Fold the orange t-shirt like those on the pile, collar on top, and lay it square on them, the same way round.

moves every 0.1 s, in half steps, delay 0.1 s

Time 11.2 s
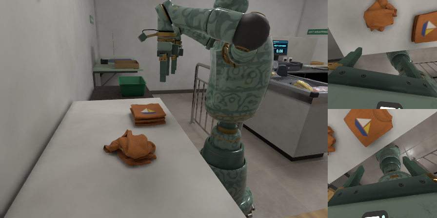C521 R517545512500600499511501599110e523481584 L503538427500600499512501599110e557496381

hold
B500502502
B501509507
L502500499 B502518514
B503527521
B504534528
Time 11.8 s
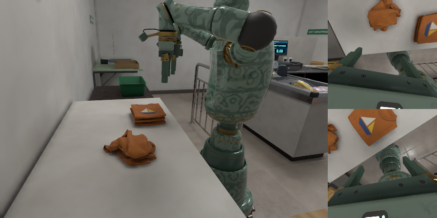C521 R516546505500600499508501600110e521481579 L505538420500600499509501600110e559495376

B505541533
R502498499 B505546537
B505549539
B505552542
B504553542
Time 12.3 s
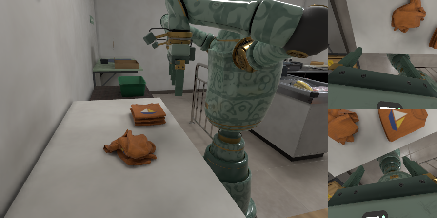C521 R513545469500600499494501600110e509481545 L514538383500600499495501600110e572496349

B504552542
B505549540
L501498502 B505545536
B504540532
B503534527
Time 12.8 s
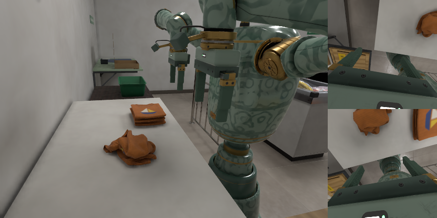C521 R516546429500600499480501598110e500480503 L529538344500600499480501598110e593496319

B503526521
B502517514
B501508507
hold
hold
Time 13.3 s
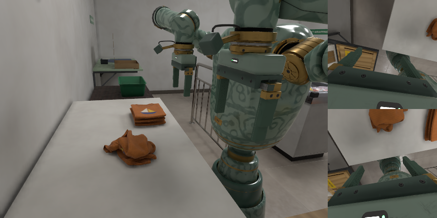C521 R519546414500600499474501597110e499480484 L537538330500600500475501597110e604496307

hold
hold
hold
hold
R481500510 L492504523500500500497
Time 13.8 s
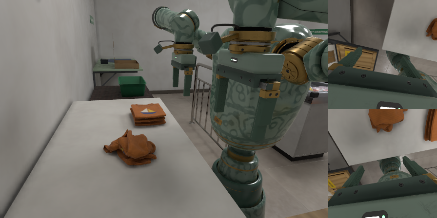C521 R519545414500600499474501597110e499481484 L537538331500600499475501597110e604496307

R459502520500500500493 L479510545500500500491e467484502
R436504530 L465518566e446482504
R423508535500500500489 L460526581500500500494
R420512537 L458530586
R419514535501502502495 L455532586503500501494
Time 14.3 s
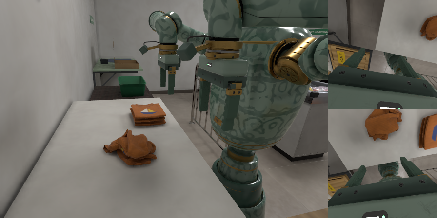C521 R504547421500600499474501597099e496484492 L529543346501600499475502597095e593490309

R421518531 L457536585
R421524527502500499495 L456540583501500502493
R424528523 L457544580501500502500
R426530519501500502495 L456548578503500501493
R427534512 L457550576
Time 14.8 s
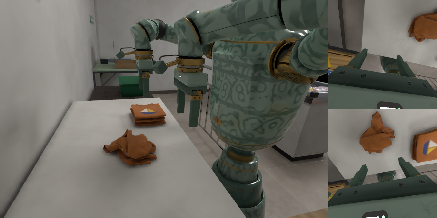C521 R482553428501600500475500597084e492492499 L518554368501600499475501597075e569484317

R430538506499500503495 L458554575501500502494
R433542498 L458558570
R433546490500500500497 L457560568501500502497
R440558485 L459564563
R445570482499500503497 L462568557502500504497
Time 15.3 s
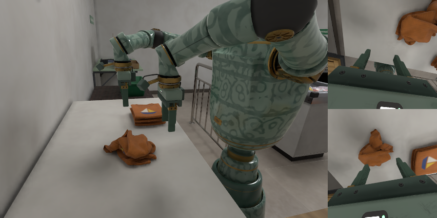C521 R463565428501600500475500597076e490503496 L506570387501600499475501597066e546488331

R449580482 L465570549
R457584483 L468568542501498502500
R464578483 L472562533
R472568486498500501497 L478554526501500502497
R480552488 L484542517
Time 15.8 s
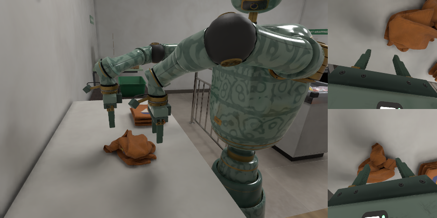C521 R450586424501600500475500597070e492519483 L498588399501600500475500597060e533500344

R487538489499500503500 L488530511
R493520492 L494514506
hold
hold
hold
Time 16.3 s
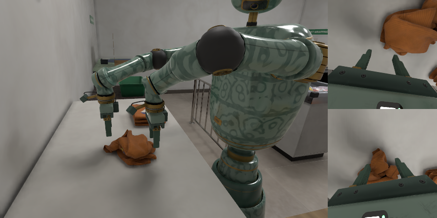C521 R448594423500600500475500597070e494525477 L496594402500600500475500597060e530506347

hold
hold
R502498499
R501496497
hold
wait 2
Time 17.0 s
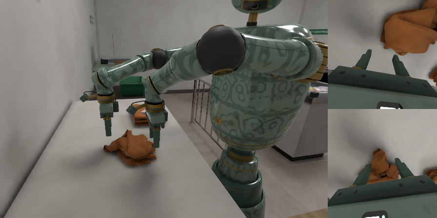C521 R448593422500600500475500597070e494525476 L496593401500600500475500597060e530505347

R499512498500500500497 L496512493500500500494
R495524496 L490526485500500500482
R493540492500500500494 L487540480
R493552492 L485550481498500501500
R497550495 L489550488
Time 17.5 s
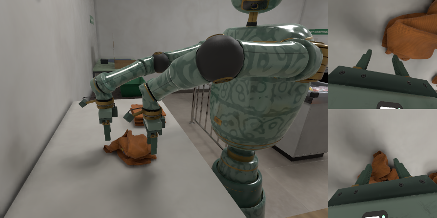C521 R446600421500600500475500597062e497528471 L493600398500600500475500597044e530509346

R501540497e549526426 L494544497
R503524501e539516442 L496538502
R505510502e515506478 L498524501
Re501502497
hold
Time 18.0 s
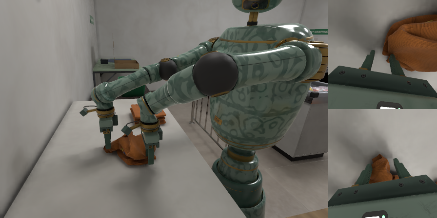C521 R446608421500600500475500597062e505534458 L492610397500600500475500597042e529517349

hold
hold
hold
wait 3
R500500500
R500502500 L501502502
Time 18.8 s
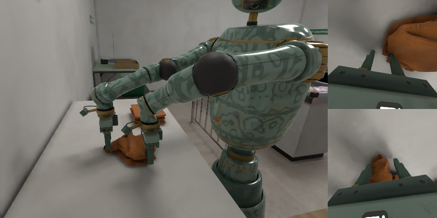C521 R446608421500600500475500597062e505534458 L492610397500600500475500597042e529517349

R503504501 L501504502
R503504501 L502504499
R503504501 L502504499
hold
L501502502
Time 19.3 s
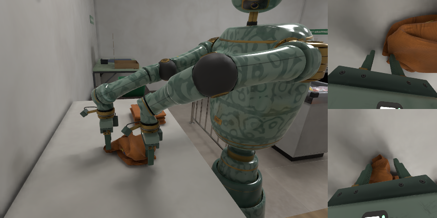C521 R447609421500600500475500597062e505534459 L492611397500600500475500597042e529518349

hold
hold
hold
hold
R495500498500500504500e480498531 L500502500
R495504498499500510500e461494562 L500504500
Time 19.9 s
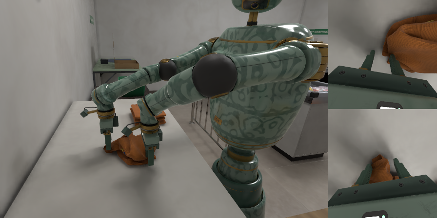C521 R447609421500600500475500597062e505534459 L492611397500600500475500597042e529518349

R496508502496500514500 L501506502
R499512503495500516500 L501506502500498500500
R500514500496500518500 L501506502
R498510496496500518500 L500506500
R497508499496500514500 L500506500
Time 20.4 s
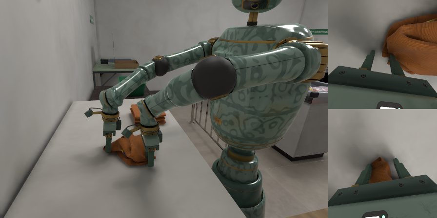C521 R446612420485599497475499597062e497533474 L492613398500600500475500597042e529520349

R498506501498500508500 L500506500
R500502500497500504500
hold
hold
L500504500499500498500
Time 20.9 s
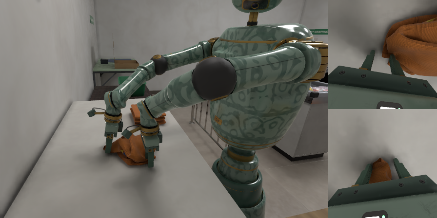C521 R445613420480598495475500597062e495532478 L491613398500600500475500597042e529520349

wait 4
R500502500
hold
hold
hold
R499502503
hold
R498504501
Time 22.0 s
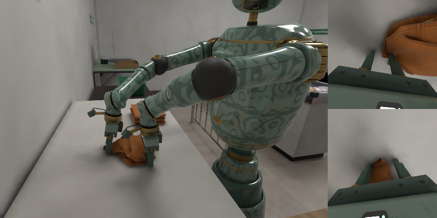C521 R445613420480598494475500597062e495532478 L491613398500600500475500597042e529520349

hold
hold
L500502500
hold
L500504500
hold
hold
R500504500
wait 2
R499504503
R499504503503500501491 L502504499500500500494
hold
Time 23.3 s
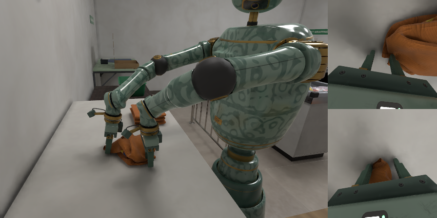C521 R445613420480598494475501597062e496533478 L491613398500600500475500597042e529520349

L500504500
hold
R499504503500500500491 L502504499499500498494
L501504497
R499504503503500501490 L501504497497500499494
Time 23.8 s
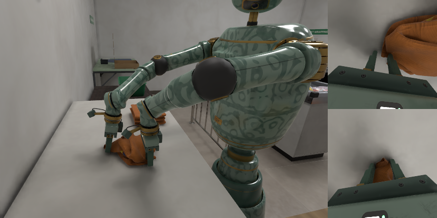C521 R445613420480598495475500597044e496533478 L491613398500600501475499597030e529520349

hold
hold
hold
R499504503500500500490 L500504500500500500494
R499504503500500500490
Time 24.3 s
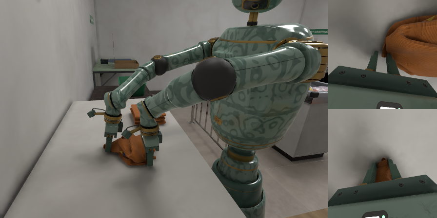C521 R445613420480598495475500597035e496533478 L492614398500600500475500597024e529520349

hold
hold
R499504503502500499490 L500504500500500500494
R499504503502500499490
hold
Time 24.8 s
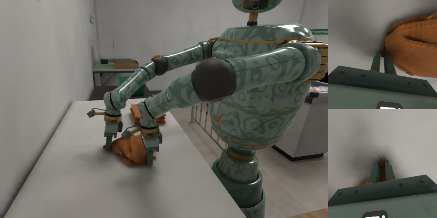C521 R445613420480598495475500597016e496533478 L491614398500600501474499597012e529521349

R501504502501500502500
R501504502501500502493 L501504497499500498496
hold
L500502500500500500495
hold
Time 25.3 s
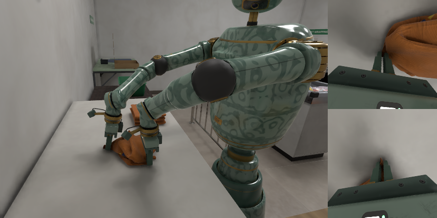C521 R445613420480598495475500597009e496533478 L491615398500600500474500597000e529521349

L500502500
hold
L500502500
L500504500
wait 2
R498506501
hold
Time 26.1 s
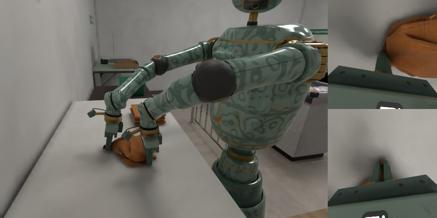C521 R445613420480598495475500597009e496533478 L491615398500600501474499597000e529521349

R499504503
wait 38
L500506500
L500504500
R498506501
hold
R499504503
hold
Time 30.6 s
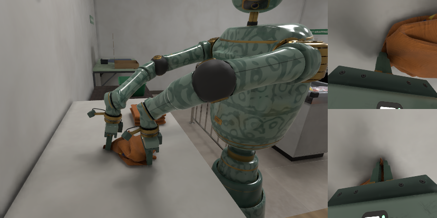C521 R445613420480598495475500597009e496533478 L491615398500600501474499597000e529521350

hold
L503496501499502498506
L504486500497506499510
L506474503498510501500
L509466504500512500512
L511470508500518500500
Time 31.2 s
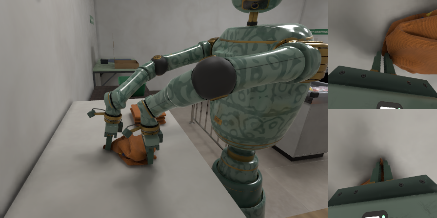C521 R445613420480598495475500597009e496533478 L492612398500600499478501598010e529519349

L512480514500522500510
L510486519500526500500
L511490524500526500516
L510492527500524500500
L509498529500522500500
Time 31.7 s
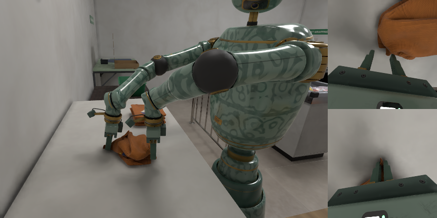C521 R445613420480598495475500597009e496533478 L495607402500600499499501600048e529516349

L504512520500514500500
L499528512
L498532505
L499530503
L498522501
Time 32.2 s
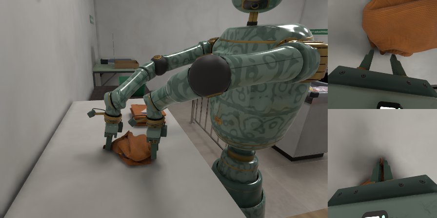C521 R445613420480598495475500597009e496533478 L496611406500600499510501600048e527520353

L500516500
L500508500
hold
L500500500
hold
L500500500500500500490
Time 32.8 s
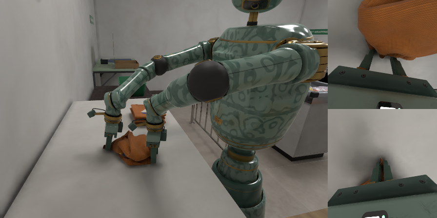C521 R445613420480598495475500597009e496533478 L496615407500600499510501600048e527523354

L496500500502500499490
L492500498502500499490
L495500498500500500490
L498500501500500500490
L498498501500500500490
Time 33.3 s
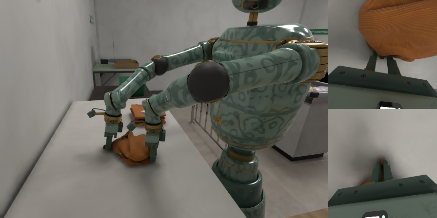C521 R445613420480598495475500597009e496533478 L495615406500600500510500600028e527523354

L500498500500500500490
L500500500500500500491
L500500500500500500495
hold
hold
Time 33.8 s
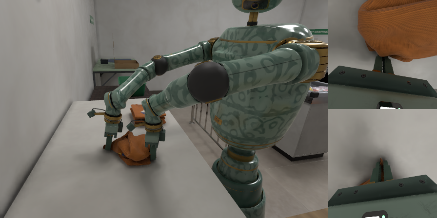C521 R445613420480598495475500597009e496533478 L495615406500600500510500600004e527523354

hold
R499502503 L500498500
R502488504 L501482497500498500500
R506468506 L504462495500496500500
R510446506 L507440492500494500500
R514430509500502500495 L508428489500492500500
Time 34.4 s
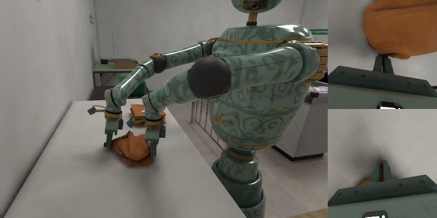C521 R446609421480598495475500597008e494530480 L495609406500600500508500600004e528520352

R516424509 L507422487500490500500
R518424508 L506422486500490500500
R521424509 L505422484500492500500
R523424513e493442529 L506422481500492500500
R523422513 L506424481498492501500
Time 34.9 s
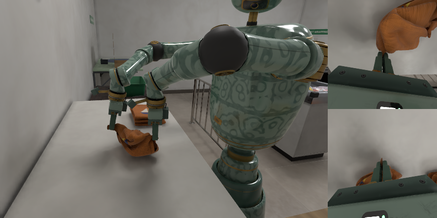C521 R450591423479598495476500597005e491517490 L496590402499600501500499600004e531505346

R524422514 L504424482499492503500
R525424516500500500500 L501424481500492504500
R526426515 L500426479498490505500
R528426514498500501500 L499428478498490505500
R529426516 L499428478499492507500
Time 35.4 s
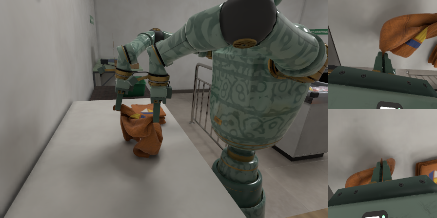C521 R457570427479598495476500597005e490502498 L497569397495600500491500600004e537491340

R530426518500500500500 L498428476498492508500
R532428517 L497428474498492508500
R533428519501500502500 L496430475499492510500
R533428519 L495432473497492511500
R536428519498500501500 L495432473497492511500
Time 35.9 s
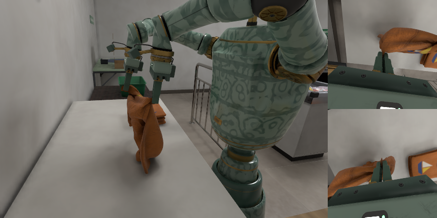C521 R466549433477597494475500597005e494489506 L496548389486599498483500599004e546480335

R536432519498500501500 L495434473498492513500
R533438519501500502500 L496442475497492511500
R530446518501500502500 L496450475498494508500
R524460514 L494460480498494508500
R516472509 L495472487
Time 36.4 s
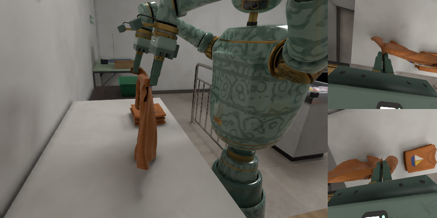C521 R474533438475597493475500597005e499478513 L494532382477597495476500597004e555473333

R510484506 L499486494499498503500
L501494497
hold
hold
hold
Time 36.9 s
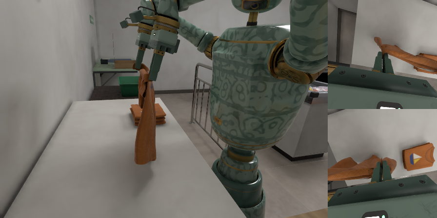C521 R476530439475597493475500597005e501476514 L494530381475597494475500597004e557471332

hold
hold
hold
hold
hold
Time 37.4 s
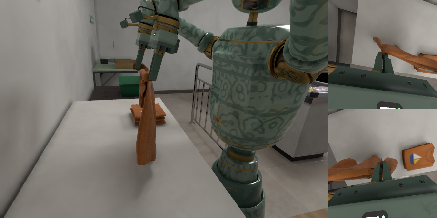C521 R476530439475597493475500597005e501476514 L494530381475597494475500597004e557471332

hold
hold
hold
hold
hold
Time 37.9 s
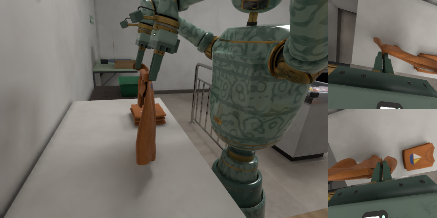C521 R476530439475597493475500597005e501476514 L494530381475597494475500597004e557471332

hold
hold
hold
hold
hold
hold
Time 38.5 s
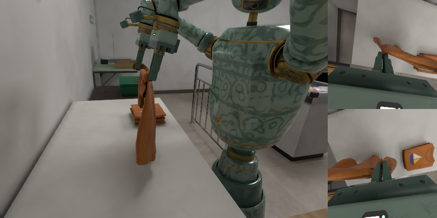C521 R476530439475597493475500597005e501476514 L494530381475597494475500597004e557471332

hold
hold
hold
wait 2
R507492508501502502500 L485494506499506503500
R514486517501506502500 L468486513497512504500
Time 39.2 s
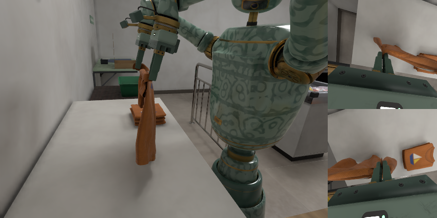C521 R476530439475597494476500597005e501476514 L493530381475597494476500597004e557471332

R523480526500508500500 L453480523498518505500
R529476532500510500500 L443476529499524507500
R529474532502512499500 L436476532498526508500
R530476530502512499500 L436478537499526510500
R527480529502512499500 L434480542500526509500e462510539
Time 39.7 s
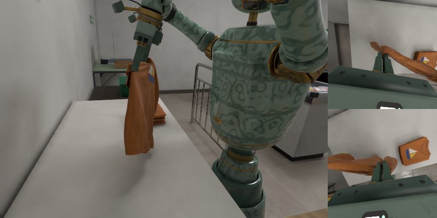C521 R483524446474596496485500599005e505470520 L479524388469595498495501600004e549473338

R524484528500512500500 L435482544500526509500e461512541
R520488525500512500500 L436488550500526509500e458518545
R518492520502514499500 L438494554502524508500
R513496516502514499500 L441498559502524508500
R510500510502512499500 L445500562502522508500
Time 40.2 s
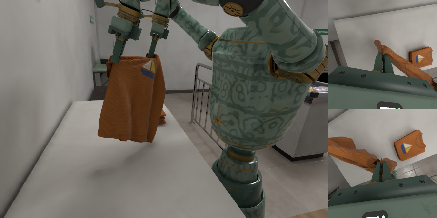C521 R488521452473596499497500600005e510466525 L461521401464593507519500598004e538477350

R508502511502512499500 L448502564502520508500
R507502510500512500500 L452502567502518508500
R507504508500510500500 L454504566502518508500
R507504508500510500500 L455506568502516508500
R507506508500512500500 L455506568504516507500
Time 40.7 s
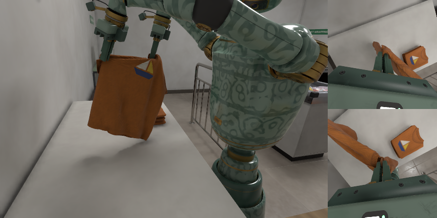C521 R490522455474596503508499600005e512464525 L448522419461591515537501593004e528484368

R507508508500512500500 L456508567504516507500
R506508506499508498500 L464510556503512505500
R505508504499506498500 L472508545503510505500
R505508504500506500500 L474506537501508506500
R508520493500504500500 L482520521500504504500
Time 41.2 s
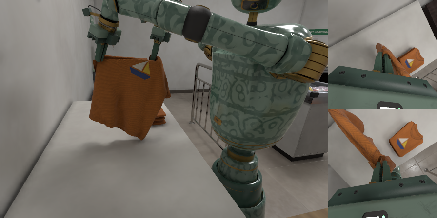C521 R490524457474596505516500599005e513464526 L438524434460589522549500587004e524491391

R515542481499502498500 L493542499
R517556464496500497500 L499554473500498500500
R516560450495500498500 L507558453499498498500e488512415
R519560447494498497500 L514556449498498496500
R521558446494498497500 L518556449498496496500
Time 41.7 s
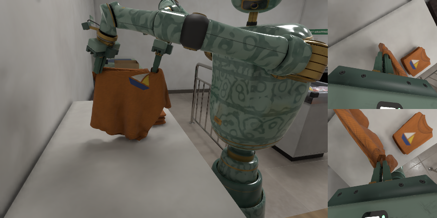C521 R493537448475597503518502598005e508466519 L437537430461589522550501587004e523496386

R520556444494498497500 L515556449498496496500
R519556442494498497500 L513556445498496496500
R519556442494498497500 L513554445498496496500
R520556444494498497500 L516554446498496496500
R520556444492498498500 L516554446498496496500e507514453
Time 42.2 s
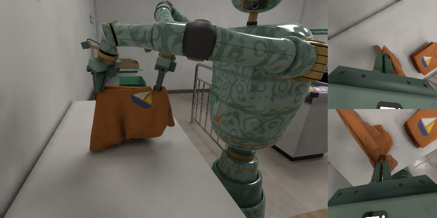C521 R497552434477597498517506598005e501472504 L442552417463591520548501588004e523502369

R521556443492498498500 L516554446498496496500e509516454
R521554441494498497500 L516554446498496496500
R521554441493498495500 L515556444498496496500
R521554441493498495500 L517554443498496496500
R521554443491496496500 L518554445498496496500
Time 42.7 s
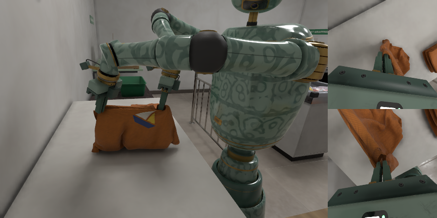C521 R501566420479598492517511598005e497482488 L445565405465592518547501588004e525507357

R523554442491496496500e490554453 L517552443498498496500
R522554440493498495500e496554454 L517552443498498496500
R522552440493498495500e500552454 L519552442498496496500
R524552439491496496500e502554458 L519552442498496496500
R527552440490496494500 L519552442498496496500
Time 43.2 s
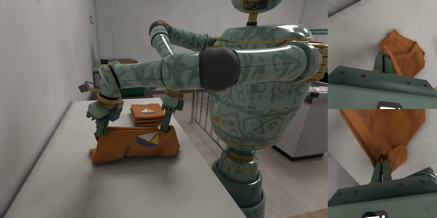C521 R507582402483597485516517597005e496495474 L450581389469594515545500589004e529514348

R527552440492496493500 L519550442498496496500
R524550439492496493500 L520550439498496496500
R526550438490496494500 L521548438498498496500e516518475
R526550438489496492500 L520548439498498496500
R528548437491496491500 L520548439498496496500
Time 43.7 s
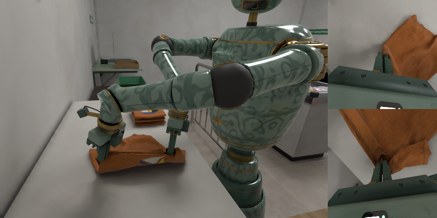C521 R512596386488597478514524596005e499510463 L456595373473595513545500589004e534521340

R527546440492494493500 L521546441498496496500
R525540446492496493500 L519538447498498496500
R522532456492496493500 L515530456498498496500
R519524467493496495500e518546491 L511524469
R514516479e512540498 L506514478
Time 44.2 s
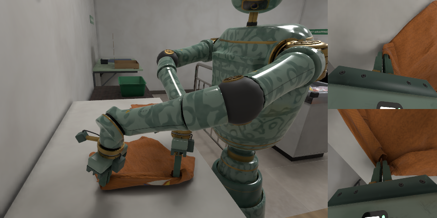C521 R516606373494596472513529595005e506524454 L460606361476596512544500590004e538527336

R509508491
hold
L500498500498498501500
hold
hold
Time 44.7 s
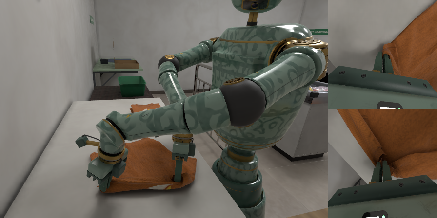C521 R517608370495595470513530594005e508529453 L461608358476597510544501590004e539528335

L502502499
L503510501502498499531
L504512500
L505512502502498499500
hold
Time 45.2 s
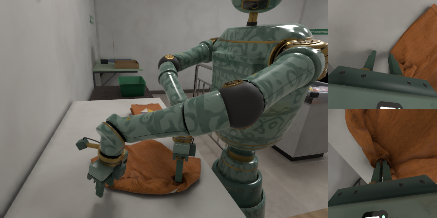C521 R518608370496595470512530595005e508529453 L461610358477597511543500590035e539529336

L503502501
hold
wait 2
R503498496498494501500 L501492497501498502500
R503496494496488500500 L500484496501496502503
R506496490496480500500 L497474495501494502500
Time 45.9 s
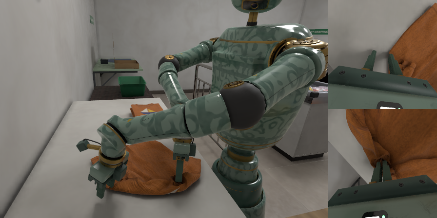C521 R518608370496595469509531595005e508530453 L462610358476596511542500591035e539530335

R508498489496476500500 L497470495501492502500
R509498486496474500500 L498468496501490502500
R510498485495474498500 L498470496501488502500
R512498484495474498500 L496470497501488502500
R512498484495474498500 L497470499500486504506
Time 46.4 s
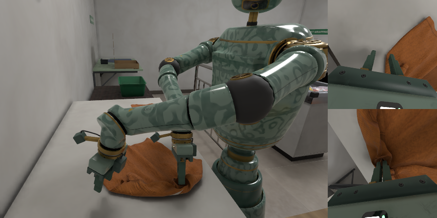C521 R520607366504594465488535593005e508533454 L461602356473596510533500594038e541525333

R514500483495474498500 L497472504500484504500
R515502481495474498500 L497472506502480504507e498474496
R517506482495474498500 L496474509501478502500
R519508481495474498500 L495474512499478503500
R517508482495478498500 L498478513500478504500
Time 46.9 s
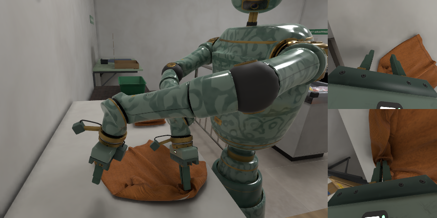C521 R524608361514592463467540586005e511537452 L459595358469595505516500599047e541519331

R516508483495482498500 L497482511502480504504
R511506487497486499500 L498486508501484502500
R510504493497490499500 L498490508500488500500
R505502497497494499500
hold
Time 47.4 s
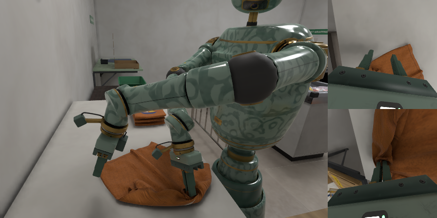C521 R527610358520590462456543579005e516541448 L458591360466594501501499600051e540516332

hold
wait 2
R500500500
R500500500501500502520
hold
hold
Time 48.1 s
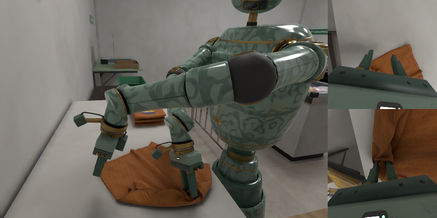C521 R527610358520590463455543579025e516541448 L458591360466594501501499600051e540516332

hold
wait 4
R498480505499500498503 L500498504498498501500
R493458513499500498505 L498498508498494501500
R486438524 L494498514498490501500
R481430537502500499505e452452537 L494500522500484500497
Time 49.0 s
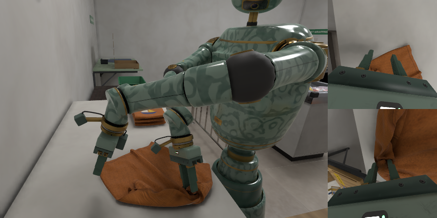C521 R526604359521590462456543579030e513539450 L458591361466594499498500600051e539515333

R476442556505498502500e450452545 L491500530500478500500
R469460573509494504503e452460553 L489502538500474500500
R468474583514492506500e458464552 L488506541500472500500
R466480589518492508503e465462549 L490506540500470500500
R467486591519490510500 L491506539500470500500
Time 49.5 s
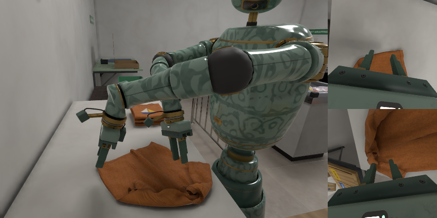C521 R518592377518594470451535580041e501527463 L455592370467594492475500597048e533515341

R467488591522490511504 L491506539500472500500
R467492591522490511500 L490510537500474500497
R464494590520492512500 L490510537500476500500
R463502591517492511500 L494512535500478500500
R463508588514494509500 L493512533500480500500
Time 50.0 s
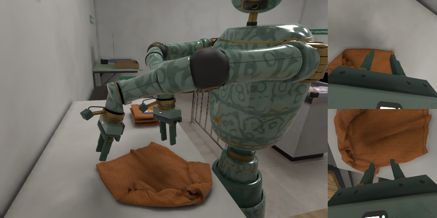C521 R508590401509599488442515580045e494518476 L452595380470594483452500588045e527516354

R461518584513494507500 L494512531500482500500
R460526578511494508500 L495514528500484500500
R465532569511496508500 L497514524500488500500
R472532558510496506500 L497512520500490500500
R478526544 L496508514500492500500
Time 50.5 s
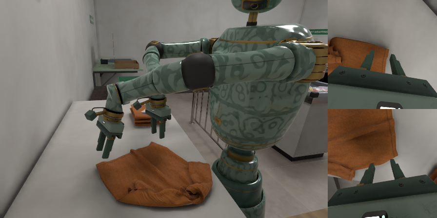C521 R498596422502600498437503578045e490517491 L450598388472594479439500579045e523519365

R486518533504498503500 L499506510
R492510518 L501504506500498500500
hold
hold
R502498499
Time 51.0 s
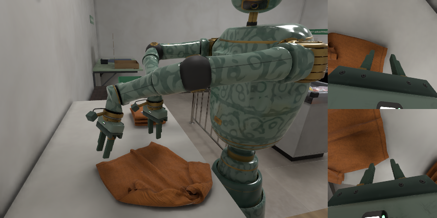C521 R495600428501600500436500577045e490519495 L450600390473594478436500577045e523521368

L500498500
hold
R502498499
hold
R503498501
R503498501
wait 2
R503508496 L503508496
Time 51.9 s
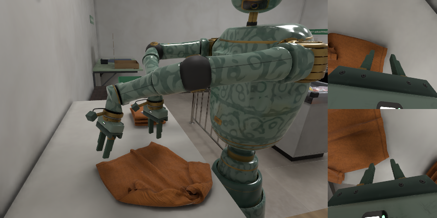C521 R495600428501600500436500577045e490519495 L450600390473594478436500577045e523521368

R503518494 L503518494
R505530493501502502500 L505530493
R503538494 L505536493
R503542496 L504540495
R502540499 L502536499
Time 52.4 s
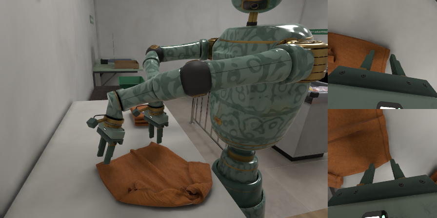C521 R496606426500600501437499578045e491523493 L450606388473594478436500577045e523525368

R501532502498500501500 L503528501
R501520502 L501516502
R500508500 L500506500500500500500
R503502501
hold
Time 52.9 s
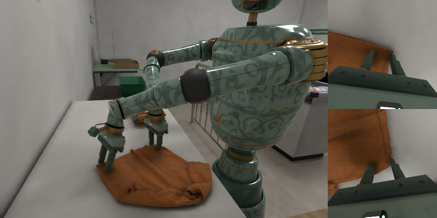C521 R496613426500600500437500578045e492528492 L451612388473594478436500577045e524530371

hold
hold
R500500500 L500500500
R500504500 L500504500
L500506500
R500504500 L499504498
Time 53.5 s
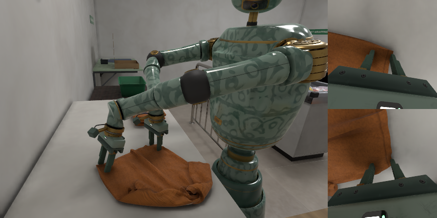C521 R496614426500600500437500578044e492528492 L450613388473594478437500577045e524530371

L499504498
L499504498
L499504498
hold
hold
R500504500500500500490 L500504500500500500490
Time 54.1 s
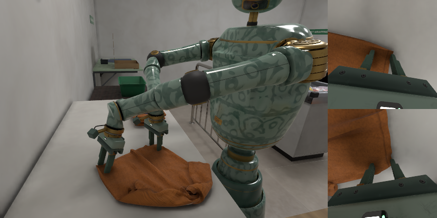C521 R496614426500600500437500578044e492528492 L450614387473594478436500577045e524531372

R500504500500500500490 L500504500500500500490
R501504502 L499504498500500500490
R501504502503500501503
L500506500502500499503
hold
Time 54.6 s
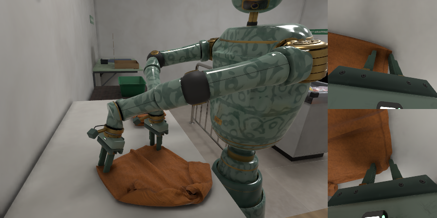C521 R496614426500600500437500578037e492528492 L450614387474594478436500577037e524531372

R500506500500500500490 L502504499500500500490
R500506500500500500490 L502504499500500500490
R501504502500500500490 L500506500
hold
hold
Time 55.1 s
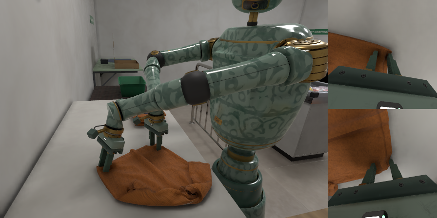C521 R496614426500600499437500578038e492528492 L450614387474594478436500577028e524532372

hold
L500504500500500500503
hold
R498506501502500499493 L500506500500500500490
L500506500500500500490
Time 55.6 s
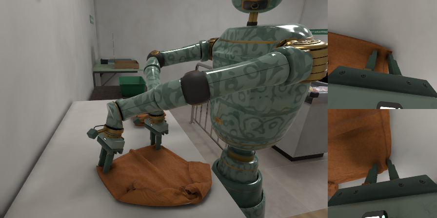C521 R496614426500600499437500578021e492528492 L450614387474594478436500577031e524532372

hold
R498504501501500502500
R498504501501500502492 L500506500500502500492
hold
L502506499500500500500
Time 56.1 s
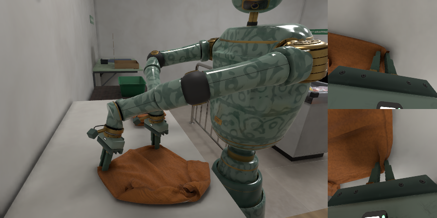C521 R496614426500600500437500578014e492528492 L450614387474594478437500577014e524532372

hold
R501506502500500500494 L500504500500500500494
L500506500
R499504503
hold
hold
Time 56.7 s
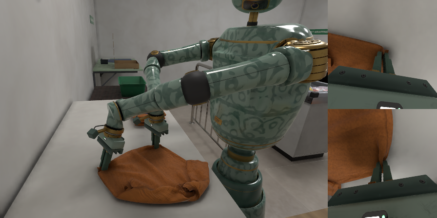C521 R496614426500600500437500578007e492528492 L450614387473594478437500577007e524532372

hold
R500506500
hold
hold
hold
R501504502
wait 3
R498506501 L502504499
hold
L500506500
R501504502
hold
hold
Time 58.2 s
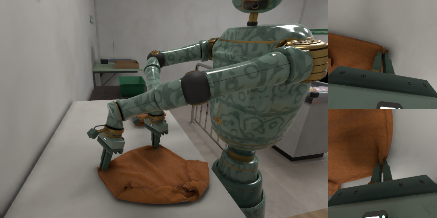C521 R496614426500600500437500578006e492528492 L450614387473594478437500577007e524532372

hold
R498506501
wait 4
L500508500
R501504502
L500506500
R498506501
hold
hold
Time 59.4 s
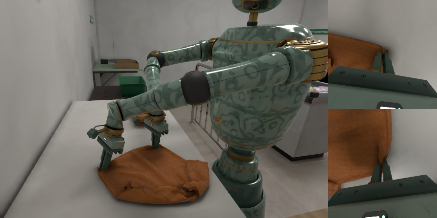C521 R496614426500600500437500578006e492528492 L450614387473594478437500577007e524532372

hold
hold
R498504501
hold
hold
hold
R498506501
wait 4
R498504501
hold
hold
R500506500
hold
hold
R498504501
hold
hold
R498506501
hold
hold
hold
R503486496 L504486495
R509464491 L507464492
R516440483501502502495 L509438486500502500495
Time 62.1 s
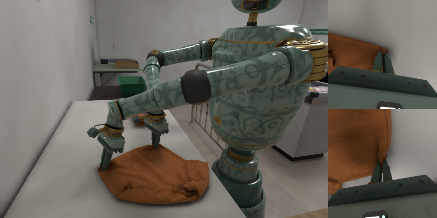C521 R497612426500600500437500578006e492528492 L450612387474594478437500577005e524531370

R519424476 L513422482
R522420472500502500500 L515418478502504499500
R521422468499502498500 L514420476e511440453
R523424463498504496500 L514422472499504498500e512440459
R527426461495506496500 L517424468496504497500
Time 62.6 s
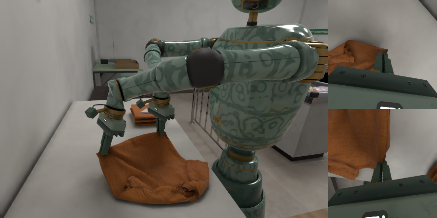C521 R502591418500600500438500579004e491515487 L454591381473594479439500579003e525516357

R529428457493506495500 L518426465495504496500
R527430454493506495500 L518428465495504496500
R526432452493508495500 L519430463494506497500
R530432450492508493500 L518430461493506495500
R529432448489508492500 L518430461494506494500
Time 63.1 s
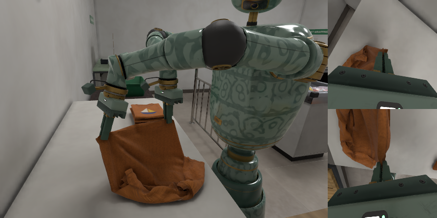C521 R509572406504600494444508582004e493503480 L458572372475594476442505582003e530503347

R527432449489508492500 L519432463495506496500
R527432449490508494500 L519432463494504497500
R527432449490508494500 L516430462493504495500
R524430451488508495500 L515428465494506497500
R522430452489508497500 L515428465495506498500
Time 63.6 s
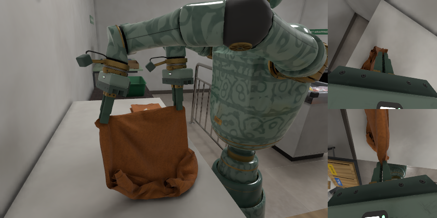C521 R516555394509598485450517585004e497494473 L463555362477593473446511583003e536493341

R522428452489508497500 L515428465493504499500
R524428451489508497500 L515428465493504499500
R522428452489506497500 L513428466493506499500
R520428453488506499500 L511428467492506502500
R519428451488508499500 L511428467493504504500
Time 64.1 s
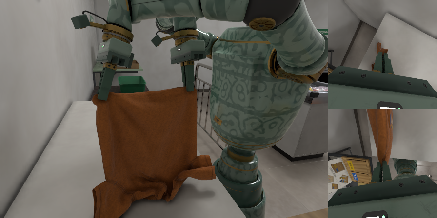C521 R522534379511596474457528586004e504485465 L467534352476592468451517585003e543484337

R519428451488508499500 L513428466491504505500e527468492
R519428451487506500500 L512428464491506505500e528466494
R519428451487506500500 L511428467491506505500e526474493
R517434457487506500500 L509434470492504507500e521480493
R514444463489506501500 L506444474494504506500
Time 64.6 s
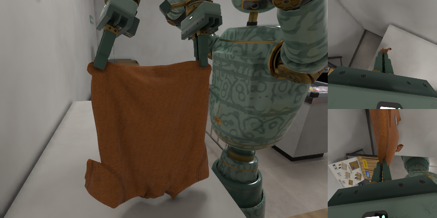C521 R527516367510593465462536585004e513477457 L469516343471588463454521586003e551476334

R509456470492504502500 L506456481496504505500
R505468479494504501500 L504468486496502505500
R503482489496502500500 L502482492496500502500
hold
hold
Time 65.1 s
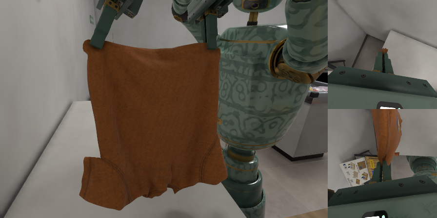C521 R529506360507591459465541584004e519474453 L471506338467586460455522586003e554473333

hold
hold
hold
hold
hold
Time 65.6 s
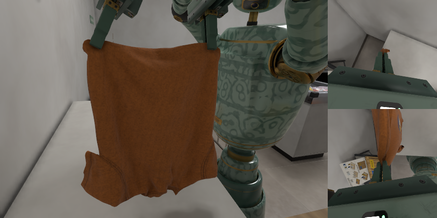C521 R529506360507591458465541584004e519474453 L470506338467586460455523586003e554473333

hold
R503498501
hold
hold
hold
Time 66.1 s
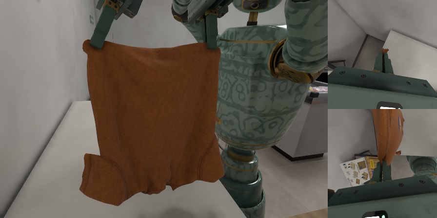C521 R529506360507591458465541584004e519474453 L470506338467586460455523586003e554473333

hold
hold
hold
hold
hold
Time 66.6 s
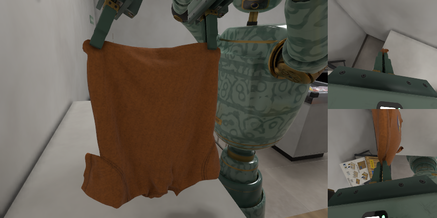C521 R529506360507591458465541584004e519474453 L470506338467586460455523586003e554473333

hold
hold
hold
hold
hold
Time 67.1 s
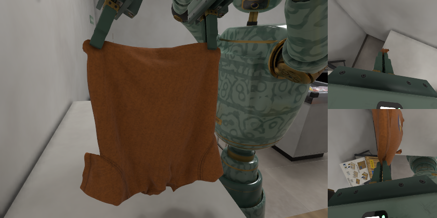C521 R529506360507591458465541584004e519474453 L470506338467586460455523586003e554473333

hold
hold
hold
hold
hold
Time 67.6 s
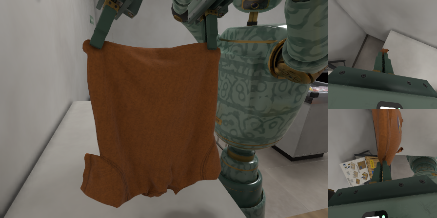C521 R529506360507591458465541584004e519474453 L470506338467586460455523586003e554473333

hold
hold
hold
hold
hold
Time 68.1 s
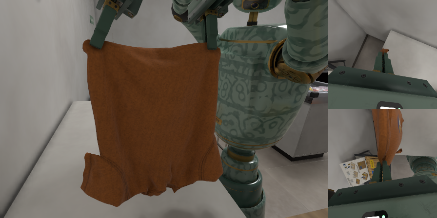C521 R529506360507591458465541584004e519474453 L470506338467586460455523586003e554473333

hold
R502514499499502498500 L501514502500502500500
R504534498499504498500 L499534503499504498500
R504550498499506498500 L497552504499504498500
R504560500 L496562509501504497500
R503564510502504499500 L497564520502506499500
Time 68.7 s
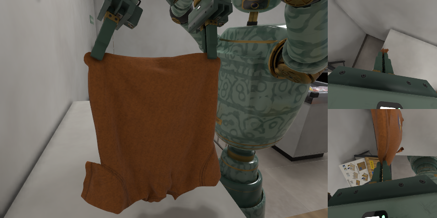C521 R530513359507590458467542585004e517476453 L470513338467586461457523587003e554476331

R499562523506504499500 L496560530504506500500
R495554537512504501500 L491554539507506501500
R491550546514504501500 L487550548509506500500
R490550549515502503500 L487550552510506501500
R491548550514502504500 L487548552510506501500
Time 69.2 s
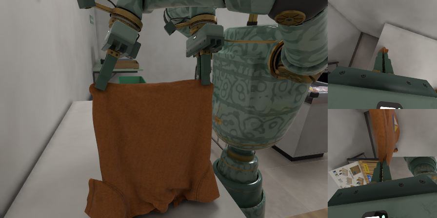C521 R529529366506593464470536588004e511480457 L468529347465588467462519590003e550482330

R490548549513502502500 L489548551510506501500
R490550549513502500500 L489548551508506502500
R490550549513502500500 L488548550508506502500
R488548550513500502500 L488548550510506501500
R489546551513500502500 L489548551511506503500
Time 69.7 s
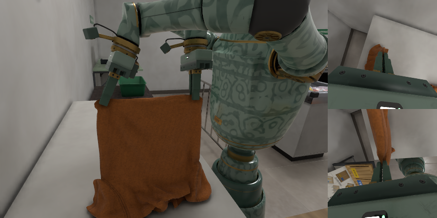C521 R526543379504597475471525592004e506483463 L464543361462589476466511593003e544489333

R489546551513502502500 L488546554511506503500
R489546551513502502500 L487546552510504501500
R489546551512502501500 L487546552510504501500
R487546552512502501500 L487546552509506504500
R488546554512500501500 L488544554509506504500
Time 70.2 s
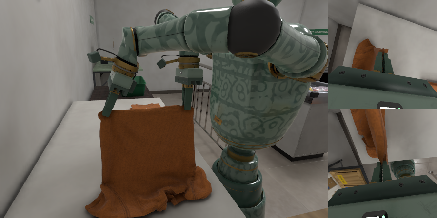C521 R522556393502599486471514595004e502485469 L461556375460591486470501595003e538496337

R488546554512500501500 L488544554511506503500
R488544554510500501500 L488544554510504501500
R487544552510500501500 L487544552508504502500
R488544554510500501500 L487544552508504502500
R488544554508500502500 L488544554509504504500e481528528
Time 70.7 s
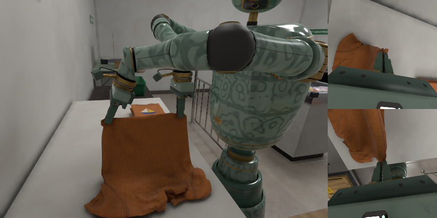C521 R519569408501600495471505596004e497489475 L457569389458590496475493597003e532505344

R488544554505500502500 L488544554509504504500
R488544554505502502500 L487542552508504502500
R487542552505502502500 L488542554508504502500
R487542552507500501500 L488542554507504505500
R488542554505500502500 L488542554507504505500
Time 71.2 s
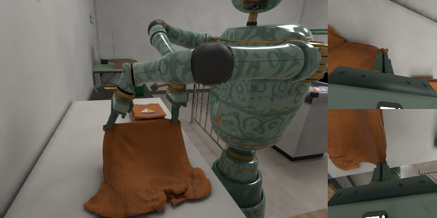C521 R515581422499600501472499596004e494495483 L453581404456590504479485597003e527514352

R489542556505500502500 L487542555506504503500
R487542557505500502500 L487542555505502504500
R487542555505500502500 L488542554506502506500
R487540555 L488540554506504506500
R488540554503500501500 L488538554506504506500
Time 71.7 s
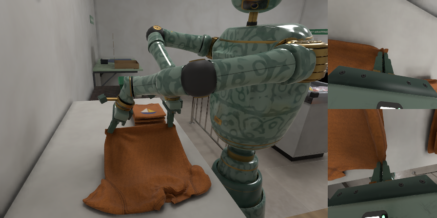C521 R511593437499600505472494596004e491501493 L449593419453587510482479596003e524524364

R488540554504500503500 L487538555506502506500
R489536551 L488536550505502504500e500526550
R490530544503500501500 L491530541505502504500e499520544
R493522533 L494522531
R495516525 L496516522502502504500
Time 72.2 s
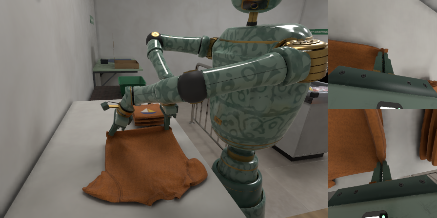C521 R508603451498600507472492596004e490507503 L446603433449585516486474596003e523532378

R498508513 L498506513
L500502504
hold
hold
hold
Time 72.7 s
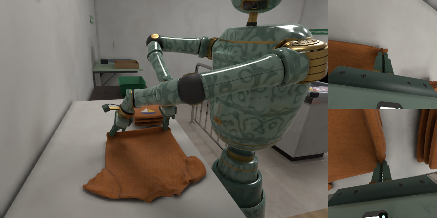C521 R507606454498600508472492596004e490509506 L445606436448584517487473595003e524534381

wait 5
R501504502 L501504502
R500510504 L500508504499498498500
R499516507499500498500e501524515 L499514507496498497500
R500520509e502534524 L499518507495496498500
R499522510497500499500e502532521 L499520507495496498500
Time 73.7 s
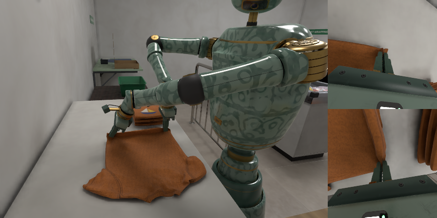C521 R507608455498600508472492596004e490511507 L445607437449585515486474596003e524535384

R499522507e502528517 L501520506
R498516505498500501500 L500514504497498499500
R500510504 L500510504497498499500
L501504502
hold
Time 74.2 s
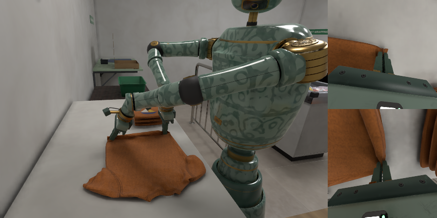C521 R506613456498600506472494596004e491517511 L444612438450586511483478596003e525538391

hold
hold
R499496510499500498524 L499494507498500501525
R498490517497500499528 L497490515498500501528
R497476515495500498500 L497478515
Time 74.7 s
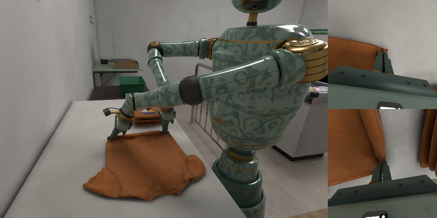C521 R506612457499600505472494596007e491517513 L444612439450586510483479596011e525538392

R498464508494500497503 L501464511500500500503
R499456503495500498500 L502458504
R501456502495500498500 L505458502
R503458501497496499500 L510458497
R503460501500494500500 L512460493498502496500
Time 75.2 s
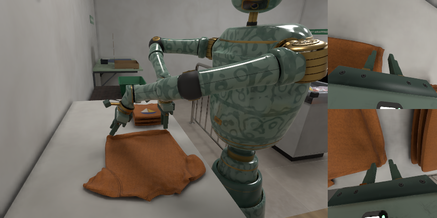C521 R505603460500600500472500596035e493511521 L444603441449586510483479596034e524533390

R502462499500490500500 L517464486499502494500
R504466498500486500500 L521466480499500494500e492468464
R504472500500484500500 L524470473498500492500
R504476500500484500500 L526476472497500490500
R504480500502486499500 L522480474497502490500
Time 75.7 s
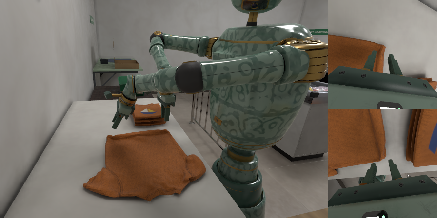C521 R506594460500600499461500592035e494505523 L449594437453588509483481597034e522526380

R504484498502486499500 L519484476498502492500
R502490499500488500500 L516488480499500494500
R502492499500492500500 L512492484500500496500
L508496493498500496500
L504498498
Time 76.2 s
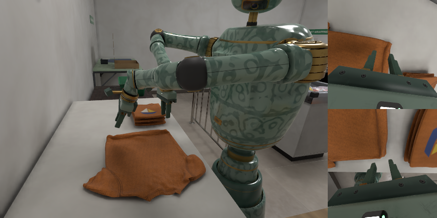C521 R507590459500600500451500587035e494502523 L454590431459591508482483597034e522522373

hold
hold
R503500501500492500500 L518496488496506497500
R504500500500486500500 L540494474493514492500
R504500500500480500500 L558492460491520487500
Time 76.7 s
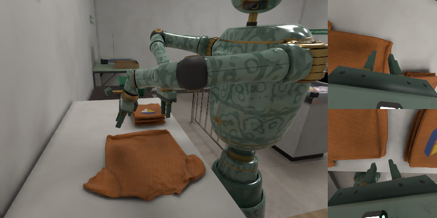C521 R507590459500600500450500587035e494502523 L455590430460592507482485597034e522521372

R504500500500474500500 L572492452487526484500
R505502502500470500500 L577494449484528483500
R505502502500470500500 L575496450484530483500e515472451
R504502500500470500500 L575494453485532485500e515474456
R504504500500472500500 L576496455484532488500
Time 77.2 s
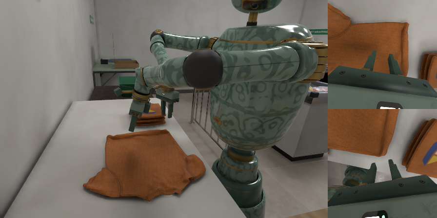C521 R508590460500600500430500571035e494504523 L474588417474597503505498600034e525516357

R504504500500472500500 L575498457485532490500
R504504500500470500500 L573498458488532491500
R504504500500470500500 L572498461488534491500
R504504500500470500500 L570500465489534492500
R502504499500468500500 L570500469492534493500
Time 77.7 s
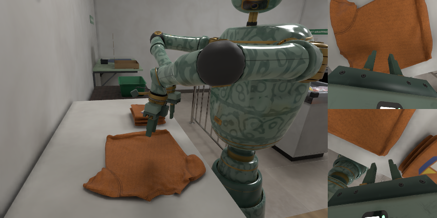C521 R509592460500600500413500549035e494506523 L493587406483599498535508593034e531511345

R502506499500468500500 L569502472493534492500
R502506499500470500500 L568504475496536493500
R502506499500470500500 L568508475496536493500
R503506501500468500500 L566512476496536493500
R503508501500468500500 L566514478496534493500
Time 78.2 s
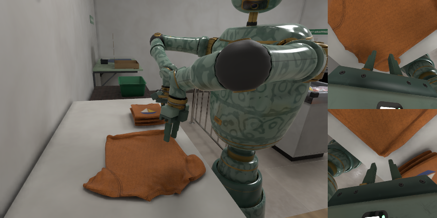C521 R509593459500600500403500524035e493508523 L510588399487599497561510579034e538511334

R503510501500470500500 L565518481497534495500
R502510499500470500500 L562520485499534494500
R502510499500468500500 L562524485498534492500
R502512499500468500500 L561524487498534492500
R502512499500472500500 L554522491500530491500
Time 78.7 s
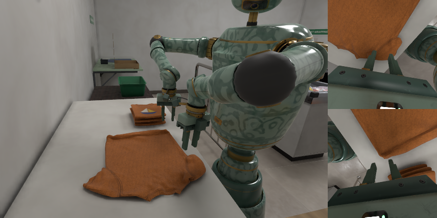C521 R510596459500600500400500491035e493511523 L529593393493600498585507552034e545516327

R502508499500476500500 L546520493502526492500
R502506499500482500500 L537518496501520493500
R502504499500488500500 L527512499500514496500
R500502500500494500500 L513506500501508497500
hold
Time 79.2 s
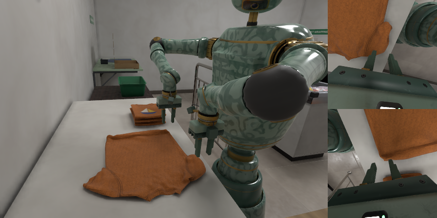C521 R510598459500600500404500471035e493513522 L541599392499600500595501531034e548520324

hold
hold
R499510503 L501506502
R500522504 L501516502
R498534505 L503528501
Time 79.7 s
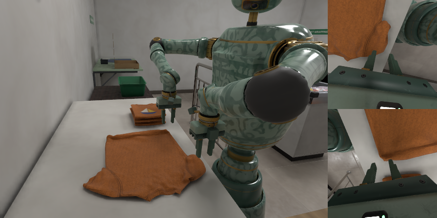C521 R510599459500600500405500470035e493514522 L541599392500600500595500530034e549521324

R498542505 L503536501
R499544503 L503540501
R500542500 L501542502
R500532500 L500534500
R501518502 L500522500
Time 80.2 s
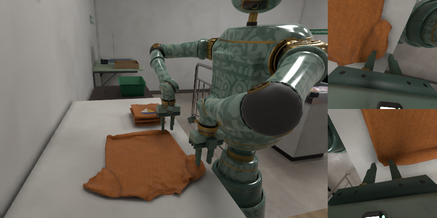C521 R509610460500600500405500470035e493521522 L542609392500600500595500530034e549528325

R501508502500500500500
hold
L502500499
hold
hold
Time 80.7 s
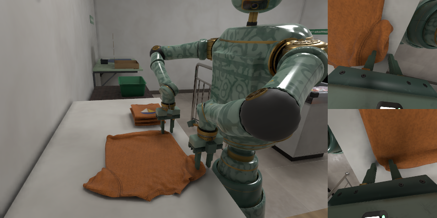C521 R509613460500600500405500470035e493523522 L542612392500600500595500530034e549530326

L501500502
R500502500 L501502502
L500504500
R502504499
L500502500
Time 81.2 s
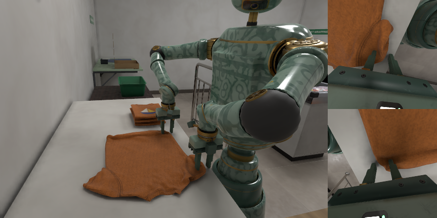C521 R509613460500600500405500470035e493523522 L542613392500600500595500530034e549531326

L500502500
L500502500
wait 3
L500500500
L500502500
hold
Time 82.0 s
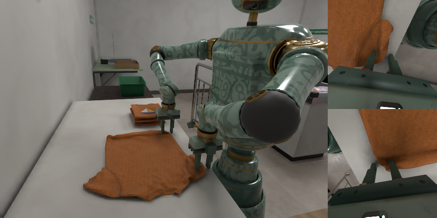C521 R509613460500600500405500470035e493524521 L542613392500600500595500530034e549531326

R500502500502500499493 L500502500500500500494
L498502501
R497502499499500498493 L497500499500500500487
R495502498 L495500498
R493504499500500500490 L493500499500500500480
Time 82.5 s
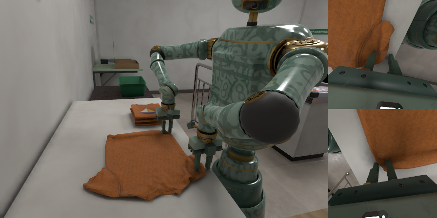C521 R509613459500600500405500470022e493524521 L541614392500600500595500530034e549531326

R493502499502500499490 L495500498
R495502498502500499497 L495500498500500500493
R493504499 L495502498
R493504499500500500495 L495502498
R496502500 L495502498500500500495
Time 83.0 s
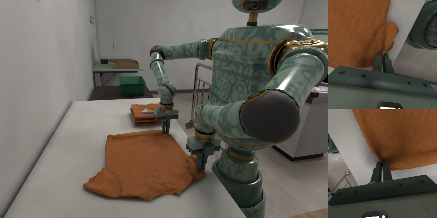C521 R507613459500600500405500470007e493523521 L540614392500600500595500530006e549531326

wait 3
R498504501 L500504500
hold
R498504501500500500500
hold
hold
R497496499 L499490498499500498500
R496486500501500497500 L497478499
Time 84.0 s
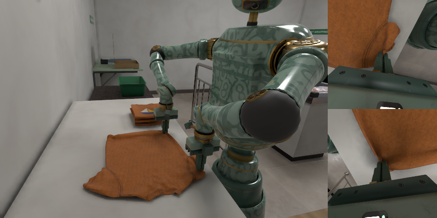C521 R507613459500600500405500470003e493523521 L539614392500600500595500530003e549531326

R493478499502500495500 L495466498502500495500
R492472498502500492500 L488456495501500490500
R488472495502500487500 L483456493502500487500
R485476497503500485500 L477460492504500486500
R480482497505502484500 L472464490505500484500
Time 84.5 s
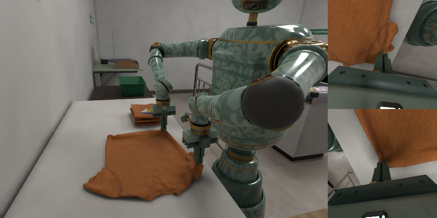C521 R504608458506600501405506470003e493519521 L536605390506600501595494530003e548523325

R479484495506502481500 L467470489504500482500
R477490494506500481500 L462482489506500481500
R477496494505500479500 L459492488506500478500
R477498494505500479500 L459494488506500478500
R476498493505500479500 L458496489506500481500
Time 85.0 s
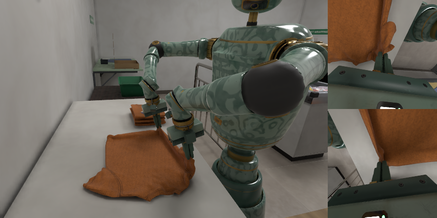C521 R499605457522597506407522471003e492518518 L528599387522597505593478530003e546518326

R477500494505500479500 L459498488506500481500
R477502494506500481500 L459498488506500481500
R478504494506500481500 L459504488506500481500
R478508494506500481500 L462512489506500481500
R479512495505500484500 L465522489505500484500
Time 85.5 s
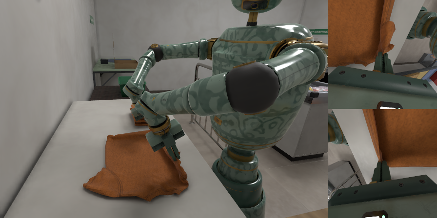C521 R492605455542590511414543473003e491522510 L515599383542590511586457528003e540520332

R481514494504500486500 L469528489504500486500
R486514494502500487500 L475530491503500489500
R491512496501500490500 L481528494501500490500
R493510499502500495500e505524484 L486524496501500493500
R496508500503500496500e506522490 L491518496
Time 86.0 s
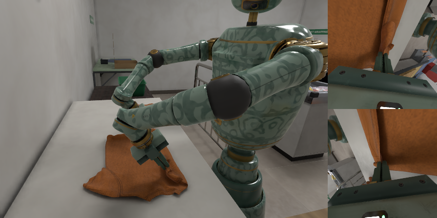C521 R487609454554583514421556474003e491528500 L507606381554583514579444526003e534528342

R497504499501500497500
L500502500500500500500
hold
hold
L500498500
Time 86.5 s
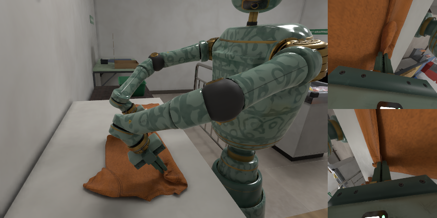C521 R486610454556582514422558475003e492531499 L506608380555582514578443526003e533530345

R498500501 L497500499501500497500
R490500499501500497500 L492502498502500495500
R482502496502500495500 L487504498502500495500
R479504495502500495500e508524468 L485504497502500495500
R483504498502500495500e508524473 L487504498502500495500
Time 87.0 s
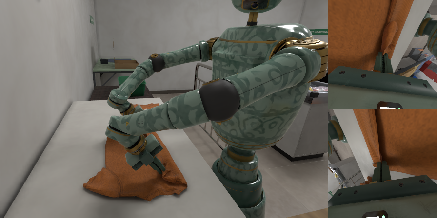C521 R484610453557580515423559475003e492532495 L504609380558580515576440525003e532532348

R491502500e505514484 L493502499
hold
hold
hold
R495492498500500500514 L497494499502500499513
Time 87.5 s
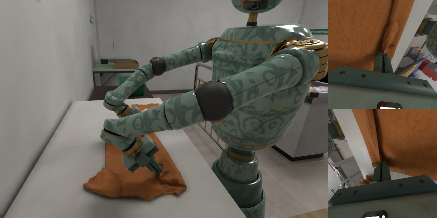C521 R481611453559579515425561475003e494536492 L502609379560579515575438525003e531533351

R486484496500500500516 L492486498500500500516e502504499
R480478493499500503500e501500490 L484480495499500503500e502504499
R476474493498498505500e502502495 L477476492498500505500e499500503
R474474494498500508500e498498496 L473474492499500507500
R472474495498500508504e499494498 L471474493499500510504
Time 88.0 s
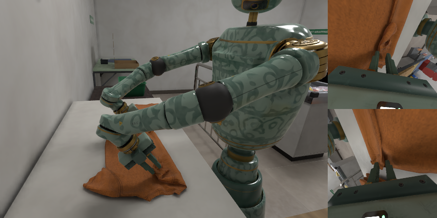C521 R477607452558580515424560475019e494535490 L498605378558580515576440525019e531534352

R469476494497500511500 L468474492495498512500
R470476491497500515500 L467476493494498514500
R471476493496500518500 L467476493494496519500
R471478493495500521504 L467476493494494522504
R471480493494500523500 L468478495493494520500
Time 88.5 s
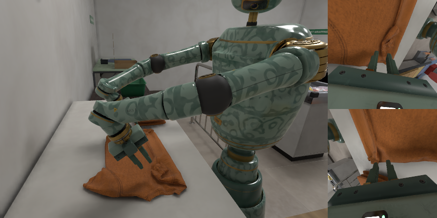C521 R469600450548587512417549473023e493532491 L489599376547587513582451528023e530529351

R473482492494500523500 L469482494491494521500
R476484493494500522500 L470484496492492523500
R478484494494500522503 L472486495492492523500
R480488497495500521500 L475486495493494520500
R485490497496500518500 L480488497493494517503
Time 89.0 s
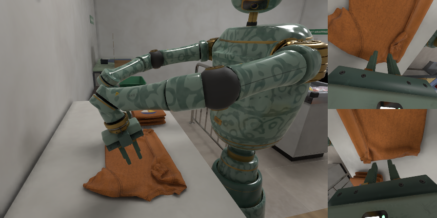C521 R461595448528596507409529471030e491527498 L481594375528596508588471537027e531524346

R487492498496500514500 L486492499495494512500
R492494498496500509500 L490494499496496509500
R497496499498500505500
R500498500
hold
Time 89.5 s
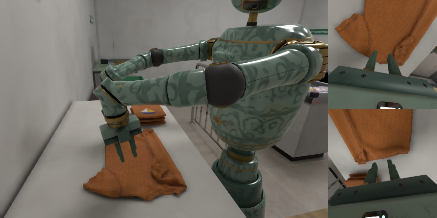C521 R458594447517598504406518470030e491526502 L477592374517598505589482541030e532522344

hold
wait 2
R497498499498500501500 L510500501499508503500
R492500498499500503500 L519500506500516504500
R486500496498500505500 L530498509502524508500
R481500494498500505503 L536498512502530508503
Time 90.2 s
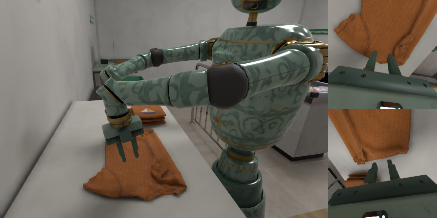C521 R457594447516599504406517470030e491526502 L479593375516599504592484536030e533522342

R479500495498500505500 L539500513502532508500
R478500494499500507500 L540502515502532508500
R478500494498500508500 L541502512501534506500
R478500494498500508500 L542502511501534506500e516498480
R478502494498500508500 L543502513501532506500
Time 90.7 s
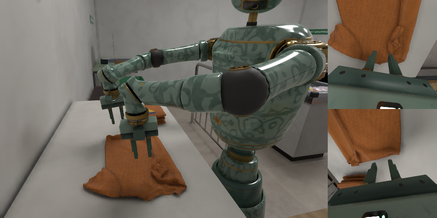C521 R451594445510599503405511470033e491526499 L489593378509600502599491506033e539522334

R477504494499500507500 L543502516501532506500
R478508494498500505500 L543510516501532506500
R477510492497500506500 L542518514501532506500
R478514494498500508500 L538526511499530507500
R481518494499500507500 L535534511498526505500
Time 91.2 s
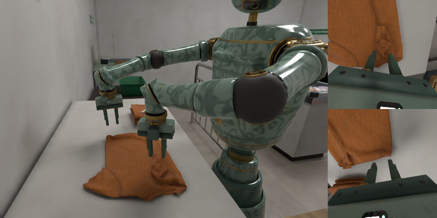C521 R445596443505600501405505470033e491528495 L500595382503600501597497476033e544524329

R485516497498500505500 L527532508499518503500
R489512497 L520524507499514503500
R495506498499500503500 L511512503
R500502500 L505504502
hold
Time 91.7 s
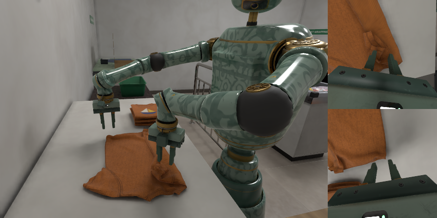C521 R441600442501600500405500470033e492530491 L507602384500600500592500460033e547529327

hold
L500506500
L500514500
L500520500
L500524500
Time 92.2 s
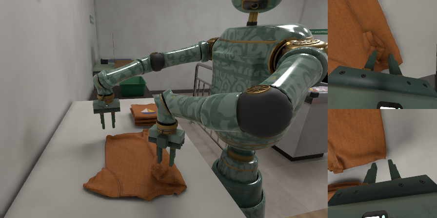C521 R441600442500600500405500470033e492530492 L507604384500600500592500460033e547530328

L500528500
L500526500
L503520501
L502514499
L500506500
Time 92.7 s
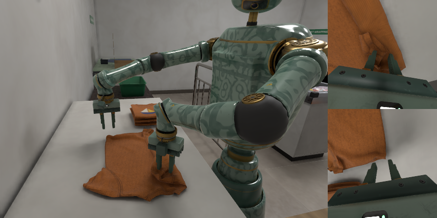C521 R441600442500600500405500470033e492530492 L507611384500600500592500460033e547534329

hold
hold
hold
L502500499500500500493
hold
hold
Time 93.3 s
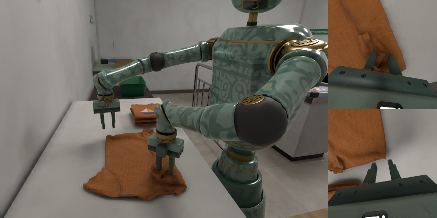C521 R441600442500600500405500470033e492530492 L507612384500600500592500460029e547535329

hold
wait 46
L501498502500500500490
hold
hold
hold
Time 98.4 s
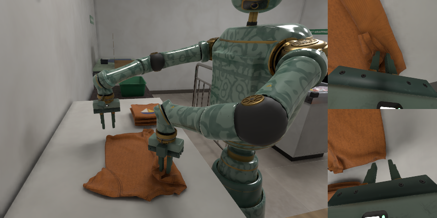C521 R441600442500600500405500470033e492530492 L507612384500600500592500460016e547535329

L500500500500500500492
hold
L502498499500500500503
hold
L500498500500500500495
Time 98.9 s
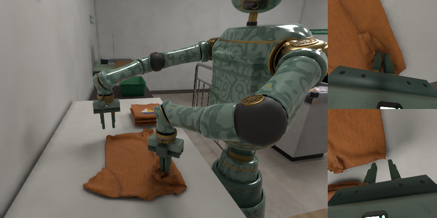C521 R441600442500600500405500470033e492530492 L507612384500600500592500460008e547535329

hold
L501500502
hold
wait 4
L499488498501498502500
L499476498501496502500
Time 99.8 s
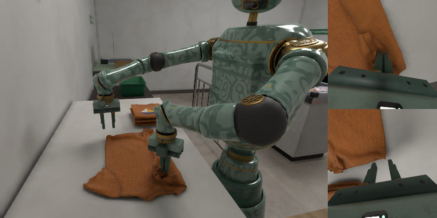C521 R441600442500600500405500470033e492530492 L507612384500600500592500460003e547535329

L494466497500492500500
L487462493501490497500
L477470492501488490500
L471480488505486484500
L469486489505486479500
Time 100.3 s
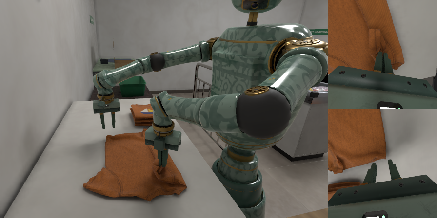C521 R441600442500600500405500470033e492530492 L504605383501600501594499466003e546530328

L468488492506488477500
L469494494506490477500
L468502492504490478500
L469512494504488478500
L472520495502490478500
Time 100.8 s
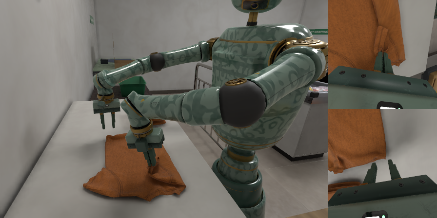C521 R441600442500600500405500470033e492530492 L496602380522597506595480477003e538529337

L478524494501492481500
L482524496501494486500
L486520496501496490500
L492514498501496493500
L496508497
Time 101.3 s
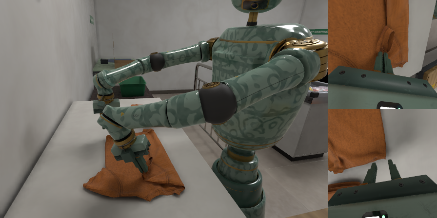C521 R441600442500600500405500470033e492530492 L489608378539591511591463484003e531534350

hold
hold
hold
L497502506497494495500
L494506510495488491500
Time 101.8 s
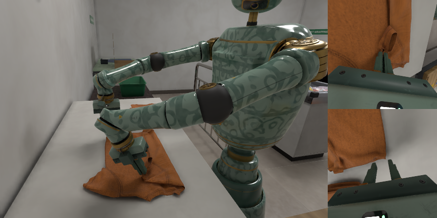C521 R441600442500600500405500470033e492530492 L488609378541591511591461485003e531535352

L492508511493486490500
L493506508493488492500
L497502506497492495500
hold
L500500500
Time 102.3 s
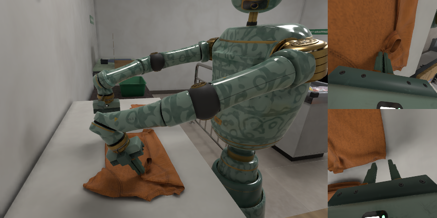C521 R441600442500600500405500470033e492530492 L486611380546588512589454496003e528537362

hold
hold
L495492498499500503514
L485484497500502504518
L477474494499504507500
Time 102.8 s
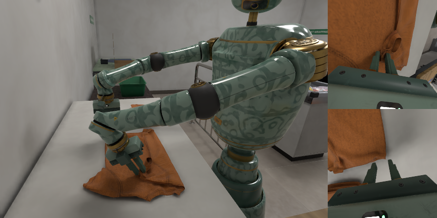C521 R441600442500600500405500470033e492530492 L485610380545589512589455496021e528537362

L474468494499504510503
L468468492499506514500
L466470491498506517503
L462472489497506520500
L461476487496506522503
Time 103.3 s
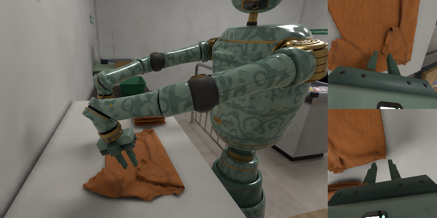C521 R441600442500600500405500470033e492530492 L476602378534594508594466492027e526532362

L459478488495506525500
L459480488495508528500e505474472
L461484487493508529500
L466488487494506526504
L469490489495506525500
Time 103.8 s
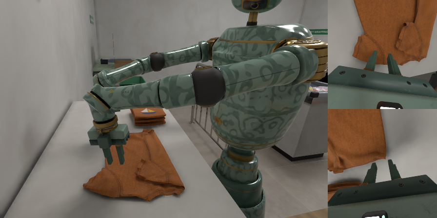C521 R441600442500600500405500470033e492530492 L465597374511599502598489486034e527526356

L473492492496506522500
L480494493496506518500
L486496494498504513500
hold
hold
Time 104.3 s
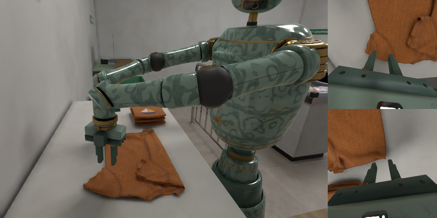C521 R441600442500600500405500470033e492530492 L459596372495600499598505481034e529525351

L500498500
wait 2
L499502498502492499500
L496502497504484500500
L495504498506476499500
L494506497508470498500
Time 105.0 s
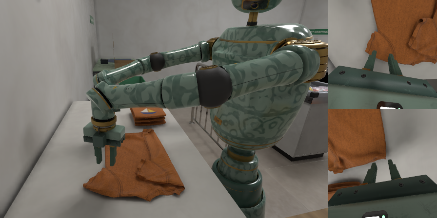C521 R441600442500600500405500470033e492530492 L459596372495600500599505487034e529525351

L491506496511468499500
L489504497511468499500
L489504497511468499500
L490504494510468501500
L490506494510468501500
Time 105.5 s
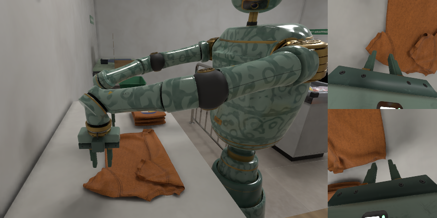C521 R441600442500600500405500470033e492530492 L456598371495600508598503517034e528527354

L488506495510468501500
L489504497510470501500
L488504495508470502500
L487504493509468504500
L488504495509468504500e503498489
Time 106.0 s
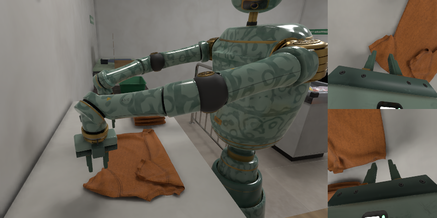C521 R441600442500600500405500470033e492530492 L453600370490598515589502545034e528529354

L488504495509468504500
L487504493510468506500
L487504493508468507500
L487504493507468505500
L489504492507472505500
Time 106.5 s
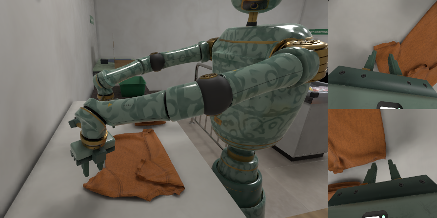C521 R441600442500600500405500470033e492530492 L449601368480596519571501570034e530530351

L490504494506476506500
L494502497503480505500
L496500497502486504500
L497500499501494502500
L499500498
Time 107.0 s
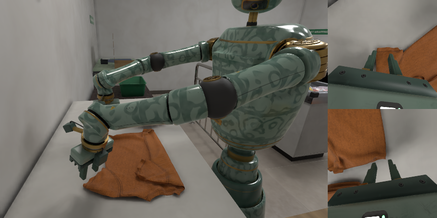C521 R441600442500600500405500470033e492530492 L446602367471594518555501584034e531530348

hold
hold
R499508498 L502504499
R498520496 L499510498502498499500
R500530496 L498520496
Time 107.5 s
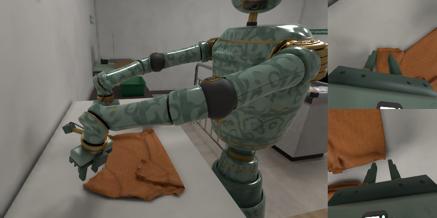C521 R441601442500600500405500470033e492531491 L446603366471594518554501584034e531531349

R500536496 L498526496
R499540498 L499530498
R499538498 L502532499
R500530500 L502526499
R500518500501500502500 L500518500
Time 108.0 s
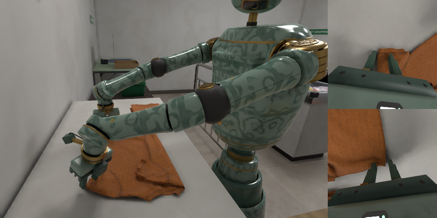C521 R440612441501600500405500470033e495536485 L446611366472594519553500585034e530535354

R501508502 L500508500
hold
hold
hold
R502500499 L501500502
R502502499
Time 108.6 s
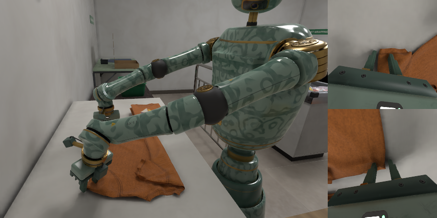C521 R440613441500600500405500470033e495537484 L446613365471594518553500585034e530537356

L500502500
R501504502 L500504500
L499504503
L499502503
R503502501500500500495 L499502503500500500494
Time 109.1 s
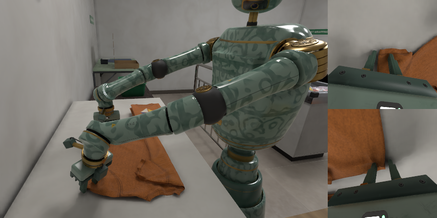C521 R440614441500600500405500470032e496538483 L446614366471594518553500585034e530538357

R505502502 L502500504
R505504502500500500491 L503500505500500500492
R506504503 L503500505
R508504502500500500492 L503502505500500500490
R508504502 L503502505500500500490
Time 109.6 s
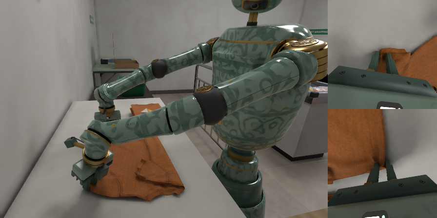C521 R442614441500600500405500470013e495538485 L446614367471594519553500585011e530538357

R508504502500500500496 L503502505500500500497
R508502502 L506502506
R506504503500500500495 L503504505500500500495
hold
L501502502
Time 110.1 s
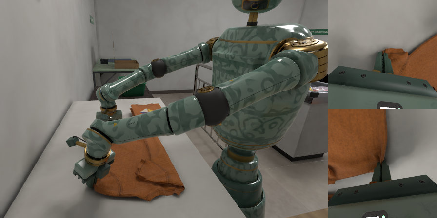C521 R443614442500600500405500470003e495538488 L447614368471594518553500585003e530538355

hold
L501504502
R501502502
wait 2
R503496501 L504490503498504501500
R504488503501500502500 L506476503495506503500
R506478503500500504500 L511458503492510502500
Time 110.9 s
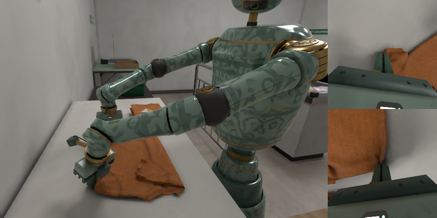C521 R443613442500600500405500470003e494538489 L447613368471594518554501584003e531537354

R507472505499500507500 L516446505488514504500
R510474506498500508500 L522446506486518503500
R512478505497500511500 L527452508484522504500
R512482505497500511500 L530456509481524503500
R514484506497500511500 L533462510481524503500
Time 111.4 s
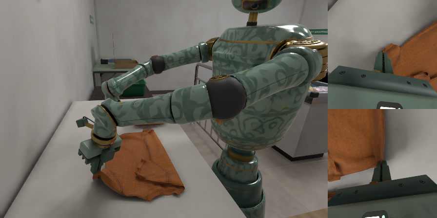C521 R445608443494600499405494470003e493534499 L451602370470595512564510576003e534528342

R516488505497500511500 L535470511483526502500e512464475
R516490505498500513500 L536474512483526502500
R516492505498500513500 L538482511483526502500
R517496507497500511500 L538490511483526502500
R517498507497500511500 L539494513483526502500
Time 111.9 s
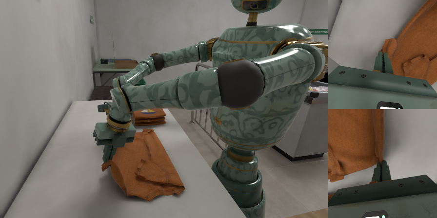C521 R449604444482598496406482471003e493532509 L460594372468595504579524557003e537519336

R517500507498500513500 L541496512481526503500
R517500507496500514500 L542498511481526503500
R519500506496498514500 L545498512483524502500
R519502506498498513500 L545498512483524502500
R519502506498500513500 L545498512481524503500
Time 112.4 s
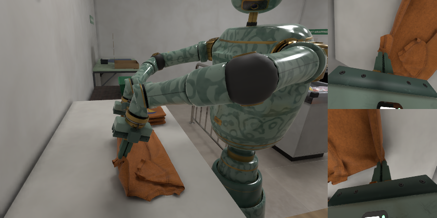C521 R454604446470595492409469471003e494533516 L472592376465594496589535528003e540516332

R519502506498500513500e505498518 L545500512481526503500
R519502506496500514500 L546500514482526505500
R519504506496500514500 L548506513482526505500
R520508507496500514500 L548512513484524504500
R517508507496500514500 L545522512485522506500
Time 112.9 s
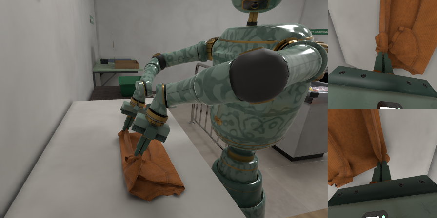C521 R459605447459590490414457472003e496534521 L484593380459591489591541500003e542514329

R517510507496500514500 L542530511485522506500
R516512505498500513500 L542536511487522505500
R516514505498500513500 L540536510488520504500
R515512503498500513500 L535534511491516505500
R512510505499500510500 L530530509491514505500
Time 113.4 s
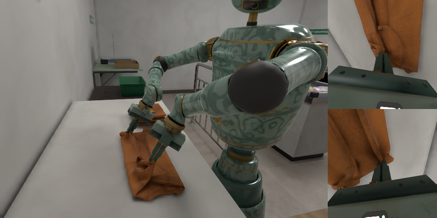C521 R464608449448584487420446474003e498538525 L496601383452587487587544476003e543520329

R509508504498500505500 L522524506493510504500
R507506501498500505500 L515518503496506502500
R504504500 L508508502498504501500
hold
L503500501
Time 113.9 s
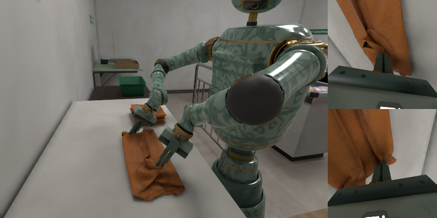C521 R466610449443581486423441475003e500541526 L501606384449585487583545467003e543525330

hold
hold
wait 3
R504500503499500503500 L503506501501496506500
R506502506498498508500 L506512503502490512500
R507504508497498511500 L507514505504488516500
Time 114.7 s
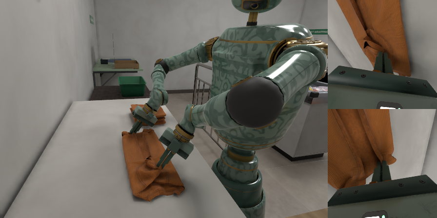C521 R466610450442581486423441475003e500541526 L502607385447584487582546468003e543526330

R507504510498500508500 L507512505503490514500
R506504506 L505506504502494508500
R503502501499500503500
hold
hold
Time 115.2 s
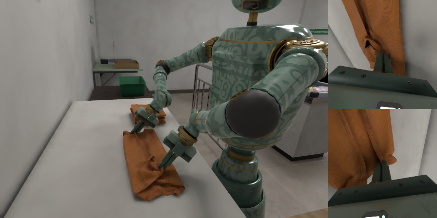C521 R467611451438576484427436476003e502543528 L503610386441579485580555475003e544532331

hold
R508492502501500497514 L508494502501498502514e498498501
R516484505503500496516 L519488506501498502516e498498501
R524478507503500494500 L529478507502498499500
R529472507502500492500 L532472508503496494503
R532468508503502489500 L524468507504494491500
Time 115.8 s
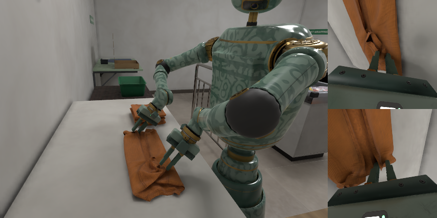C521 R470608452440578485426438475019e501542529 L506607387441579485580555477019e544531330

R533466507501504486505 L515468503508492489500
R535466506502506483500e490472503 L512468496509488488500
R534466504501510481500 L510470490511484487504
R531470503500516479500 L508472485513480486500
R530474502498518480503 L506476481513476486500
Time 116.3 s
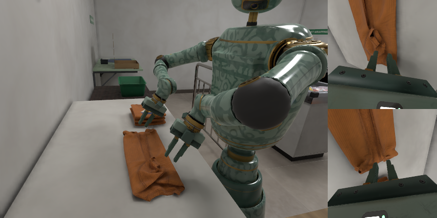C521 R480600454450586488417449478024e500536531 L511599386451586486587548489026e546525327

R527478499498520480500 L506480478515476485500
R523480497497520481500 L506482477513476486503
R522482495495520482500 L504484478514476488500
R520484496496520484503 L504486478514478488500
R516486496494520485500 L502488478512480489500
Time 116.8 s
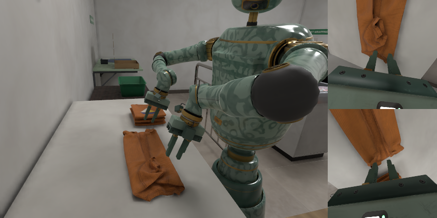C521 R487594454465594493406465495027e498532529 L512593381465593488592536515029e551519322

R513490495495518487500 L503492480511482492500
R510492497497514490500 L501494486511486494500
R508494498496508493500 L501496488507490496500
R504496500498504496500 L502498495504494498500
L502498499
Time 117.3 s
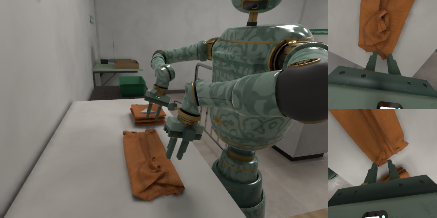C521 R490591452475597494404475510030e497530528 L513591376474596493591527532029e557517317

hold
hold
R485500497502494495500 L499500523499500498503
R467500493502490487503 L496500552501502497504
R450502491505486484500 L490500578501504497500
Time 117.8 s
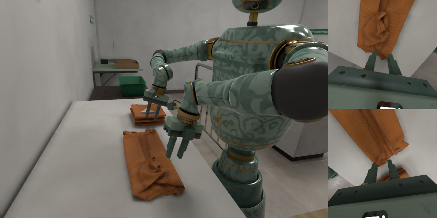C521 R488591452478597494403479507030e497529528 L513591379475597493591526533033e555517319

R442502490506482481504 L490502594500504496500
R440500489506482481500 L489500601500504496500
R443500492506484481500 L489500601501504497504
R451500493507484483500 L487502602501504497500
R458502493506486486503 L486502601500502496500
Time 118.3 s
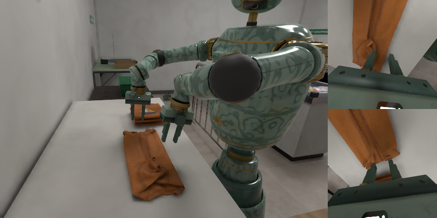C521 R474592450495600498400495493035e494529521 L509592402478597494593523530037e536517338

R464502497502488487500 L483502600502502495500
R470502498503490489500 L482502601503504496500
R475506500502490492500 L479506600503504496500
R479510500502492492500 L478510598501504497500
R482514501502492492500 L478514598501504497500
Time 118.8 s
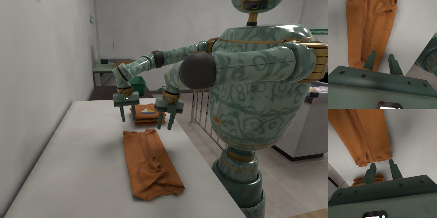C521 R463593449508600502402509481038e492529512 L503594432482598495594519527037e524519364

R483516502501492493500 L479516596503502496500
R488516502501494493500 L480516586503502496500
R494514501 L483514573
R498512501501498497500 L485512556502502499500
R499508503 L490510540
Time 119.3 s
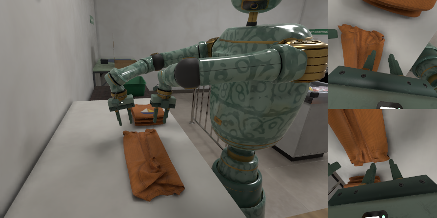C521 R460598449515599504404515476038e492532506 L498598455485599495596515525037e522524388

R498504501 L495504521
hold
L499500498
hold
hold
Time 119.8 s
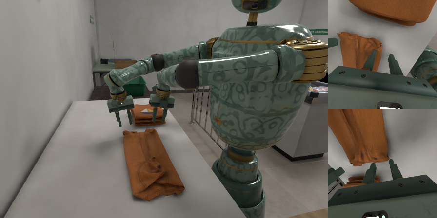C521 R459599449515599504404516475038e492533506 L497599459485599496596515525037e523526394

hold
R504506498499500498500 L493506495501500502500
R504516495501500497500 L485516490500502504500
R503530494502500495500 L482528487
R502540495 L482538487500500504500
R501544497 L489544492
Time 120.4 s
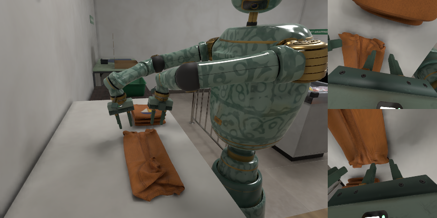C521 R460602448518598504405518476038e493535503 L494602457483599496596517524037e523529393

R502544499500500500500 L497544499
R500534500 L501534502
R502524499 L503524501
R500510500
L500502500
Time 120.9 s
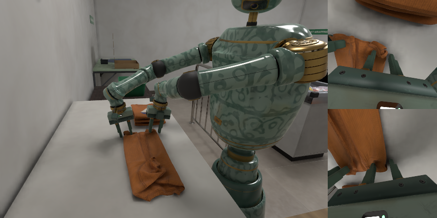C521 R460613448519598504405519476038e495540499 L493613456482598496595518524037e525535394

hold
hold
hold
L502500499
R500502500502500499500 L502502499498498501500
R500504500
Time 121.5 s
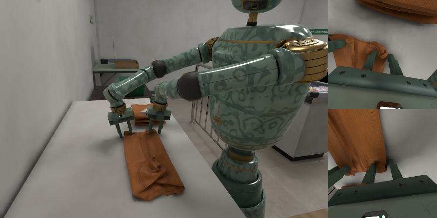C521 R460613448518598504405519476038e495541499 L493613456482598496595519524037e525536394

L501502502
R503502501501500497491 L497502499499500503491
R507502501502500495500 L495502498498500505500
R510500501501500490492 L492498498499500510485
R513500502502500487500 L492498498498500513500
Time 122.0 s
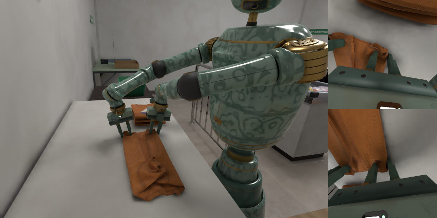C521 R460613448521598506405522476020e495541498 L492614456479598494594522525020e525536395

R511498503504500486490 L492500498496500514490
R510498501505500484490 L492502498495500516490
R507498501505500484495 L492502498495500516495
R507500501503500485500 L495500498495500516500
R505500502503500489500 L497498499497500511500
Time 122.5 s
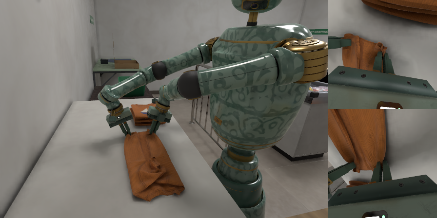C521 R463613449535593509410536477005e495541491 L490614455465593491590536523006e525535395

R504500503
R503502501 L499502498
R503502501500500500490 L500502500500500500490
hold
L500502500
R501502502
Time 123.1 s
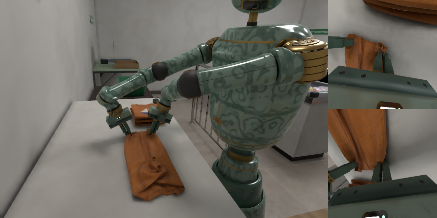C521 R463613449538592510411539477004e496541487 L489614455462592490589539523005e525535396

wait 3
R502504499 L500502500
hold
R501502502
hold
hold
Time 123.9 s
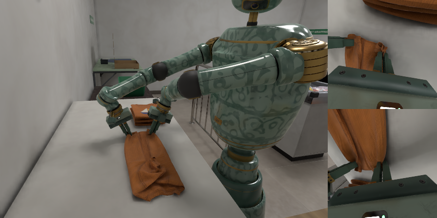C521 R463613449538592510411539477004e496541487 L489614455462592490589539523005e525535396

hold
R503490501504500503500 L501488502503500501500e500504487
R504474503508498507500 L504470503508500502500e498506471
R505456504514498509500 L506452503514500504500e493494463
R509442504515500510500 L511442503516500505500
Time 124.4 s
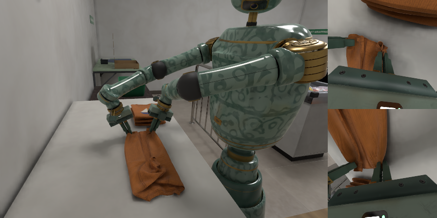C521 R464610449535593514410537478004e495540490 L490610456461592494589539525005e525536393

R515438503514500509500 L515438503518500504500
R518438504515500508500 L518438504519500506500
R521440500514500506500 L522440502519500506500
R525440496513500507500 L524442498519498506500
R528442494512498505500 L527444495517498507500
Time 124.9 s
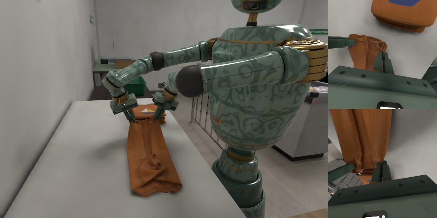C521 R468595450528593525407532482004e492530496 L494595457457590509587539531005e522529382

R529442496512500505500 L528444494514500506500
R528442494509500504500 L527444492514500504500
R527442490506500503500 L527444492511500503500
R529442487506500503500 L528444489509500504500
R530442484506500503500 L529446487508500502500
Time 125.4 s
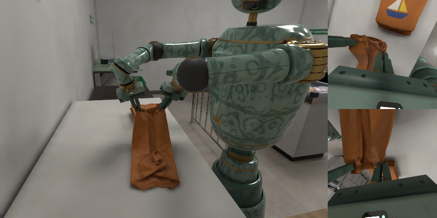C521 R476578448522591534405529484004e490517496 L502578455452585522585538537005e522522372

R530444484506500503500 L529448482508500502500
R529448482505498504500 L529448482507500501500
R528454480 L527452483505500502500
R525460482503500501500 L523460483503500501500
R519468485 L517470486503500501500
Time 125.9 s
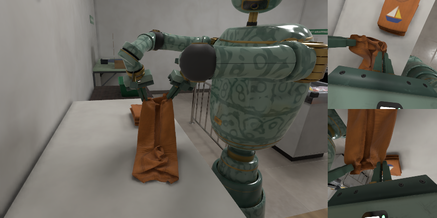C521 R484564443518591538405526484004e491504492 L510564450451582528584537539005e523514365

R512476489 L515478490
R506488494 L509488495
R504496498
hold
hold
hold
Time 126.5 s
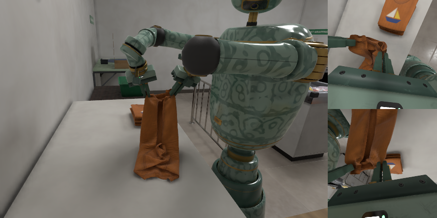C521 R486560441519590539405526485004e492500490 L512560448451582528584537540005e524509362

hold
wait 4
B500496500
B500486500
B500475500
B500465501
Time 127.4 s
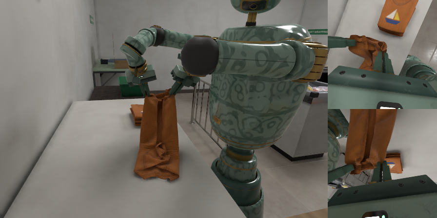C521 R485560444518590539405526485004e491500492 L511560451451582529584537540005e523510364

B500457501
B500451501
B499447500
B499446500
B500448501
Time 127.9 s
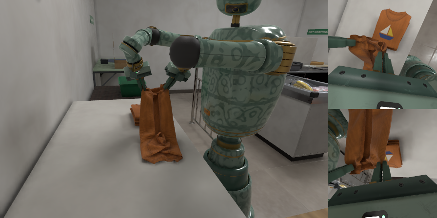C521 R479560469519590539405526484004e485500515 L505560476451582528584537540005e517510387

B500452501
B500459500
R502498499501500502500 B500467500
B500477500
B500488500
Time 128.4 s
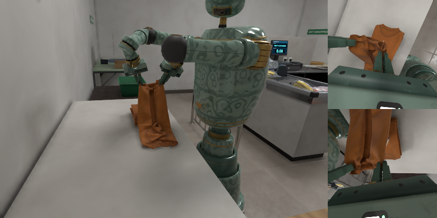C521 R473560491518590539405526484004e478500538 L499560498451582528584537540005e511509411

hold
hold
hold
hold
hold
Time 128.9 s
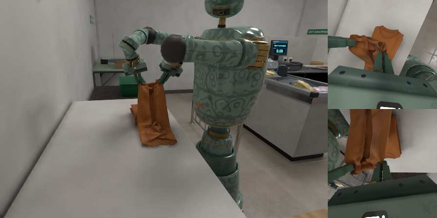C521 R472560492518590539405526484004e478500541 L498560499451582528584537540005e510510414

hold
hold
R498504508 L499504510
R493512520499502498500 L494512519
R488520529496502497500 L493520529497500499500
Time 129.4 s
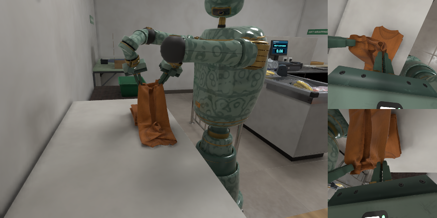C521 R472561494518590539405526484004e478500542 L498561501450582528584537540005e510510414

R484524534496502497500 L491526534
R485528535496502497500 L490528537497500499500
R487530534496502497500 L492528536497500499500
R489530533496502497500 L493532533495500498500
R489532533495500496500 L493532533493500499500
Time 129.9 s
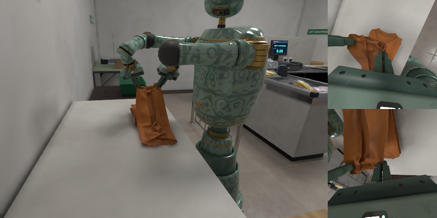C521 R468569503522591535405528485004e476506551 L495569510451584525584537539005e508514424

R489534531493500495500 L495532532493500499500
R491536530493502495500 L496534530490500499500
R492538527493502495500 L495536528490500499500
R493538524492502493500 L495538525488500499500
R494540523492502493500 L496540522488500499500
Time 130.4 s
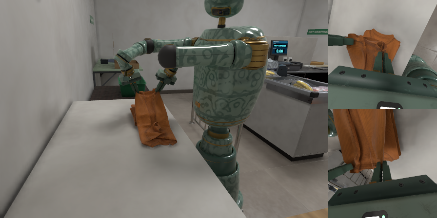C521 R465579511527592529407532484004e476515560 L493578518452586518585540535005e508518437

R495542521492500493500 L498542522487498498500
R496542518489500492500 L499542519487498498500
R497544515489502492500 L500542516487500498500e509528538
R497540511491502491500 L499538512488500499500e511540528
R498534508492500493500 L500534509490500499500e512546523
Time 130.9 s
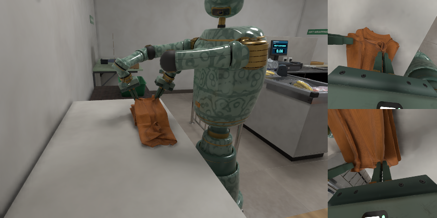C521 R463590516534592520409538482004e478525567 L492590523454588506585542531005e509524449

R499526507493500495500 L500528504493500499500e511538517
R500520504495500496500 L502520504493500499500e511528512
R501510502 L501510502
hold
hold
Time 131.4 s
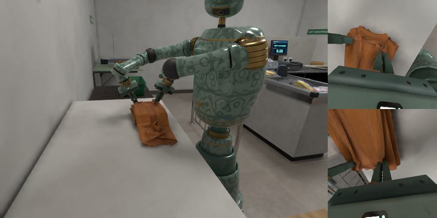C521 R463596517538591516411541480004e480530568 L492596524454589501585543528005e512532453

hold
R500504500498500496500 L501502502496500502500
R500508500496500493500 L501506502495500503500e506516511
R500510500498502492500 L501510502493500504500e511536508
R500508500499502494500 L500510500492500502500e517546507
R501506502498500496500 L502506499e514532504
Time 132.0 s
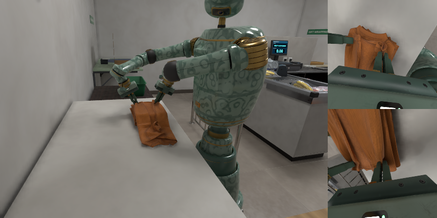C521 R462597517542590515412544480004e480532567 L492597525453588498585546527005e513536455

R501506502
hold
hold
R493500499503500501516 L507496501500500500516e503508501
R485494497503498501518 L515490503500500500518e505514502
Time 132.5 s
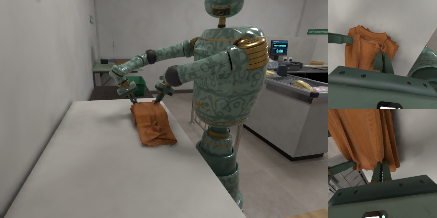C521 R462598517543589514413545479004e480532567 L492598525453588496585547526005e515540455

R479488495502498504500 L521480505499502498500e505510504
R477476492499500507503 L522472504500502496500e503506501
R485466492498500508500 L519468501502500495500
R491462491497500511500 L515464499501500493505
R495462491495500516500 L509462495501502490500
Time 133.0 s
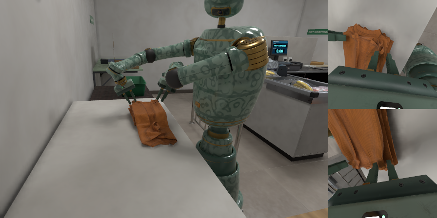C521 R458593515540591514412542479025e479529565 L497592525455589497586544526023e516542455

R497464490494500519504 L506464494502502487500
R499466489496498518500 L504468491504500486500
R499472489496498518500 L504472491503500489500
R500478491497500515500 L502478492502500492500
R501484493497500511500 L502484495501502493503
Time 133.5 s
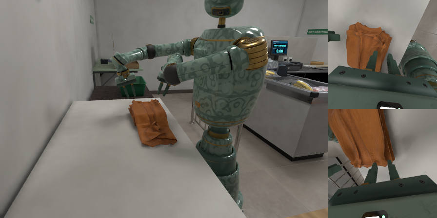C521 R457584513526596511407528477029e479524570 L498584524464593499590535526028e513537452

hold
L502498499
hold
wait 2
R500498500
L500498500502500499500
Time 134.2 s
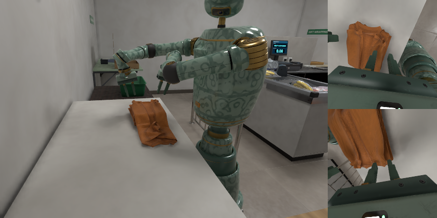C521 R456582512519598509405521476029e479523571 L499581523468595500592531525031e512536451

hold
hold
R504496500499508503503 L506496478504492498500
R509492500498516505504 L509492454509484495503e493502449
R512490498499524507500e505498518 L512488430512478493500e493502424
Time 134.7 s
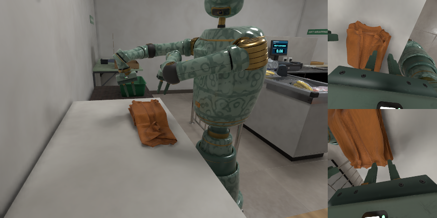C521 R457581512519598508405520478032e479523572 L499581521469595501591530528031e512536449

R515488494500530509500e504498516 L513488415515474490504e494500405
R520488491500532509500 L512490409515470490500e500500398
R522488490499534510504 L510490408516468491500e510502397
R526490488500534509500 L508492409514468492500e517502397
R529494487500532509500 L506496410513468491505e526504400
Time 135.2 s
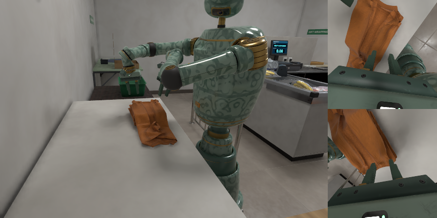C521 R460579510513599504401513502037e480521576 L502578501474596507584519550035e512537424

R530496484500532509500 L502498410511466492500e533504405
R529496482502532508503 L499498414510466493500e537502412
R533498482502532508500 L498500417510466493500e540502419
R536498478501532511500 L494502421509466491500e543502424
R540500474500530509500 L489506424507466492500e545502435
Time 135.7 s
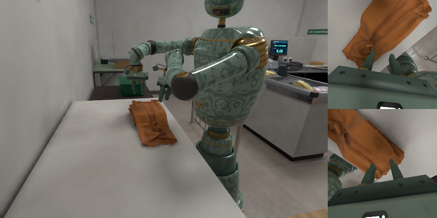C521 R469578506505600501407504535040e480518576 L502577475479597512563504578040e521538398

R543504470499528510500 L485510426507466492500
R546506464499526510500 L483514430506466490500
R548504458497526511500 L481516431506466490500
R549506456498526513500 L477518433506466490500
R551508452498526513500 L476518434506466490500
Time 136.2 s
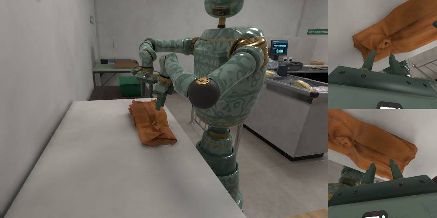C521 R481579497495600500419496559040e478515569 L498580456483598513535494593040e534539382

R555510445496526514500 L475522436506466490500
R555512441496526514500 L475524441506468490500
R555512434496528514500 L475524445506468490500
R556514427496530514500 L474524452506470490500
R556518422499528514500e522498377 L479526466505474493500
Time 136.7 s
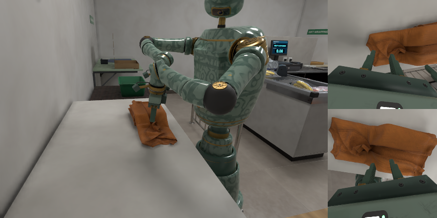C521 R496582481483599500438489577040e476511546 L491587439489598514503486599040e543539375

R550520421498526513500 L485524476503478494500
R545526419497526511500 L488522482502482495500
R540530419497524511500 L489520488502486495500e501514506
R539534417499520510500 L490520490502488495500
R536536419499518510500 L492518493502488495500
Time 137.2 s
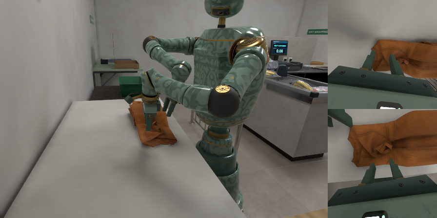C521 R509589460472596505460484590040e486512514 L487593432493598516483483597040e544542375

R532534428498514508500e556536431 L495516496501492497500
R526528438497510506500e543580461 L498512496501496497500
R518522454497508504500e533620489 L499508498
R514518467e541644508 L498506501500498500500
R508514477499502503500e557650517 L498504501500498500500
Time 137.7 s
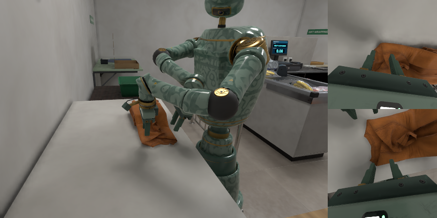C521 R517597441467594508474482595040e500529498 L485598430495599517476483596040e544544376

R501510493e544600515
R496506502499502503500e516538509
hold
hold
hold
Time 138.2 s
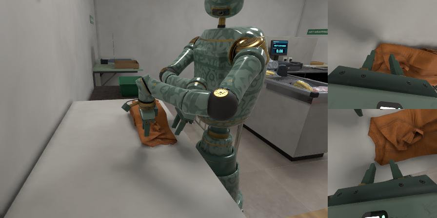C521 R518599438466594508476483596040e508550500 L485598430495598517475483595040e544544376

hold
R499500503
hold
hold
R500502500500500500503 L501502502
R503510501501500497500 L501510502
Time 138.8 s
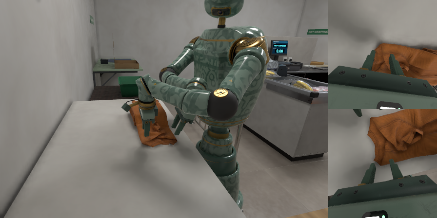C521 R518599438466594508476483595040e508550501 L485598430495598517475483595040e544544376

R506518499500500496505 L499522503
R506528499500500496500 L499534503
R506536499500500496500 L499542503500502500500
R504542500 L499544503
R503542501 L501544502500500500500
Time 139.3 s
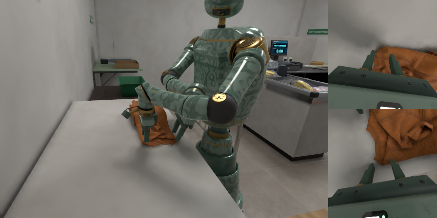C521 R519606438469595509475483595046e510553501 L485607431496599517476483596040e545548378

R501532502 L503534501
R501520502 L501520502
R501510502 L500510500
hold
hold
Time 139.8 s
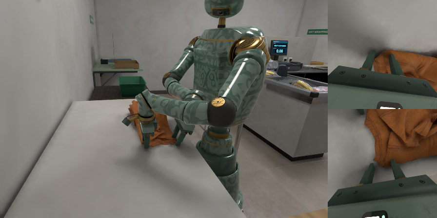C521 R519612438469595508475484596046e512557502 L485614431496598517476483595040e545552380

hold
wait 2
R501506502501502497500
L498500501
R501504502 L498502501
R499502503503500501491 L499502503502500499491
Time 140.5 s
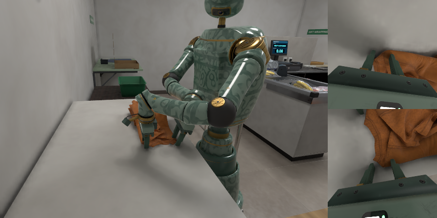C521 R519612438470595507476485596045e512557502 L485614431496599517476483595040e545552380

R499502507 L499500507503500501500
R499500512505500502489 L499498510505500502489
R497500515507500501500 L499498510505500502500
R496498514508500502490 L499500510508500502490
R498498513508500502500 L497502511508500502500
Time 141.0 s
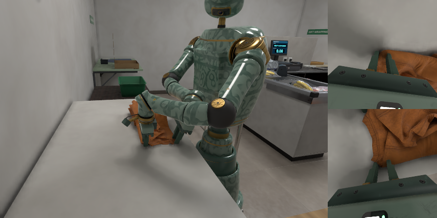C521 R518612440470595511476481595016e511557503 L484614433495598521476479595012e546553380

R497498511508500502492 L499502510510500501494
R497498511508500502492 L499500510510500501494
R498500508505500502495 L498502508508500502500
R498502505503500501500
R497504504
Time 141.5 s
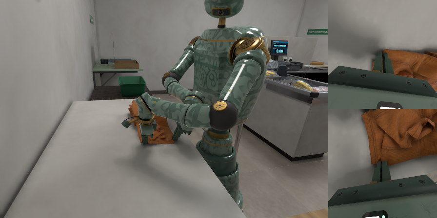C521 R518612443468593517476475594003e512556502 L483614435493596528477471593005e547554381

L501502502500500500490
hold
R500500500
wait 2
R499490503 L501490502497500499500
R500478504498500496500 L499478503494500497500
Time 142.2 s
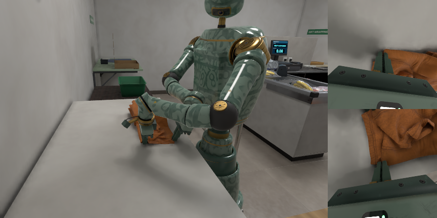C521 R517613443467593517476474594003e512556502 L483614435493596529477471593003e547554381

R498466505497500495500 L497464504491500496500
R497456506495502496500 L498454508490500494500
R498452508494502494500 L496450509489500492500
R495452512493502492500 L496450509490502490500
R493454513493502490500e459460517 L495450512491502491500
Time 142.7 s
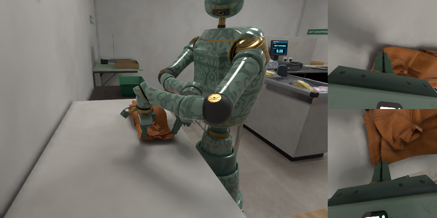C521 R517603445471595514476479595003e505552504 L483604437497598521475479595003e541548381

R494454514493502490500e459458520 L494452514491500491500
R494454514492500489500e458460523 L493452517491500491500
R492456515492500489500e460462526 L493454520491502491500
R490456519491502491500 L491456521491502491500
R491456521489502492500 L491456521489502492500
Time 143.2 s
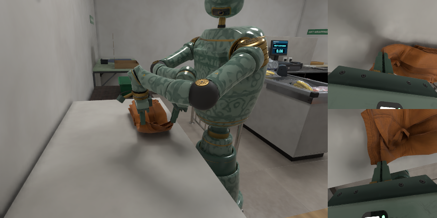C521 R515591448481598506475489596003e494541510 L481592441505599512475490596003e531539385

R490458524487502493500 L492458523486502494500
R488460525486500496500 L491460525486500496500
R490462528485500497500 L491462530486500496500
R490464528485500497500e478500548 L491464530485500497500
R490470528486500496500e484504545 L491468530485500497500
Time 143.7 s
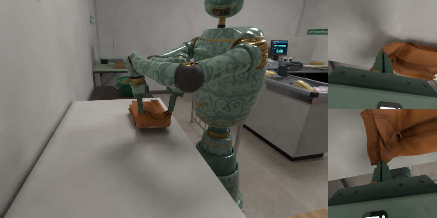C521 R512579455486599493475503597003e486537522 L478581447511599500475503597003e521527394

R492476527489500497500e486504542 L492472527486500496500
R493480520492500498500 L494480522491500496500
R496486514495500498500 L497486515495500498500
R499492507497500499500 L499492507
L501496502498500501500
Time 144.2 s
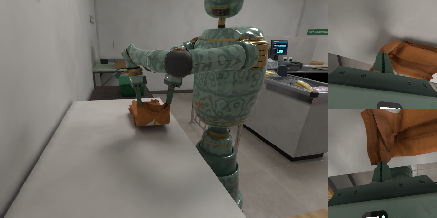C521 R510573461488598484475513596003e482537532 L476574453513599490475514596003e514519403

hold
hold
hold
R502486499493500499500 L500486500495500498500
R502470499487500498500 L500470500488500495500
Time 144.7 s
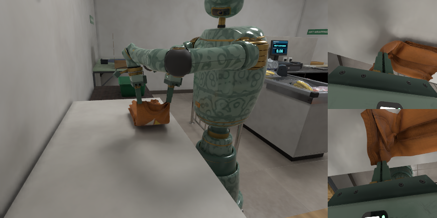C521 R510573461488598483475513596003e482537532 L476574454513599489475514596003e514519404

R501464502486500496500 L502462504486502494500
R501468502486502496500 L501466502488502495500
R502480499e500506509 L500478500492500498500
R502494499497500499500e503508501 Le498500505
L502498499500500500500
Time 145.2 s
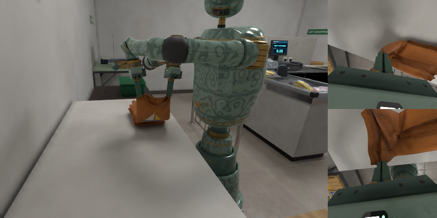C521 R510565461491596473476524594003e481537536 L475566454517596479476525594003e512510409

hold
hold
L501500502 B500496500
B500487500
B500475500
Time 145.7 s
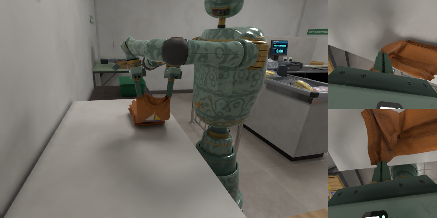C521 R510565462491596473476524594003e481537536 L475566454517596480476524594003e512511410

B500464500
B499456500
B499450500
B499446500
B500445500
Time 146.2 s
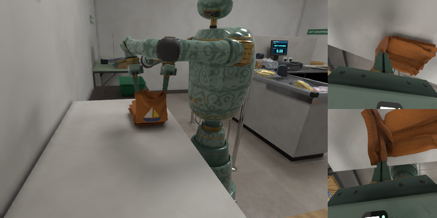C521 R504565484491596473476524594003e476537556 L470566476517596479476524594003e507511429

B500448500
B500453500
B499461500
B499470500
B500481500
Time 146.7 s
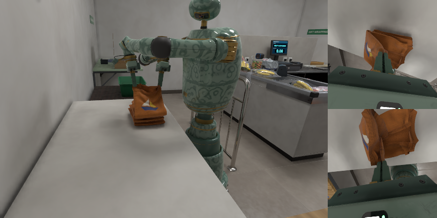C521 R497565509491596473476525594003e469537582 L463566501517596479476525594003e500511455

hold
hold
hold
hold
hold
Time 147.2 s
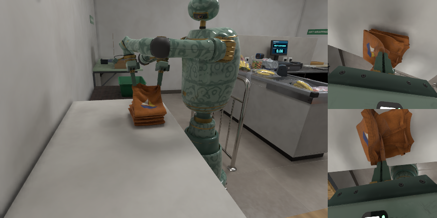C521 R497565511491596473476524594003e468537586 L462566504517596479476524594003e499511459

hold
hold
hold
hold
R501500502 L501500502
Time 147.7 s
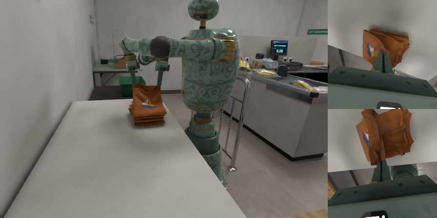C521 R497565512491596473476524594003e468537586 L462566504517596479476524594003e499511460

R501504506498498496500 L503504505496500497500
R503508514493498492500 L504508512493498495500
R503514523489498488500 L502512521489498492500
R505518527487496484500 L504518528486498491500
R503522526484496488500 L504522528484500491500
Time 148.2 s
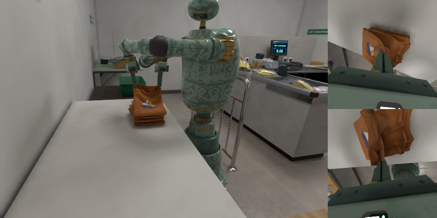C521 R497568515498594467476531592003e469543592 L463569507521594474476531592003e497511465

R499526523483498493500 L499524523483502493500
R495528521482502496500e542568557 L495526521483502498500
R494528519481502499500e548568556 L494528519482502501500
R494530519480504502500e553562556 L494530519480504502500
R493530517481504503500e556556554 L493530517480504504500
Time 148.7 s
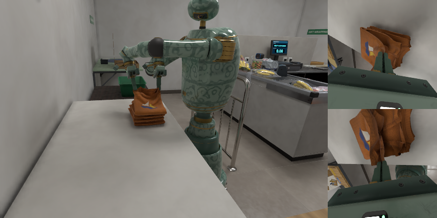C521 R496575521503588452478548585003e479560608 L462576513524587458479547586003e494513481

R494530514481504503500 L492530515480504504500
R497532511481506503500 L496532514481504503500
R497534511482506505500 L495532512482506505500
R497534511483508507500 L496532509483508507500
R500530509485508506500 L498530508486508508500
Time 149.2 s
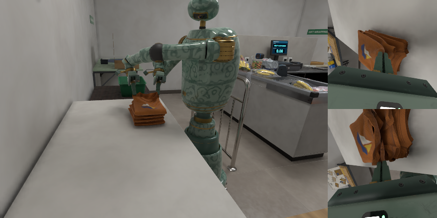C521 R494584525497578438480561577003e495573622 L459584517519579442480561577003e495520496

R501526506488506507500 L499526507488508507500
R500520504491506505500 L500520504491506505500
R500514504493506504500 L500514504493504504500
R501508502 L501508502
hold
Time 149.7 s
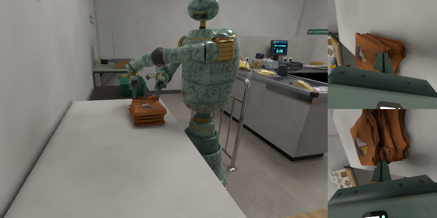C521 R493589526489572431482567572003e507578630 L459590518512574434481567572003e497525503

hold
hold
hold
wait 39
R499502503503500501500 L496502502503502501500
R497504506 L493506504505502502500
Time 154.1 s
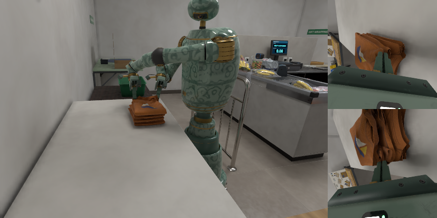C521 R493590526489572431482566572003e508578631 L459590518512574434481567572003e497525503

R497504506505500502500 L491506505508500502500
R497504506507500501500 L491504505508500502500
L495504503
hold
R501500502
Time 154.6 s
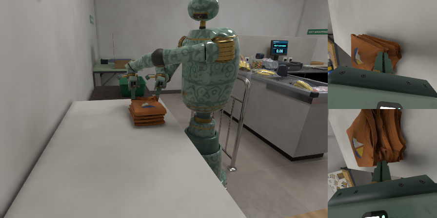C521 R493591528489575434481563575003e506578630 L457592519510578438481563576003e497526502

hold
R500500500501500502512 L500498500500500500511
R498500505504500503500 L500498504503500501500
R498500513508500502500 L498496513505500502513
R496500522513498502500 L495496521510498501500
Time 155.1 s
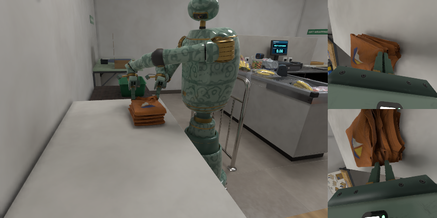C521 R492591529488576436480561576015e506577630 L457592520510579439481562576003e497526502

R493500529514498501503 L493498529514498504514
R493498533517498502500 L492498532518500504500
R493496533520498503500 L492498532520500503500
R495494525522498502500 L493494524522498504500
R497490515522498502500 L492492515522498504500
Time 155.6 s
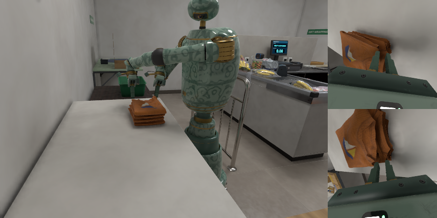C521 R491591537487585448478548585018e501573632 L455591528508587452478549585017e497526503

R500484509523498501500 L493484508522500502500
R502478508523498501500 L492478507521498500503
R504474507521498500500 L491474505521498500500
R504472507518498499503 L490472503520498498500
R505474504515500499500e453460468 L491472500517498498500
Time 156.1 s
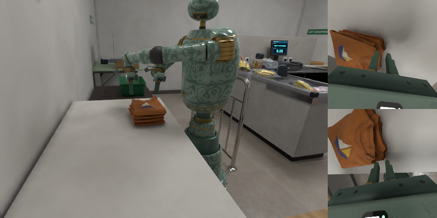C521 R491586539487592464476532592018e488567624 L453587530508595469477532592020e495523494

R505476504513500500500e462462471 L494476501514498497500
R505480504511500499500e468466479 L495480503511498499500
R504484503509500500500e474472485 L496486500506498499500
R501492502 L498492501504500500500
L500496500
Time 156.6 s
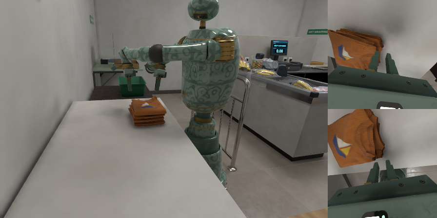C521 R492580540487596476476521595021e478557617 L450581531510598481476521595020e495520489

hold
R503498501
hold
R500498500500498500507 L502498499500500500507
R497492499504498498500 L504488491503502501500e500502479
R496482500507496496519 L508470477506504503517
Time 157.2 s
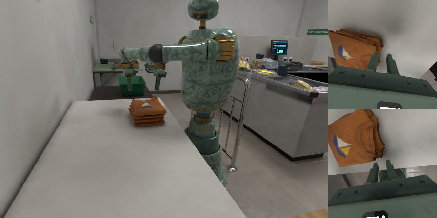C521 R492580541488596476475520595028e477556617 L451581530510598482476520595027e495520489

R490468499510492497500 L518452461510508506500
R487460500513490495515 L524438448513512507515
R485456501515488494500 L528434437514516506500
R485456501515484494511e474446482 L532438433514518504510
R482460501512480496500e479452486 L537452425511522503500
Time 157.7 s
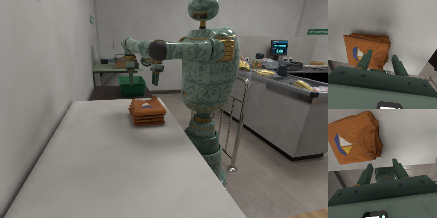C521 R488571541494599486467511594067e470543613 L456567518503600492486509599066e496515467

R480466502510478497508e482452496 L540466419505526502509
R480470502510476497500e486460499 L543476415504528500500
R483472502507472496508e491468496 L545478414504530500508
R483474502505470497500e493470499 L547482414502532499500
R481474503506470499507e493466499 L547484414502532499507
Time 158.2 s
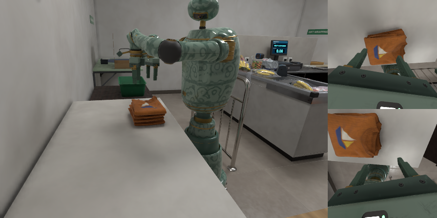C521 R483562541499600494446505584083e465532611 L467559496499600498511502599083e508513441

R481476503506468499500e495470498 L546488416502534499500
R485480501504468500507e495476498 L547490418502536499507
R486484503504468500500e496476500 L546490421501536497500
R484486504504468500506e496476502 L547492422501536497506
R487488505503468501500e498476505 L546494425500536500500
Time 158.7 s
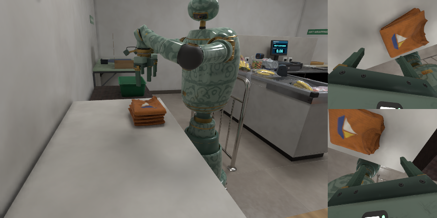C521 R479557542501600499423502564103e464524611 L480555474500600500542501591103e525516423

R488490504501468502505e498480505 L545496428500536500504
R488492504500470500500e500490504 L539496433499532498500
R488496504502472499500 L535498443499528498503
R492498502502478499500 L528500455500522500500
R496498500500484500500 L522500465500518500500
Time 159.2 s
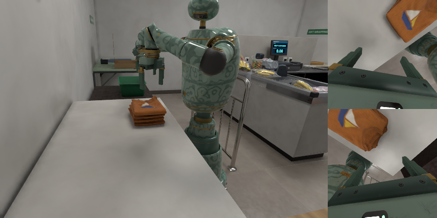C521 R475555543501600500408501540108e464520612 L490555456500600500567500574110e543518413

L514498479
R499500503500498500500 L505498493499504498500
R501500502
hold
hold
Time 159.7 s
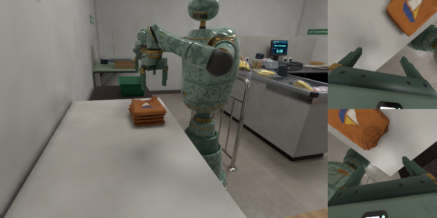C521 R474555543501600500406501535108e464521612 L493554452501600500572500570110e549519411

hold
R502500495501508502500
R504502486499518503500
R507506480498526501500
R510508476500532500500
R509510475500536500500
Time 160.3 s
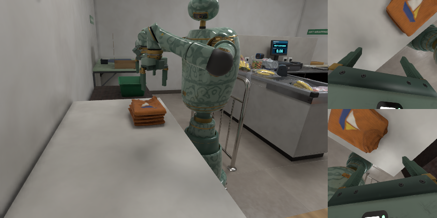C521 R475556540500600500411500546108e463520609 L493554452501600500572500570110e548519411

R509512475500536500500
R509514475498536501500
R507514476499536503500
R508516477501536502500
R510518476500536500500e499504478
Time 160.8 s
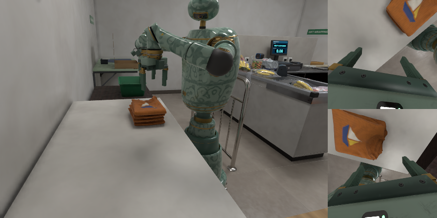C521 R477559533500600500432500573108e463517603 L493554452501600500572500570110e548519411

R508518477498536501500e500510479
R508520477498536501500
R508520477498534501500
R509520479500534500500
R509522479500536500500
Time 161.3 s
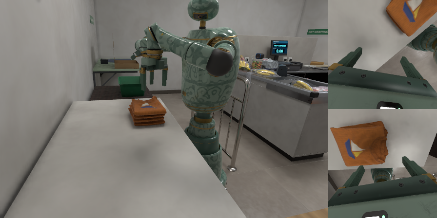C521 R479564527500600500458500591108e463518597 L493554452501600500572500570110e548519411

R508522477498536501500
R507524480498536501500e504514482
R508528482500536500500
R508532482500536500500
R507534480498534501500
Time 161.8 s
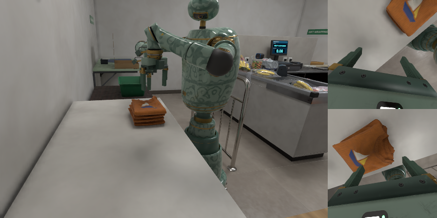C521 R482572521500600500494500600108e464520591 L493554452501600500572500570110e548519411

R507534480498534501500
R508534482498536501500
R508534485501532502500
R506530486500526500500
R506524490498522501500
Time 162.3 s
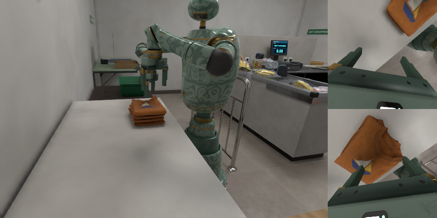C521 R484581516499600500527500596108e465523586 L493554452501600500572500570110e548519411

R503518494498516501500e503514494
R503508496500508500500e503512496
hold
hold
R501500502
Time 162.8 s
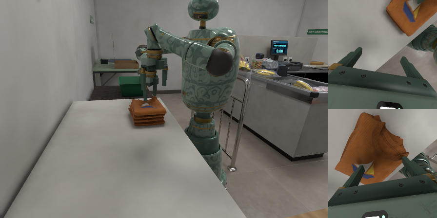C521 R484585514500600500538500592108e466526584 L493554452500600500572500570110e548519411

hold
R501504502
R500506500
R500508500
R501510502
R501512502
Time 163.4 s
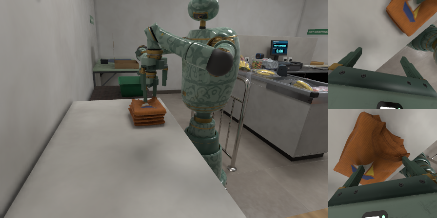C521 R484587514500600500538500592108e466527584 L493555452501600500572500570110e548519411

R500510500
R500510500
R501510502
R501510502
R500510500
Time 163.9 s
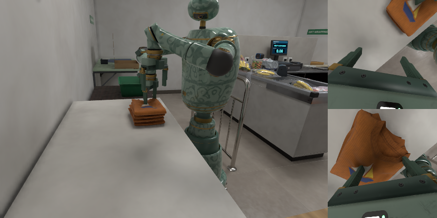C521 R484590514500600500538500592108e466529584 L493554452501600500572500570110e548519411

R502512499
R502512499
R501510502
R501510502
R501510502
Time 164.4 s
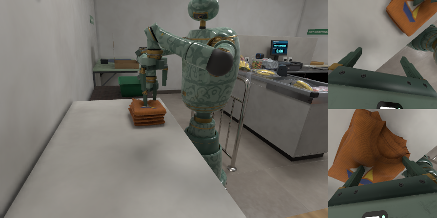C521 R484593514500600500538500592108e467531584 L493554452501600500572500570110e548519411

R500512500
R501512502
R501512502
R500498500
hold
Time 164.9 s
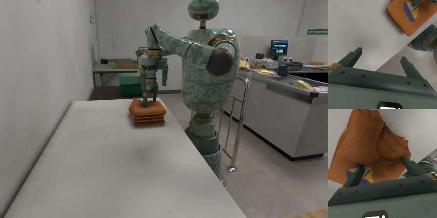C521 R484595514499600499538501592108e467533584 L493554452500600500572500570110e548519411

hold
hold
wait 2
R501478502
R503452501500498500500
R502426499501496497500
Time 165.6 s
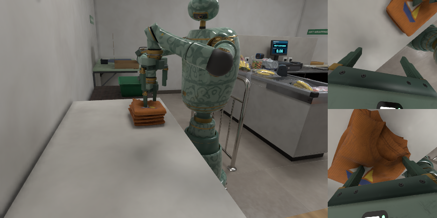C521 R484593514500600500538500592108e467531584 L493555452501600500572500570110e548519411

R502410499501492497500
R505404504500484500500e492436502
R508406511500476500500e495442507
R512416518502470499500e496448514
R515428524502466499500e497456515
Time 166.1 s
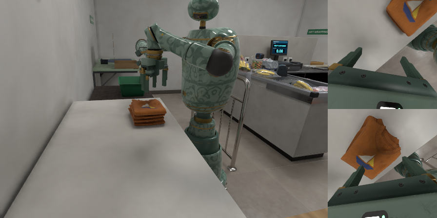C521 R485570515500600500527500596108e465515585 L493555452501600500572500570110e548519411

R516444525500466500500
R516454525500466500500
R515464524501468497500
R515474519501474497500
R510482515500480500500
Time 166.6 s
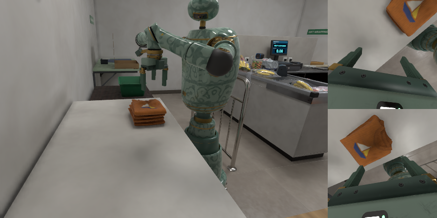C521 R489555522500600500495500600108e464506590 L493554452501600500572500570110e548519411

R507488510500484500500
R506492506
hold
hold
hold
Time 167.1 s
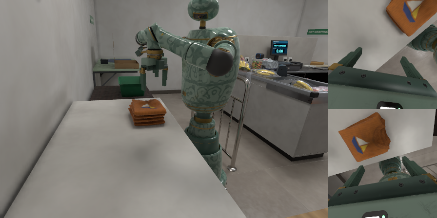C521 R491552524501600500484500599108e464505591 L493554452501600500572500570110e548519411

hold
hold
hold
hold
hold
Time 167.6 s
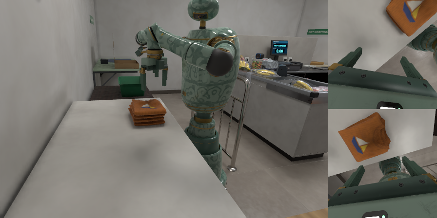C521 R491552524501600500484500599108e464505591 L493554452501600500572500570110e548519411

hold
hold
hold
hold
hold
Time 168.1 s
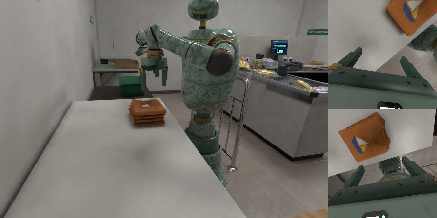C521 R491552524501600500484500599108e464505591 L493554452501600500572500570110e548519411

done
